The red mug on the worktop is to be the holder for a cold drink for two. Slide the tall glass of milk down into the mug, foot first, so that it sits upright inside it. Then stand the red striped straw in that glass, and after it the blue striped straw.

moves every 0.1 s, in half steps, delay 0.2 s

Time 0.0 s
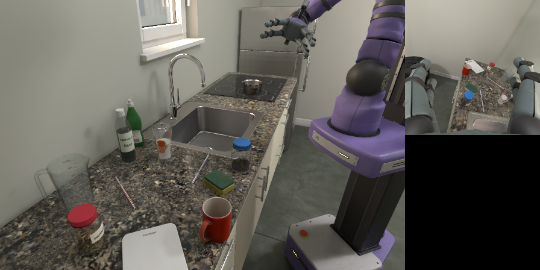C528 R567527453456517412413465536126t518426647i518574647m482574647r482426647e651469470

hold
R490504499500502498500t500506500i500494500m500494500r500506500
R476508497503506496500t500512500i500489500m500489500r500511500
R455516492505510495500t500511500i500489500m500489500r500511500
R437522488505512491500t500505500i500499500m500499500r500501500
R419528487506516489500t500503501i500492502m500492502r500508502
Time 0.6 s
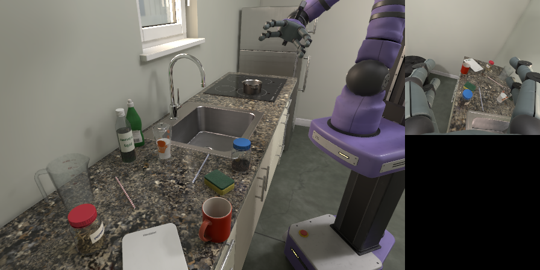C528 R561529452453520414414467539110t518437647i518563647m482563647r482437647e647468469

R409532486506520489500t500496500i500498500m500498500r500502500
R405534486506522487500t500501499
R401536487508522485500t500503499i500500498m500500498r500500498
R401536485506524485500t500509501i500490501m500490501r500510501
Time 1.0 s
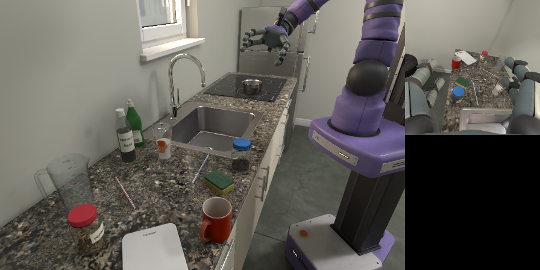C528 R542536449445528422417473549107t518437647i518560648m482560648r482440648e636467471

R401534485506524487500t500501500i500500499m500500499r500500499e454512530
R403534485506524487500t500505501i500492501m500492501r500508501e445514531
R401536485504524484500t500498499i500504499m500504499r500496499e441518535
R401536487504524484500t500498499e435522534
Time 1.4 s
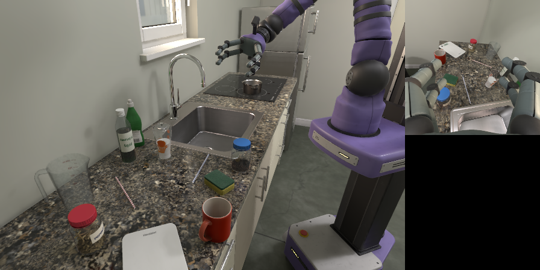C528 R519544445436538433423479561097t518443647i518556647m482556647r482444647e626471479

R401534485504524484500e428524527
R403536483504526484500e423526518
R405542486504526484500e418530509
R407546486502528484500i500501500m500501500r500499500e413532501
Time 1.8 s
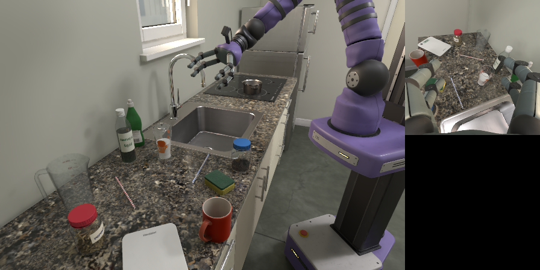C528 R498553442431548446433486573102t518441646i518559647m482559647r482441647e609476486

R409552486502530482500e411532488
R417562487501530480500e412534478
R427568488501532480500
R442570492500532482500e426538480
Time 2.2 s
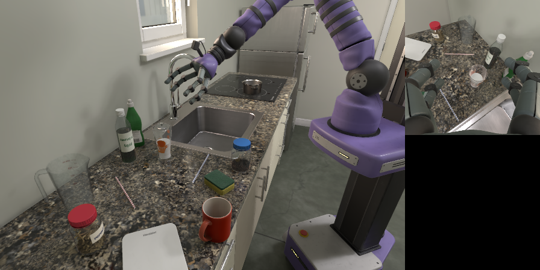C528 R478565439429558461448494585103t518441646i518559647m482559647r482441647e590483483

R461568493500528486500
R478558499500522488500e455556534
R490540503499516492500e472542527
R498522498501508496500e485528520
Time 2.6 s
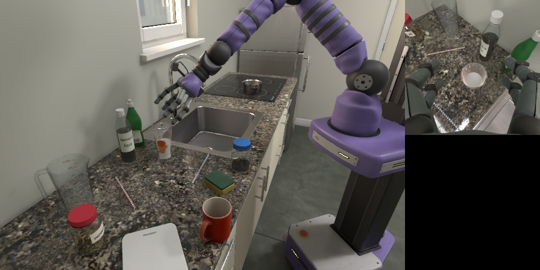C528 R468580438430567476466499594103t518441646i518559647m482559647r482441647e576494483

R500508502500504498500e494514511
Re498502502
R500500498
hold
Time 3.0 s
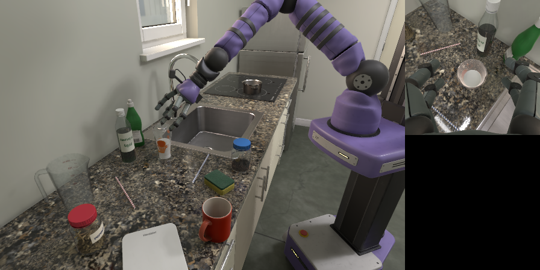C528 R468583438430569479470500596103t518441646i518559647m482559647r482441647e574497486

Rt500501500
R498506500t500507500i500494500m500494500r500506500
R494516497t500512500i500488500m500488500r500512500
R492528497t500511500i500488500m500488500r500512500
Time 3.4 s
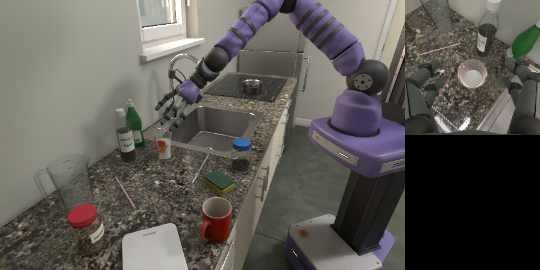C528 R468584438430568479470500595100t518443646i518558647m482558647r482442647e573498486

R491536495i500488500m500488500r500512500
R492540497t500504500i500489500m500489500r500511500
R494542497t500503500i500495500m500495500r500505500
R496536499t500506500i500496500m500496500r500504500
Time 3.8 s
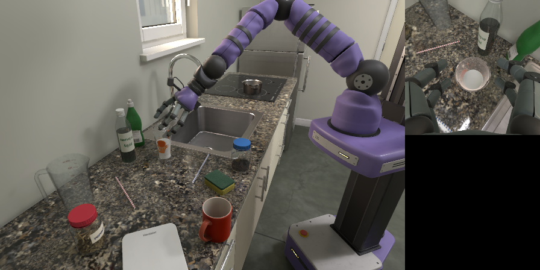C528 R466592437431569478470500595073t518454646i518543647m482543647r482457647e569505489

R498528500t500497500i500497500m500497500r500503500
R502516500t500504500i500487499m500487499r500513499
Rt500503500i500499500m500499500r500501500
R500500500t500507500i500493499m500493499r500507499
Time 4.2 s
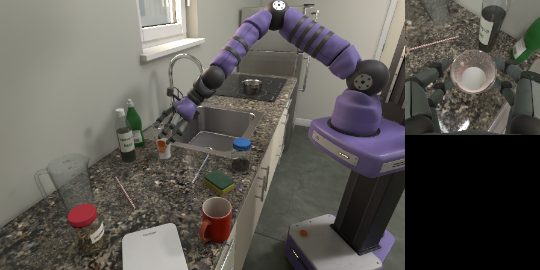C528 R466598436430568478470500595065t518456646i518537647m482537647r482463647e566512492

R500498500t500503500i500504500m500505500r500495500
Rt500501500i500499500m500499500r500501500
Rt500505500i500501500m500496500r500504500
Rm500495500r500505500
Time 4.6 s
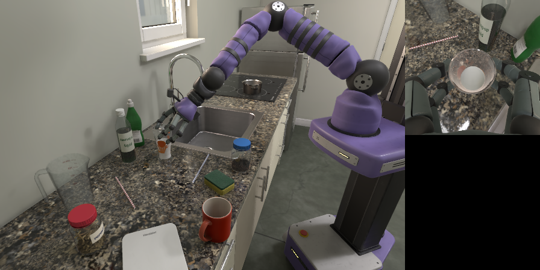C528 R465598437430569478470500595058t518461646i518536646m482535646r482465646e566512492

Rt500505500m500495500r500505500
Rt500501500i500499500m500499500r500501500
Rt500508498i500486498m500486497r500513497
Rt500516496i500475494m500475493r500524493
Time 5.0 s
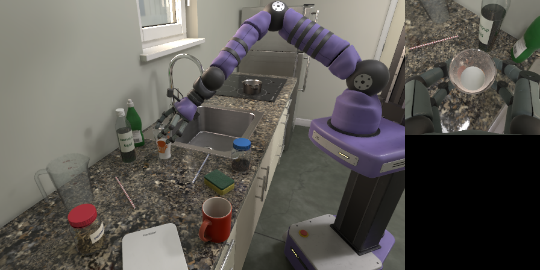C528 R465598437430569479470500595054t518465647i518536646m482532647r482468646e566512492

Rt500521494i500470491m500469489r500531490
Rm500470490r500530490
hold
hold
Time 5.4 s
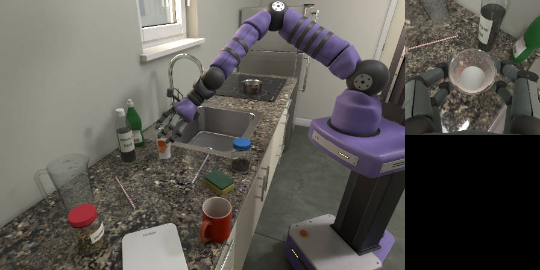C528 R465598437430569479470500596048t519468646i518532646m482530646r482470646e566512492

hold
hold
hold
R504498499
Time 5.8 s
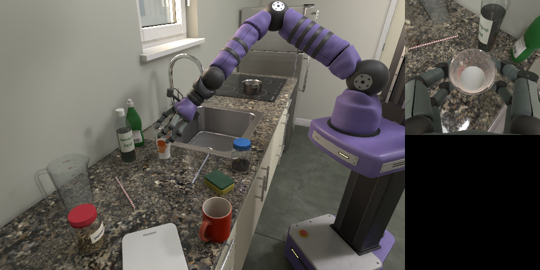C528 R465598437430569479470500596048t519468646i518532646m482530646r482470646e566512492

hold
hold
R500496500
R500484498
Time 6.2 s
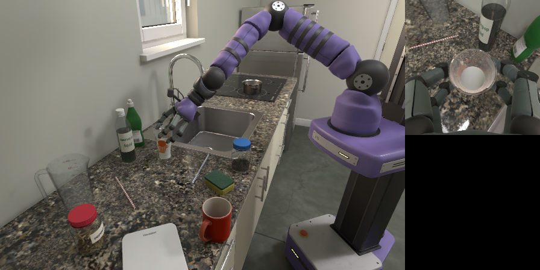C528 R466598437431569479470500595048t519468645i518532646m482530646r482470646e566512492

R503466496500498500500
R505444493500494500500
R510426487500494500500e528440469
R518420472500492502500e531446476
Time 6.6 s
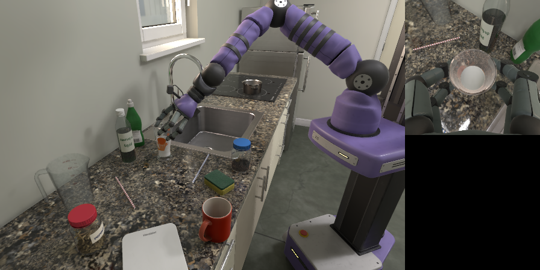C528 R466592436431569477468500595048t519468645i518532646m482530646r482470646e569505489

R526426457500490502500
R532440438500490500500
R540458427500490500500
R543474421500492500500
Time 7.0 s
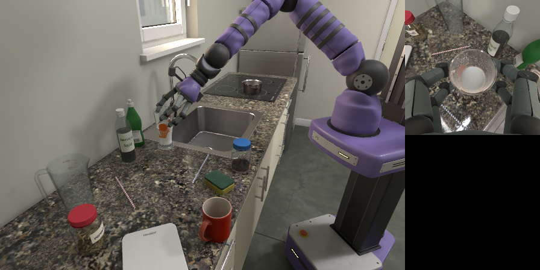C528 R471577426433569473462500593048t519468645i518532646m482530646r482470646e575494483

R543486419498492500500e500480466
R543494417498492500500
R545496419500492500500
R545496419500492500500
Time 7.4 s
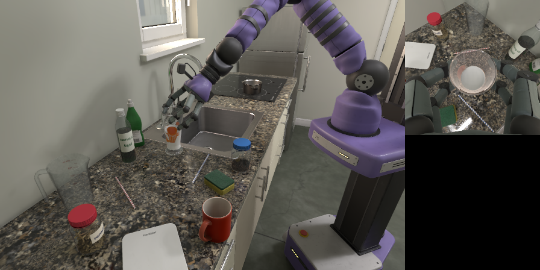C528 R481574408435569468456500590048t519468645i518532646m482530646r482470646e575490476

R543496417500492500500
R545498417500492500500
R545496419500492500500
R545496419500492500500
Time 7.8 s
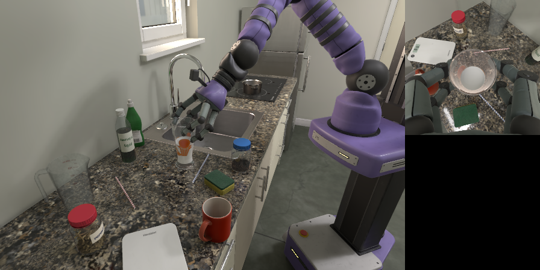C528 R490574389437569464451500587048t519468645i518532646m482530646r482470646e572490470

R543496417498492500500e485500458
R543496419498494500500
R542494423500494500500
R539496431500492500500
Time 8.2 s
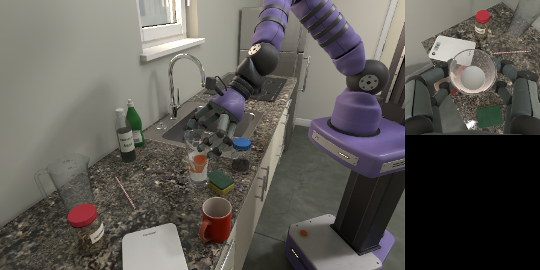C528 R500574371439569461446500584048t519468645i518532646m482530646r482470646e569490461

R532496440500494502500
R524496457500496502500
R518494470t500518496m500470489
R510494487
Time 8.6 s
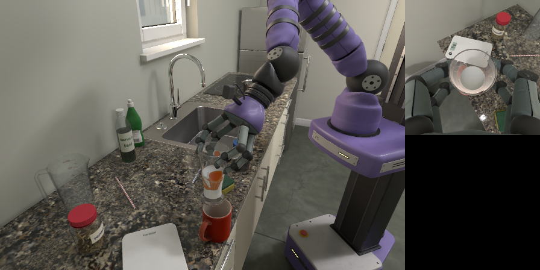C528 R507574357440568458443500582048t519468645i518532646m482530646r482470646e566491453

R504496497
hold
hold
hold
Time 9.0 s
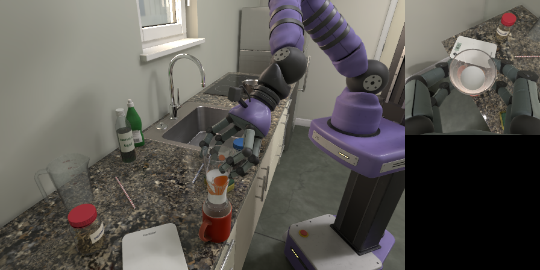C528 R508574355440568458442500582048t519468646i518532646m482530646r482470646e565492452

hold
hold
R502496502
hold
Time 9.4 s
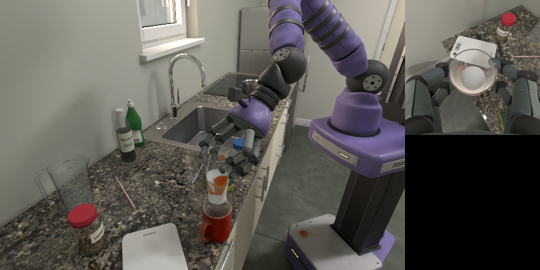C528 R508574355440568458442500582048t519468646i518532646m482530646r482470646e565492452

hold
hold
R500508500502500498500
R498524500506500497500
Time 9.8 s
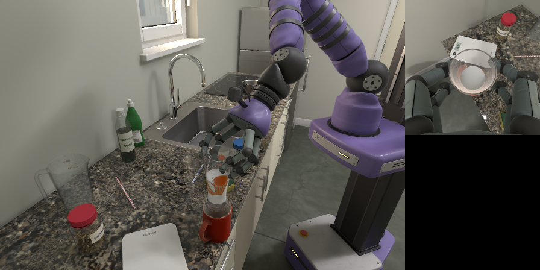C528 R508574356440568458442500582048t519468646i518532646m482530646r482470646e566492452

R498540500
R500548500
R502552500
R502552502
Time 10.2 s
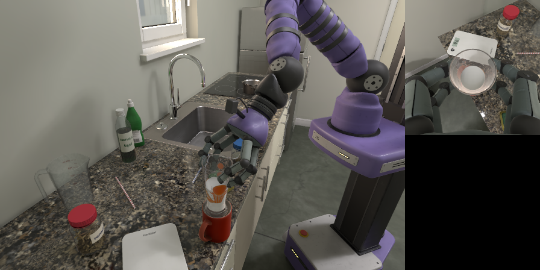C528 R508583355441570460442498582048t519469646i518532646m482530646r482470646e561497450

R504548503
R504538501
R502526500
R502516500
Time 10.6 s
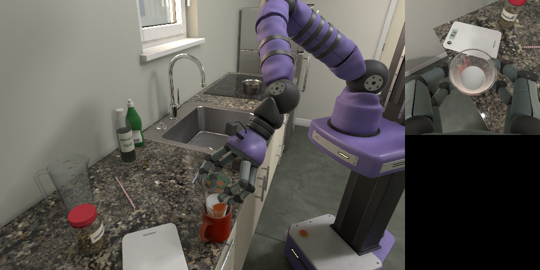C528 R508594355441570460442498582048t519469646i518532646m482530646r482470646e554505450

R502506502
hold
hold
hold
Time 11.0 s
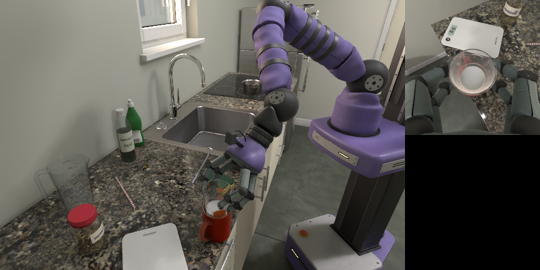C528 R508597355441570460442498582048t519469646i518532646m482530646r482470646e553507450

R500498500t500516496i501476493m501475492r501524493
Rt500509499i501480496m501479495r501519496
R502498500t500491505i500501504m500501504r500497505
Rt500470504i500524504m500525504r500471504
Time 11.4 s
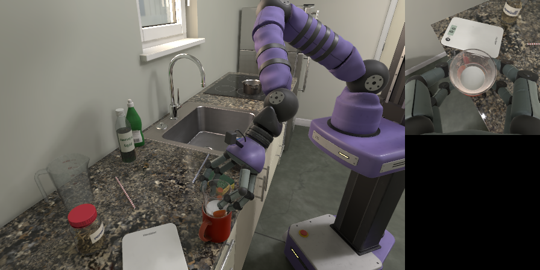C528 R508597355441570460442498582048t519468646i518532646m482530646r482470646e553507450

Rt500462500i500535501m500537501r500461500
Rt500472497i500536497m500538497
Rt500486497r500480496
Rt499494498i500510497m500511497
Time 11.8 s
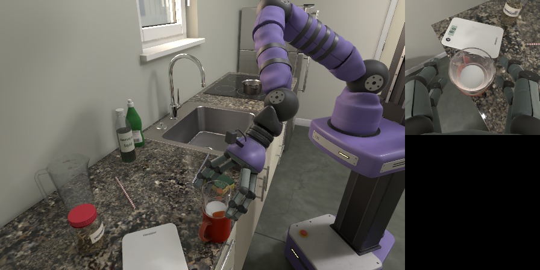C528 R508597355441570460442498582116t519432649i518564650m482563650r482435649e553507450

Rt499495498
Rt500502499i500500499m500500499r500500499
R502488500t500513500i500493500m500493500r500506500
R502472502i500488500m500489500r500511500e518472500
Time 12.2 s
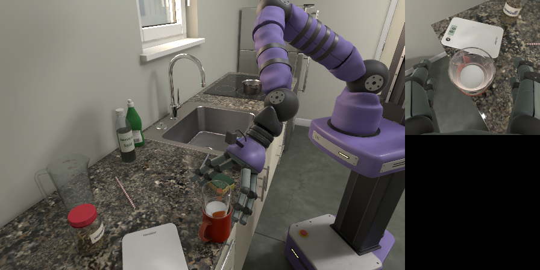C528 R508597355441570460442498582126t518426647i518573647m482573647r482427647e553507450

R502450502t500511500i500489500m500489500r500511500
R504432503t500506499i500490499m500490499r500510499
R507414509t500505499i500490499m500490499r500510499
R512400514498502500500t500504500i500489500m500489500r500511500
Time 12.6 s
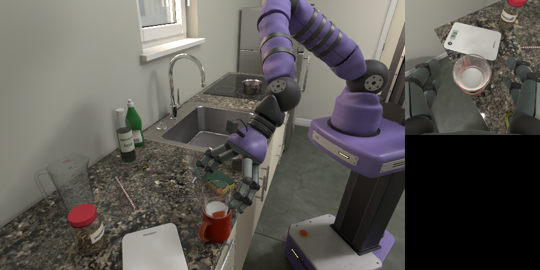C528 R508586356441570460442498582102t518442647i518560647m482560647r482440647e559499450

R523398527498508502500t500505500i500488500m500488500r500512500
R535404543497514504500t500507500i500487495m500487495r500512496
R545418558495518505500t500508500i500488491m500488491r500511492e608424520
R550434567495522507500t500508500i500488486m500488486r500512486e621430516
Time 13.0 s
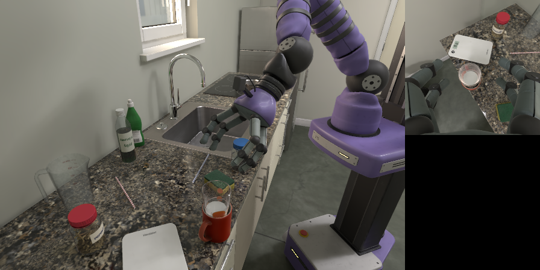C528 R513565362438569462447499585081t518448646i518545646m482545646r482455646e576482455

R548448563495522507500t500508497i500489489m500488489r500512488
R540460552495518505500t500509492i500489493m500489493r500511492
R527472538497512504500t500509489i500490497m500490497r500510497
R519482527500508502500t500512488i500494499m500494499r500506499
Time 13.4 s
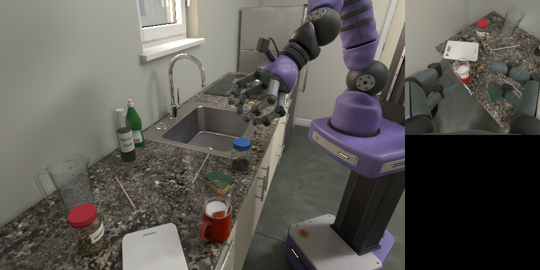C528 R523552376429564470461500592054t518459643i518529632m482529632r482470632e602469457

R510490515t500510492i500495500m500495500r500506500
R503496504500502500500t500508496i500495500m500495500r500505500
Rt500506499
Rt500505500m500498500
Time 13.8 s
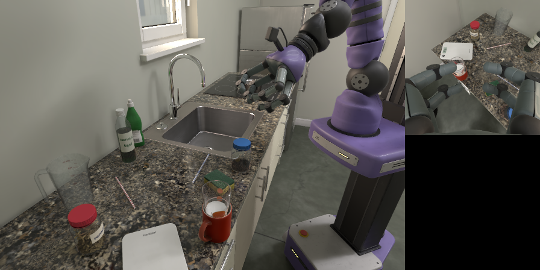C528 R526550380427563473465500594033t518472631i518522631m482522631r482478631e608468458

Rt500506500
R500496502t500504498i500496498m500496498r500504498
R496490501500502502500t500501499i500501500m500500499r500501500
R491482505499506504500t500501500i500501500m500501500e513494490
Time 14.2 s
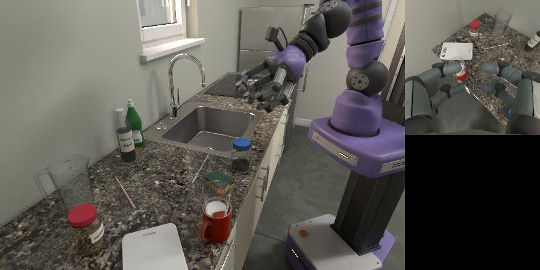C528 R526550380427563473465500594024t518479631i518519630m482519630r482481631e608468459

R487472504497508506500m500502501r500498501e524490483
R485464506497512508500r500499500e531490478
R481458510499514510500e534490472
R479454507498516512500e537490465
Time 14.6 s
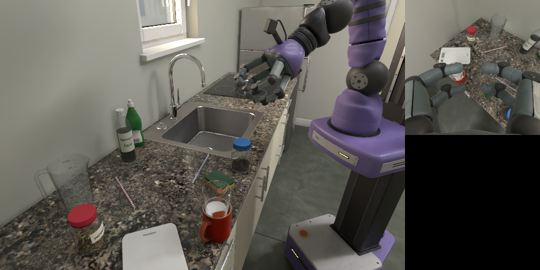C528 R523544381423560477471500596023t518480631i518519630m482520630r482481631e613466455

R477452507498518512500e540490455
R475454505498518512500e539492447
R476458501500518512500e536494438
R474466497500520512500
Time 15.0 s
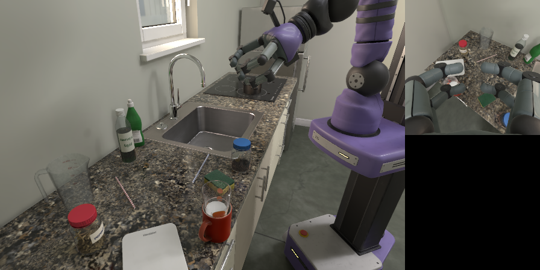C528 R518533383416552486484499599023t518480631i518520630m482520630r482481631e621464446

R471478492501520510500e521504420
R467492490501520508500e509510416
R463510491501520506500e495516413
R459526491502520502500e481522413
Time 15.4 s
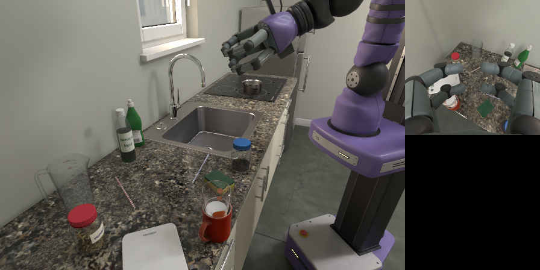C528 R511528382411546500499498600023t518480631i518520630m482520630r482481631e626465429

R455542492500520500500e469526417
R452558498499520496500e456532422
R451572502499518494500e447536430
R451584508499518492500e437540441
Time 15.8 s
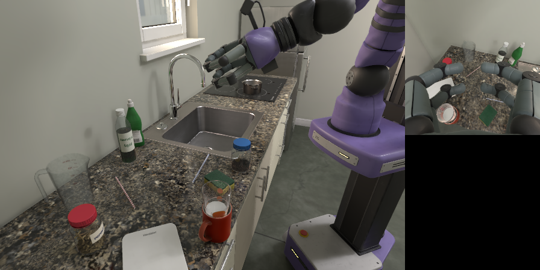C528 R501538381413546514515498599023t518480631i518520630m482520630r482481631e619471410

R454590514497518490500e432542451
R457594519495518489500e431542461
R463596523494518487500e431542471
R468594528494518487500e434542481
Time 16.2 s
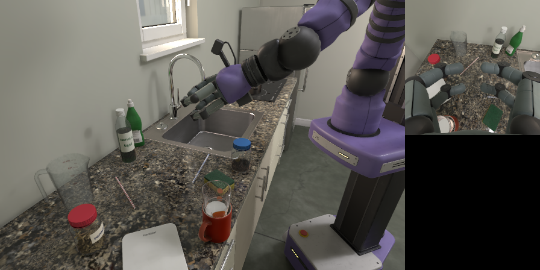C528 R490558384419553526529498596023t518480631i518520630m482520630r482481631e604480398

R474586527493516489500e439538490
R479574525493514489500e446532495
R485564522493512491500e456528500
R489552519495508493500
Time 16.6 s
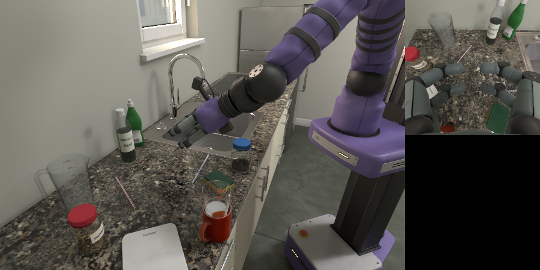C528 R484578390428562533541499591023t518480631i518520630m482520630r482481631e591489395

R494536513497506496500
R497520510497504496500
R499508504498502498500
hold
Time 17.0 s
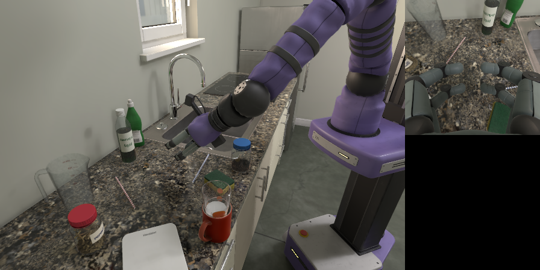C528 R483587393433566535546500589023t518480631i518520630m482520630r482481631e585493395

hold
R500498500
hold
R488506496500500498500
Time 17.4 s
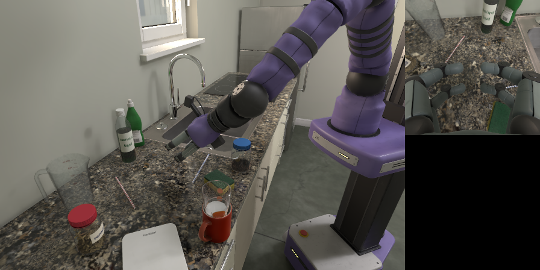C528 R483587393433566535546500589023t518480631i518520630m482520630r482481631e585493395

R475514493499500496500
R455528488497500494500
R442538484495500491500
R428550480493500491500
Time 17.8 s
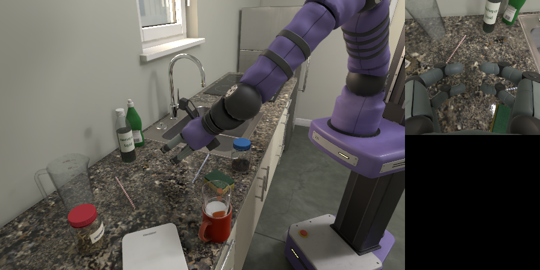C528 R477590391435568534546500589023t518480631i518520630m482520630r482481631e579497396

R420558477493498491500
R418564477495498489500
R420566477495500491500
R430562479495500493500
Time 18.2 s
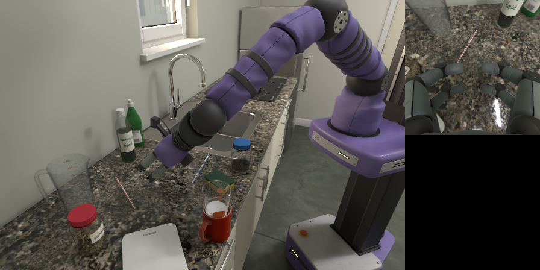C528 R460603386441574531546499589023t518480631i518520630m482520630r482481631e562515399

R442556482495498493500
R457542488
R471530492498498500500
R485514494
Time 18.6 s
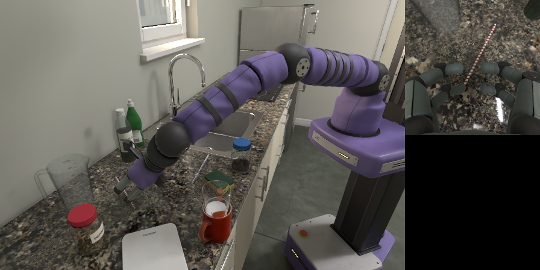C528 R448616383446579529546499589023t518480631i518520630m482520630r482481631e551539401

R494504499500500500500
hold
R502498500
R500498500
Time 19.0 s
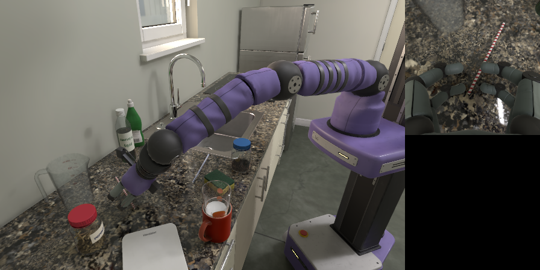C528 R446618382446579529546499589023t518480631i518520630m482520630r482481631e550545402

R498500498
R501500496
R501506496
R500508498
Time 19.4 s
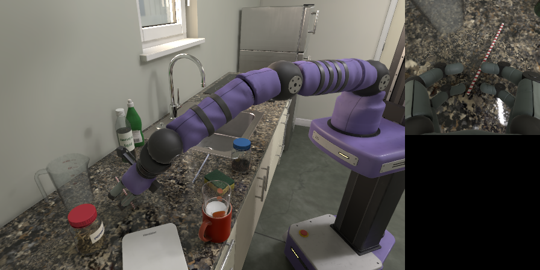C528 R445619382445579529546500589023t518480631i518520630m482520630r482481631e550545402

R500508500
R500508500
R500510500
R499510504
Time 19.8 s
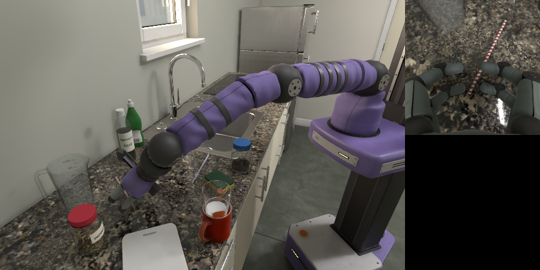C528 R445620381445579529546500589023t518480631i518520630m482520630r482481631e550547401

R499510504
R500510502
R500508500
R500506500
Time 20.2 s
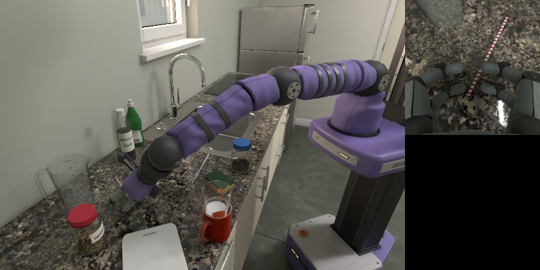C528 R445623382446579529546499589023t518480631i518520630m482520630r482481631e549549401

R500506500
hold
R500500500
Rr500499501
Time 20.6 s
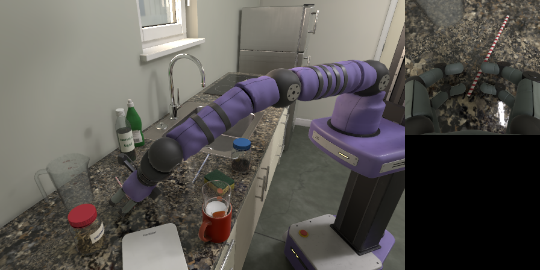C528 R445623382445579529546500589023t518480631i518520630m482520630r482481630e549549401

hold
hold
R502500500
hold
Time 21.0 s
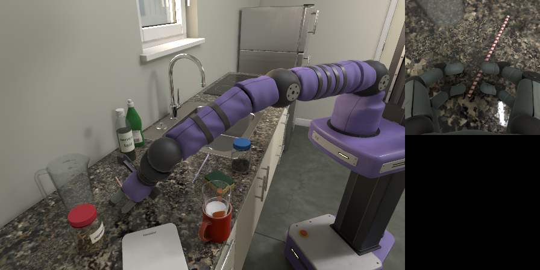C528 R445623381445579528546500589023t518480631i518520630m482520630r482481630e550549401

R500500502t500501500i500499501m500499501r500500501
Rt500505500i500495500m500495500r500505500
Rt500505500i500495500
Rt500504500i500495500m500495500r500505500
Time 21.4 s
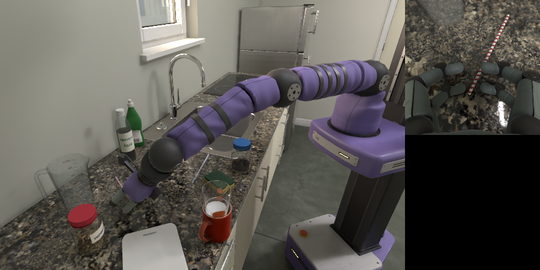C528 R445623381445579529546500589021t518482631i518518631m482519631r482481631e550549401

R500500502t500503500i500495500m500495500r500505500
R500500500t500503500i500495500m500495500r500505500
Rt500503500i500495500m500495500r500505500
R501500496t500504500i500495500m500495500r500505500
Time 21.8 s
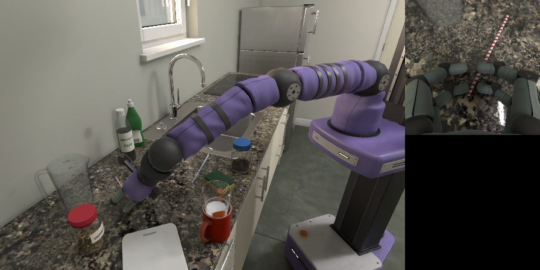C528 R445623382446579529546500589009t518487631i518512631m482512630r482488630e549549401

Rt500504500i500495500m500495500r500505500
Rt500504500i500495500m500495500r500505500
Rt500504500m500501500r500499500
Rt500505500
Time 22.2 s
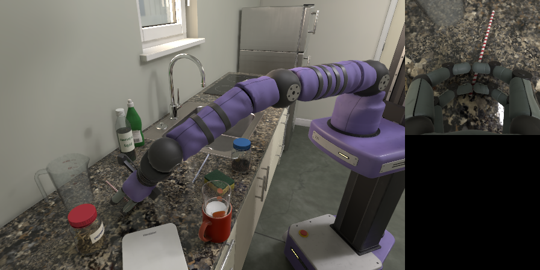C528 R445623381445579529546500589000t518491631i518506631m482508631r482492631e549549401

Rt500501498i500497498m500496498r500504498
R503500504
R500500502t500501497i500495497m500494498r500506498
R498500498t500502499i500496498m500495498r500505498
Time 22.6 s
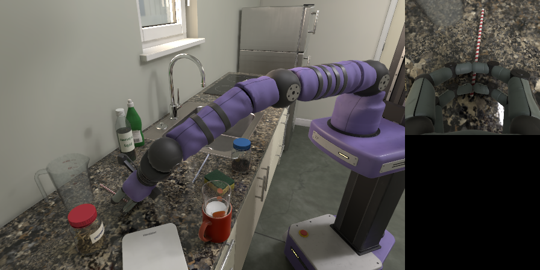C528 R445623382446579529546500589000t518492631i518505631m482508631r482492631e550549402

R501500496
R501500496
hold
hold
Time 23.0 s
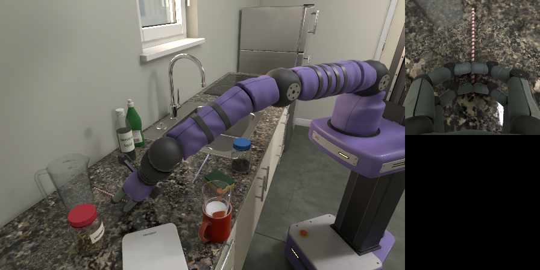C528 R445623382445579529546500589000t518492631i518505630m482508631r482492631e550549401

R502494502
R502484502
R505472505
R511466506
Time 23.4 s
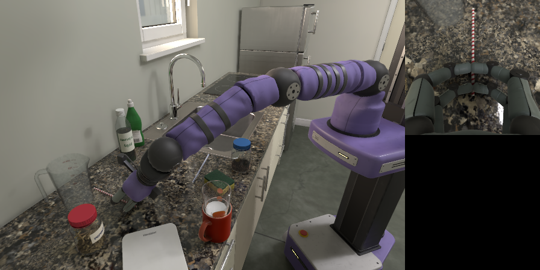C528 R445622381446579529546499589000t518492631i518505630m482508631r482492631e550548401

R511466508i500497499
R511472508t500501499
R507482507
Ri500498498
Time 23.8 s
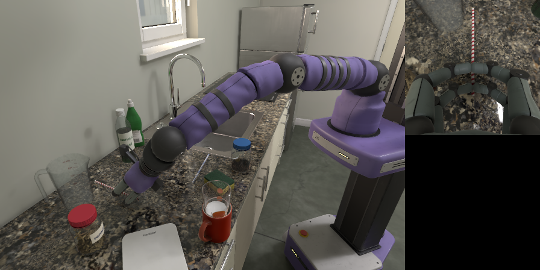C528 R448615382445579529546500589000t518492631i518505631m482508631r482492631e551538402

Ri500498498
hold
hold
hold
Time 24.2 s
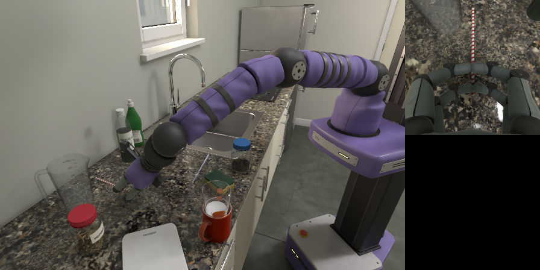C528 R448614383445579529546500589000t518492630i518505630m482508631r482492631e551537402

R503500494
R503500492
hold
R500498500
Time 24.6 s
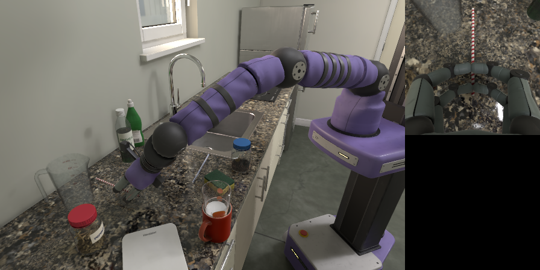C528 R448615382445579529546500589000t518492630i518505630m482508631r482492631e551537402

R501496504
R500498500
R501500496
hold
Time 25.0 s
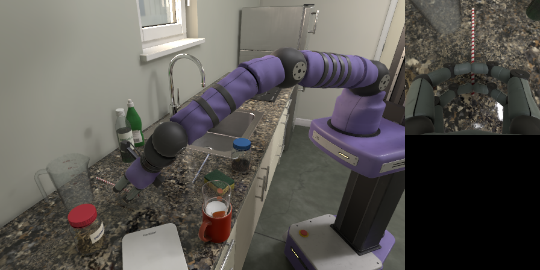C528 R448614383445579529546500589000t518492630i518505630m482508631r482492631e551537402

R500500498
hold
hold
hold
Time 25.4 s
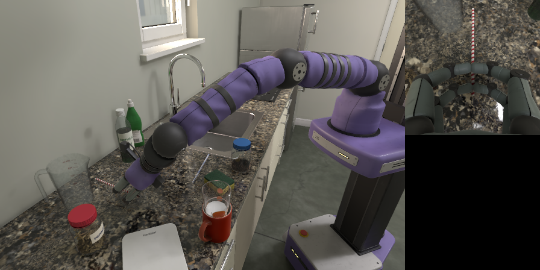C528 R448615382445579529546500589000t518492630i518505630m482508631r482492631e551537402

R502498502
hold
R501498504
hold
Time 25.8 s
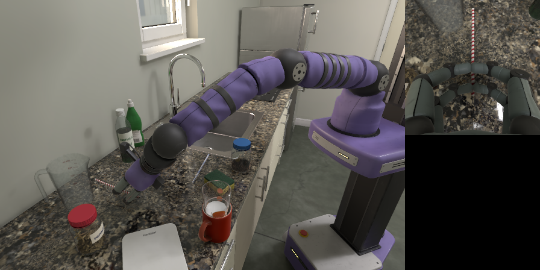C528 R449614381445579528546500589000t518492630i518505630m482508631r482492631e551537402

hold
hold
R500496502
R506484503500498500500
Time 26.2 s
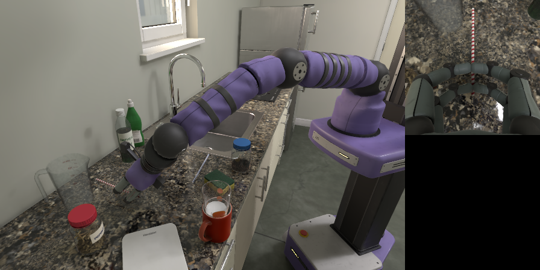C528 R448615382445579529546500589000t518492630i518505630m482508631r482492631e551537402

R516468502502496498500
R530448504506494499500
R540434503506490497500
R546418502507488495500
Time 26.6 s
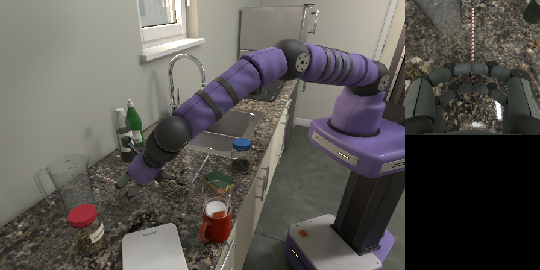C528 R452608383445578529543497590000t518492630i518505630m482508631r482492631e554528403

R550410505509488495500e545408508
R554408503513486496500
R556410501515482494500
R556414501522472489500
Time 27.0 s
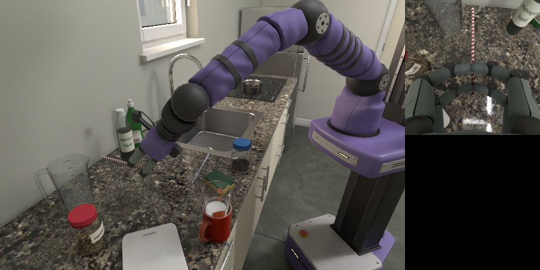C528 R462589383444578528533490594000t518492630i518505630m482508631r482492631e563507405

R557418495528464486500
R550432486532458486500
R543446479532456484500
R539456477534456484500
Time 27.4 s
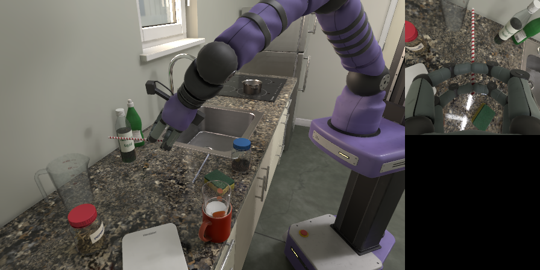C528 R475571383443577529506469595000t518492630i518505630m482508631r482492631e573493410

R537464479534456484500
R535470480534456484500
R531472482534456484500
R531478482534456484500
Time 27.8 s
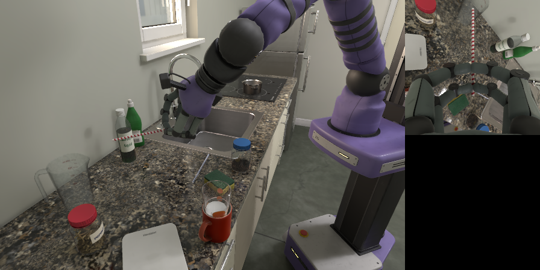C528 R483563378442576530471447579000t518492630i518505630m482508631r482492631e578488411

R531480480534456484500
R529480482534456484500
R522486483534458484500
R520486483536458485500
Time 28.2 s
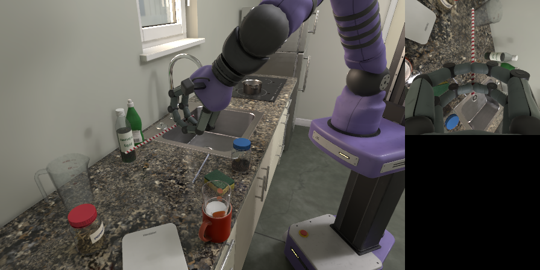C528 R490558373441575529441435547000t518492630i518505630m482508631r482492631e581485412

R523486481536456485500
R523490479534456484500
R523492479536458485500e509498489
R523492477536458485500
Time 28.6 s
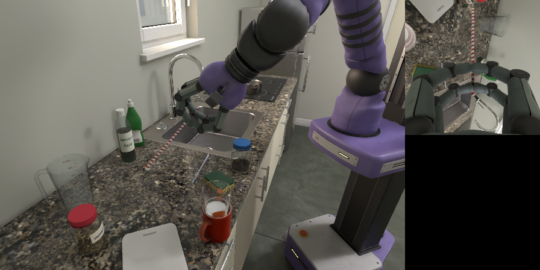C528 R494555369440574530424436506000t518492630i518505630m482508631r482492631e583484412

R523492477536458485500
R521494479537458483500
R523494479537458483500
R521494475536458485500
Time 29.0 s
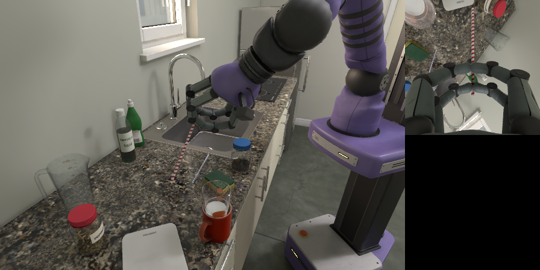C528 R499554364439573531422450464000t518492630i518505630m482508631r482492631e584484410

R520496474536458485500
R520498474536458485500
R519498476534460484500
R515498480530466486500t500501499
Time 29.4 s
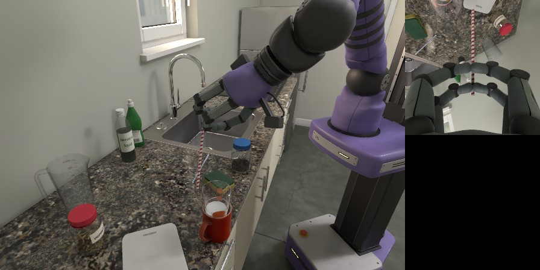C528 R504553359437571531435474429000t518492630i518505630m482508631r482492631e584485408

R512500485524474489500
R509500489519478492500
R509498491517480494500
R505498495511488495500
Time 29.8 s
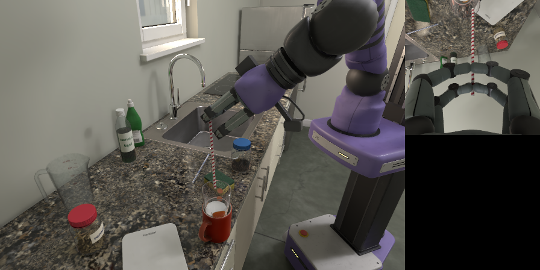C528 R507553355437571531452495413000t518492630i518505630m482508631r482492631e584486406

hold
R504498503
R500500502
R496500503
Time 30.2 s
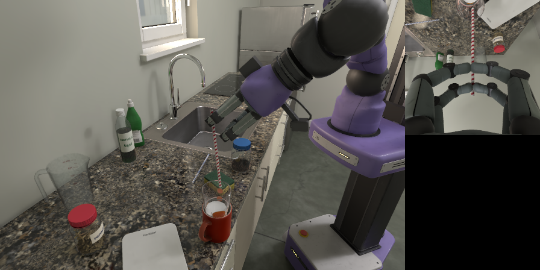C528 R508553354436571531457500410000t518492630i518505630m482508631r482492631e584486406

hold
hold
hold
R500502500
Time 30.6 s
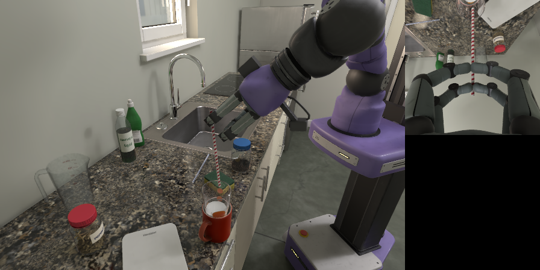C528 R507553354436571531456500410000t518492630i518505630m482508631r482492631e584486406

R502512500
R502526498502500502500
R500542498501500504500
R498556498501500504500
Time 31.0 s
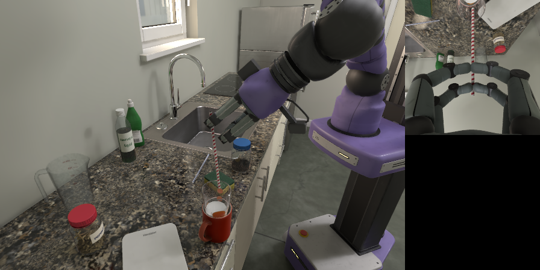C528 R507556354436570531456500410000t518492630i518505630m482508631r482492631e584487405

R498566500
R502568502
R500570500
R501566496500500500500
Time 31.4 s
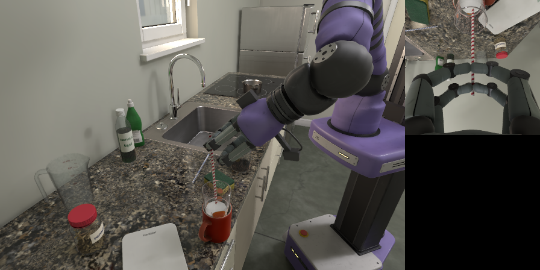C528 R507570355435569532456500410000t518492630i518505630m482508631r482492631e580491402

R503554496
R502544498
R500530500
R500518500
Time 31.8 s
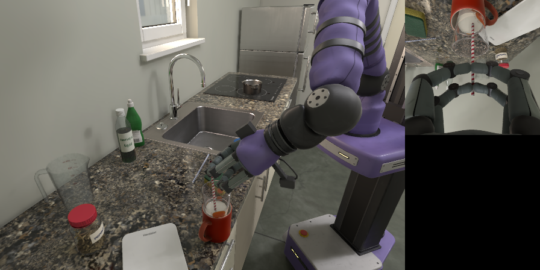C528 R507582354435569532456500410000t518492630i518505630m482508631r482492631e577496399

R500506502
R502500502
hold
hold
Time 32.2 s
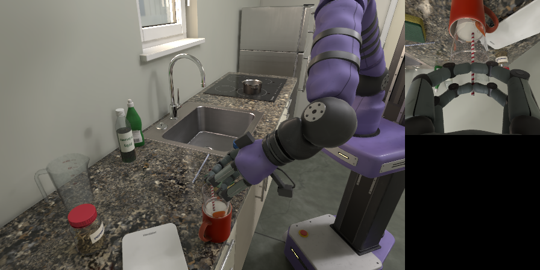C528 R507585354435569532456500410000t518492630i518505630m482508631r482492631e577497398

R496500503
hold
Ri500499499m500496498r500504498
Rt500497500i500504500m500500499r500499499
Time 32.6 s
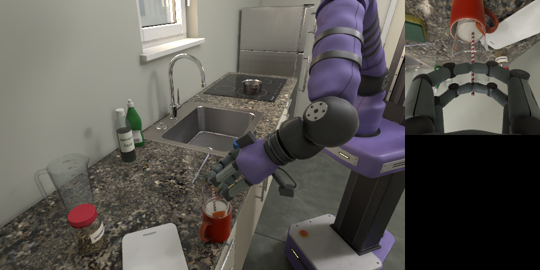C528 R507585354435569532456500410000t518492630i518505630m482508631r482492631e577497398

Rt500493500i500510500m500506499r500494499
Rt500491501i500512501m500509500r500491500
R502500500t500494500i500509501m500508500r500492500
R502500498
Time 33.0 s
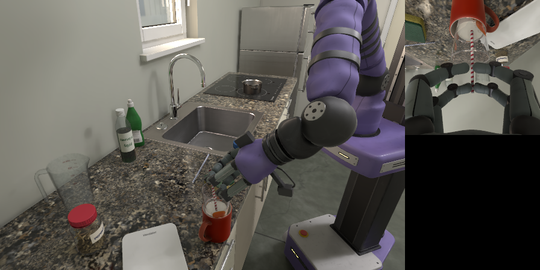C528 R507585354435569532456500410011t518485630i518513630m482512630r482488630e577497398

Rt500501500i500501500
Rt500501500
hold
hold
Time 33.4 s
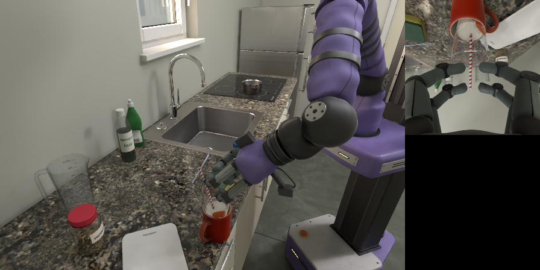C528 R507585354435569532456500410017t518484630i518517631m482517630r482483630e577497398

hold
hold
hold
R500500498
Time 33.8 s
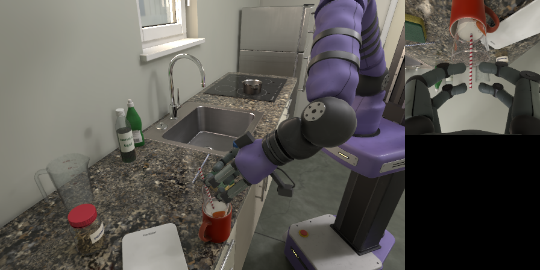C528 R507585354435569532455500411017t518484630i518517631m482517630r482483630e577497398

R502498498
R511490495
R519480494498500500500
R523474509487504504500
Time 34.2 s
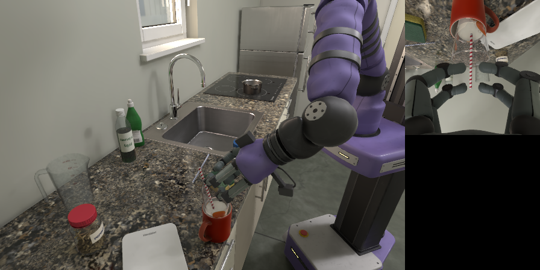C528 R508584354435569532456500410017t518484630i518517631m482517630r482483630e577497398

R524474531475506509500
R511484558462508511500e537438559
R498498580452512512500
R492504592448512509500
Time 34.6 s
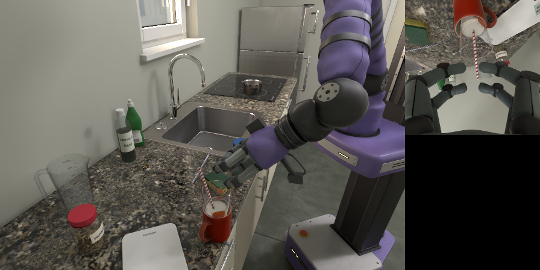C528 R511580360432570522453481414017t518484630i518517631m482517630r482483630e583486406

R488504593447512505500
R486508593446514499500
R488508593446514495500
R489506587451514492500
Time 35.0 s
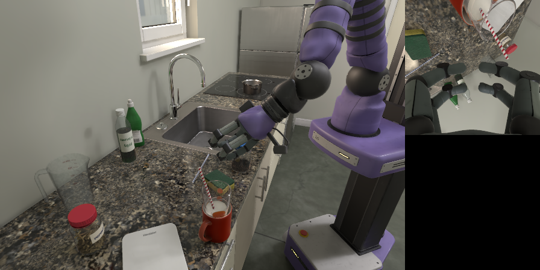C528 R509581379430571500447447434017t518484630i518517631m482517630r482483630e590476423

R490506579455512488500
R491504569461510487500
R493504566465510487500e492500576
R492506561468510486500e489506583
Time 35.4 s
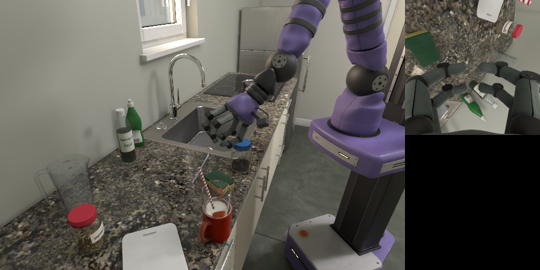C528 R507582397435574481436434460017t518484630i518517631m482517630r482483630e592473439

R490508561468512484500e483514599
R489512565466512481500e481526614
R489516569463514477500
R488524575461516471500
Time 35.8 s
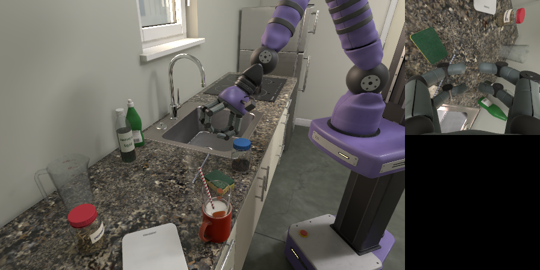C528 R505585410442575468425436483017t518484630i518517631m482517630r482483630e589476460

R490532579462518467500
R491548571465518463500
R488562559467518459500
R488576545473518458500
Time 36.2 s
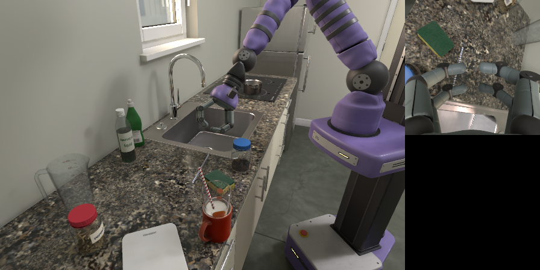C528 R503592426456577453411456511017t518484630i518517631m482517630r482483630e585488485

R491584535477518459500
R495582522483514463500
R498574514488512470500
R499554508494510481500
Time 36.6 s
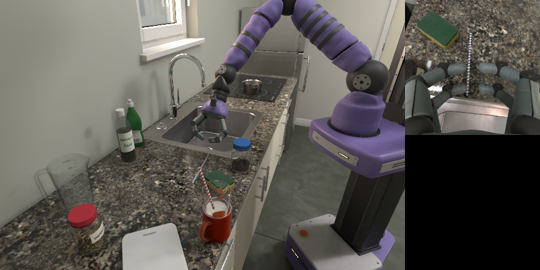C528 R502610434474578443405489528017t518484630i518517631m482517630r482483630e573503492

R499536504498506488500
R502518502
R502504500
R502498502
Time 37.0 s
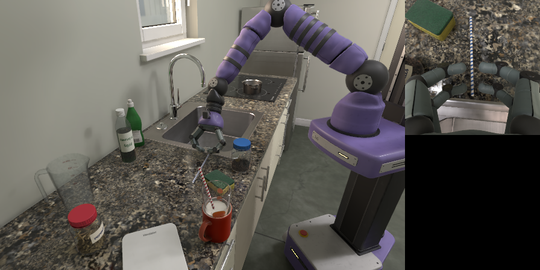C528 R502619434480579441405500532017t518484630i518517631m482517630r482483630e568509491

hold
hold
hold
R499500504
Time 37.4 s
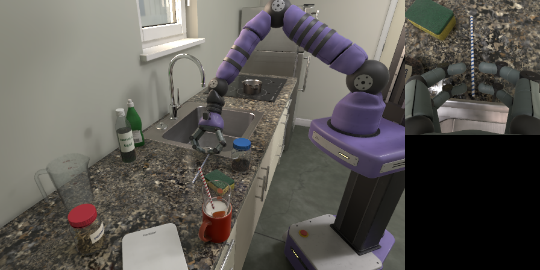C528 R502619434480579442405500532017t518484630i518517631m482517630r482483630e568509491

R497500506
R497498506
R500498502
hold
R503500496
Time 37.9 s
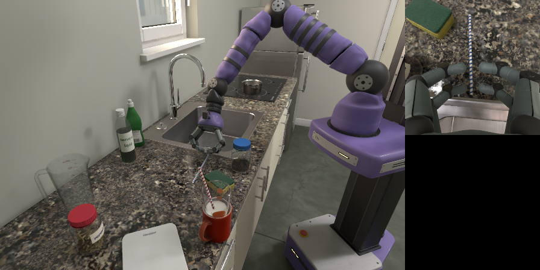C528 R501619435480579442405500533017t518484630i518517631m482517630r482483630e568509492

hold
R502502498
R502506500
R506508503
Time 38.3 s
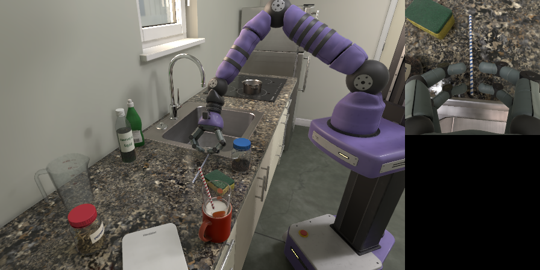C528 R501619435480579442405500532017t518484630i518517631m482517630r482483630e568509492

R502510498
R501512496500498500500
R500510498
R500510498
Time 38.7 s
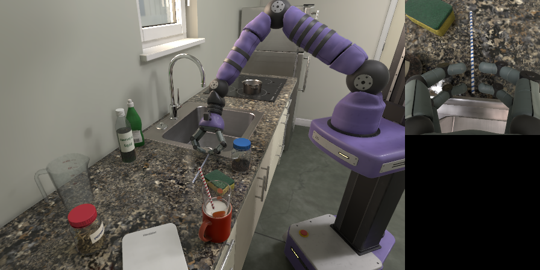C528 R502621435480579442405500532017t518484630i518517631m482517630r482483630e567511492

R500510498
R500510500
R500510502
R500498500m500500501
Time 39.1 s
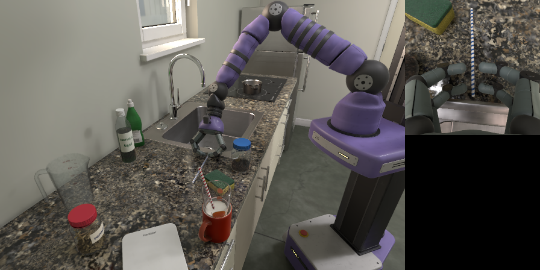C528 R502623435480579442405500532017t518484630i518517631m482516630r482483630e566512492

R502498502r500501502
hold
hold
hold
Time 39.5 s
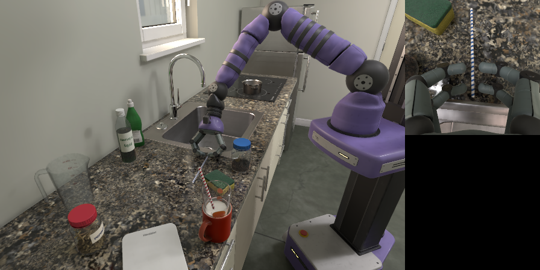C528 R502623434480579442405500532017t518484630i518517631m482517630r482484630e566512492

hold
Rt500504500i500495500m500496500r500504500
Rt500505500m500495500r500505500
Ri500495500m500495500r500505500
Rt500503500i500495500m500495500r500505500
Rt500503500i500495500m500495500r500505500
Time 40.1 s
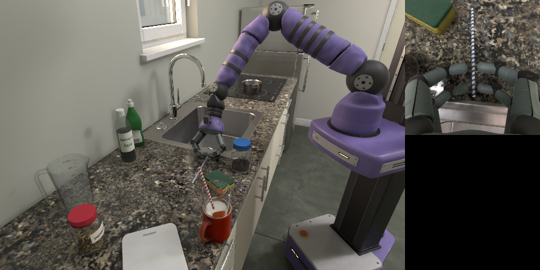C528 R502623435480579442405500532009t518488630i518513631m482513631r482487630e566512492

R500500502t500503500i500495500m500495500r500505500
Rt500504500i500495500m500495500r500505500
Rt500504500i500496500m500498500r500501500
Rt500504500m500501500r500500499
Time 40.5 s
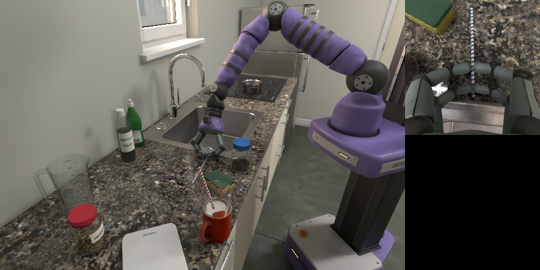C528 R502623435480579442405500532000t518491630i518507631m482508631r482492631e566512492

Rt500500499i500497498m500497498r500503498
R500498500t500500498i500496497m500496498r500504498
R499492496
R499482496i500497498
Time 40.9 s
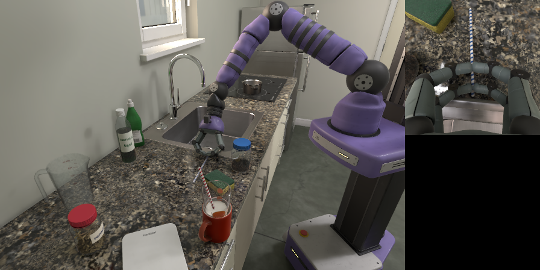C528 R502623435480579442405500532000t518493631i518506631m482508631r482492630e567512493

R500472498
R500468500
R500468500
R500474500
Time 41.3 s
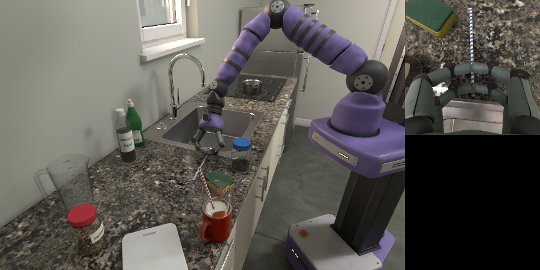C528 R502618435480579442405500532000t518492630i518505630m482508631r482492631e568508491

hold
R502496502
hold
R500500502
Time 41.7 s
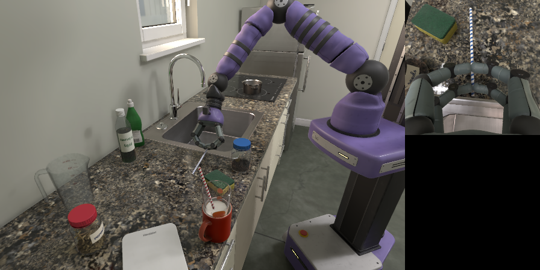C528 R502614434480579442405500532000t518492630i518505630m482508631r482492631e570505490

R500496502500500500500
R501482496501496506500
R500464486502490512500
R503444476506484519500
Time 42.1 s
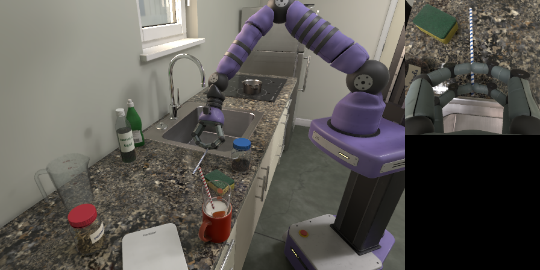C528 R502613435480579442405499531000t518492630i518505630m482508631r482492631e571504490

R504426468507480525500
R505412462508478529500
R503404460512476532500
R503402458514474532500
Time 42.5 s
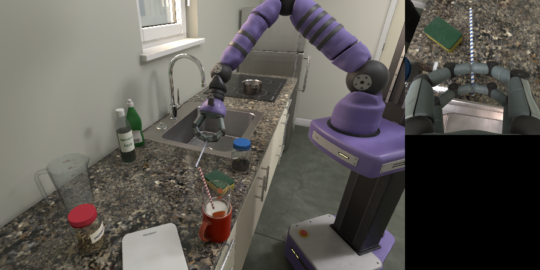C528 R502600429474577442403482519000t518492630i518505630m482508631r482492631e578495488

R504402456514474532500
R503400460514474532500
R507400459516474532500
R503406450520472535500
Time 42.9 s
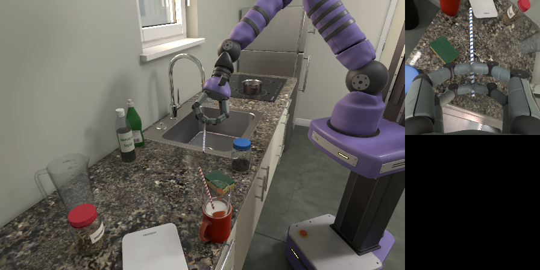C528 R503578420466576445410458497000t518492630i518505630m482508631r482492631e590482480

R502412442523470537500
R502422438525470540500
R505434434527470540500
R505448432531468538500
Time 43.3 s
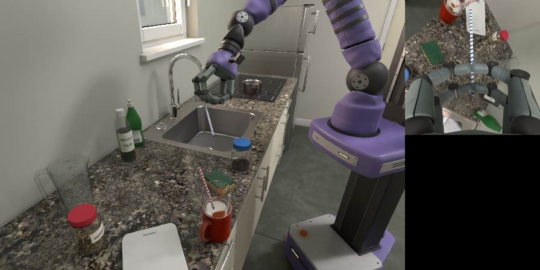C528 R503557409457574449428437470000t518492630i518505630m482508631r482492631e600473470

R505460430534470537500
R505472428534472537500
R509480429536472535500
R505490432538472531500e508492439
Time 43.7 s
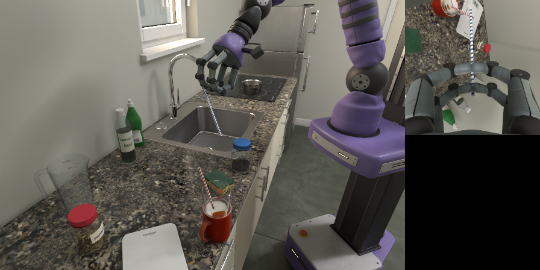C528 R504547393447572455459432440000t518492630i518505630m482508631r482492631e606468456

R503498434537474529500e501496446
R502504438535478527500e497500449
R506508438535478525500e490504452
R505514434537478525500e484506452
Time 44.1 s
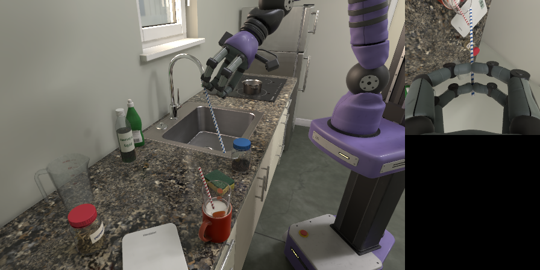C528 R505545378438569463489446417000t518492630i518505630m482508631r482492631e606467443

R505520428543476526500e475512446
R506522424543476524500e469516445
R505522430540478519500
R506520442534482517500
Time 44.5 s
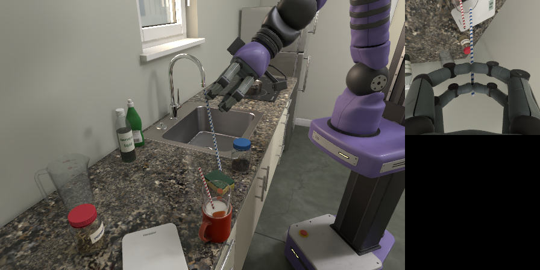C528 R506549363431567472513474404000t518492630i518505630m482508631r482492631e601470432

R503516458525488511500
R503508476515492506500
R501502492
hold
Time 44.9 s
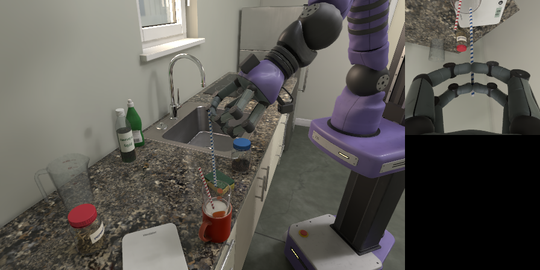C528 R506553352427565479526498404000t518492630i518505630m482508631r482492631e595473425

hold
hold
hold
R504500503
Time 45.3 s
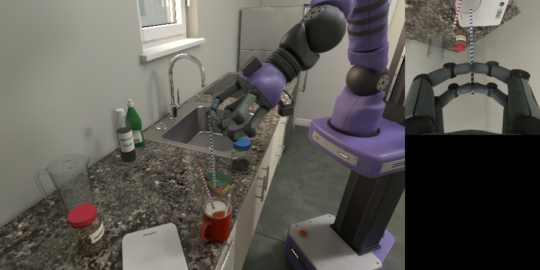C528 R506553352427565479527500404000t518492630i518505630m482508631r482492631e595473424

hold
hold
hold
hold
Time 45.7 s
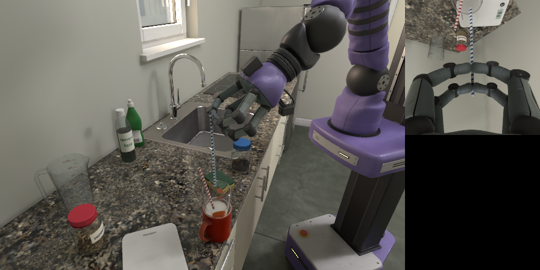C528 R507553352427565479527500404000t518492630i518505630m482508631r482492631e596473425

hold
R498512498499500504500
R498528498499500506500
R500544498497500508500
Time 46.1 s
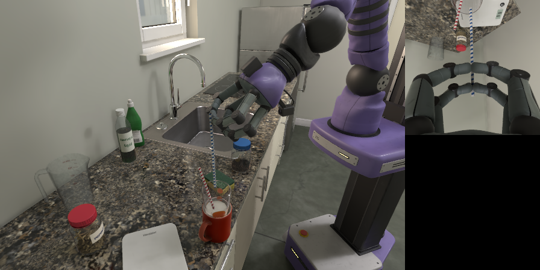C528 R507554352427565479527500404000t518492630i518505630m482508631r482492631e595473424

R500556498497500510500
R498566500
R498570500500500502500
R500570500
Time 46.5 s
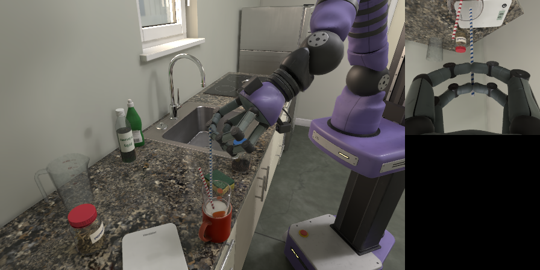C528 R506564352423560478527500404000t518492630i518505630m482508631r482492631e590477419

R500566500
R502556500
R502542500
R502528500
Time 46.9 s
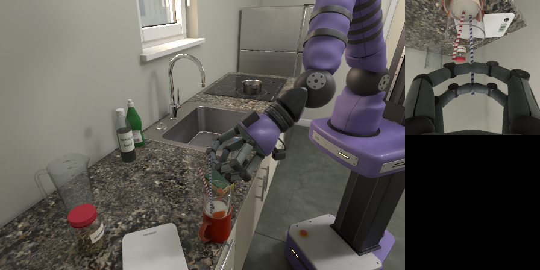C528 R506580352423560478527500404000t518492630i518505630m482508631r482492631e582483415

R502518500
hold
R498502502
hold
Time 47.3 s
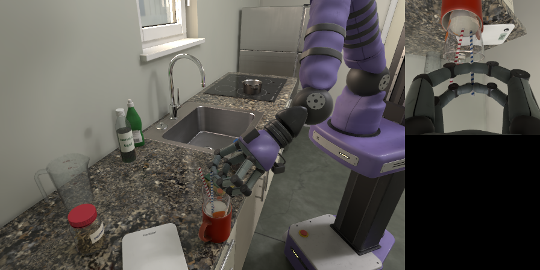C528 R506586351423560478527500404000t518492630i518505630m482508631r482492631e580485414

hold
R500500502
hold
Rt500499500i500500499m500499498r500501498
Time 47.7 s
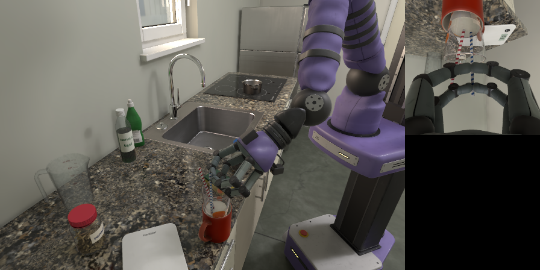C528 R506586352423560478527500404000t518492630i518505630m482508631r482492631e580485414

R504498499t500491501i500510500m500508500r500492500
R506498499t500482502i500521501m500518500r500482500
Rt500480502i500523501m500521501r500479501
R510494503i500516500
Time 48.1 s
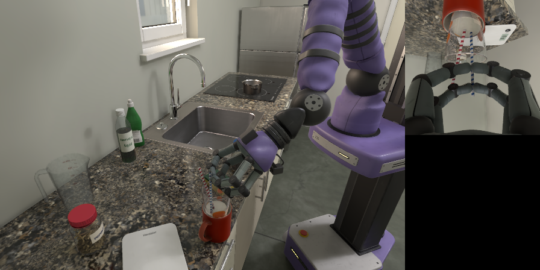C528 R506586352423560478527500404007t518487631i518510630m482511630r482489630e580485414

R521484507t500494500
R531470508
R543456510
R553446511t500500499
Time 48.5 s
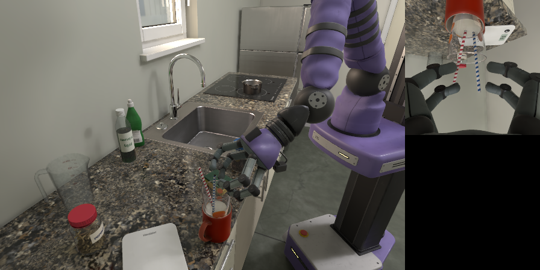C528 R509583353423560478527500404043t518470632i518529631m482529631r482471631e584482416

R553444513
R543454512
R531466510
R517480506
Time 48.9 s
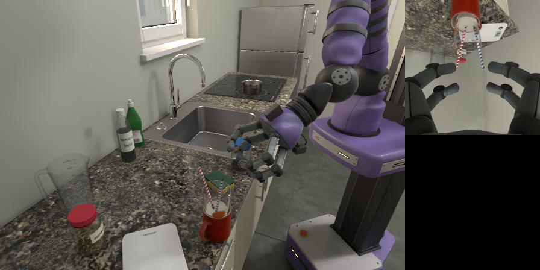C528 R520572356423559478527500404044t518470631i518530631m482530631r482470631e596473421

R510490503
hold
R496502501
R496502503
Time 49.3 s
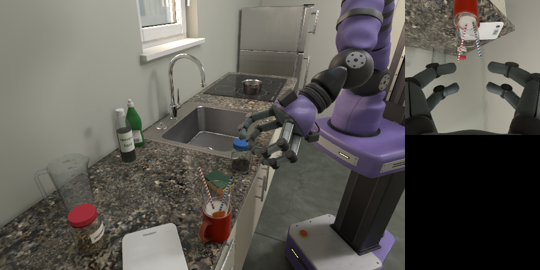C528 R524568356423560478528500404044t518470631i518530631m482530631r482470631e600472422

hold
hold
hold
hold
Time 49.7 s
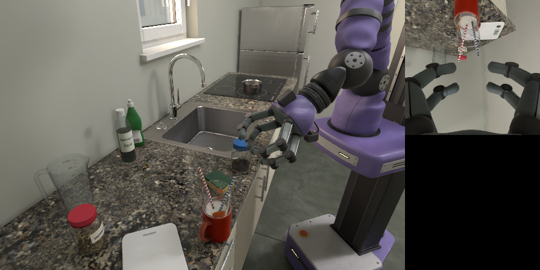C528 R524568357423560478527500404044t518470631i518530631m482530631r482470631e600472422

hold
hold
hold
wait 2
R502498498
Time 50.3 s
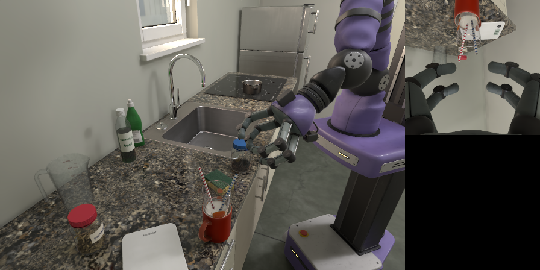C528 R523568357423560478527500404044t518470631i518530631m482530631r482470631e600472422

hold
hold
R500500500
hold
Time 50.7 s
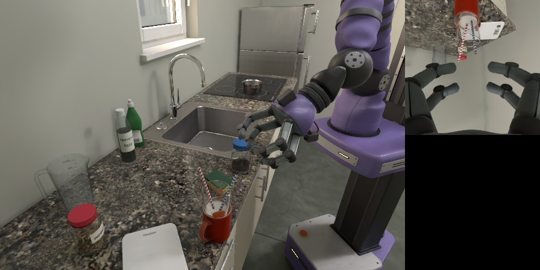C528 R523568356423560478527500404044t518470631i518530631m482530631r482470631e600472422

hold
hold
hold
R500500498
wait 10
R502498502
hold
R497500504
done
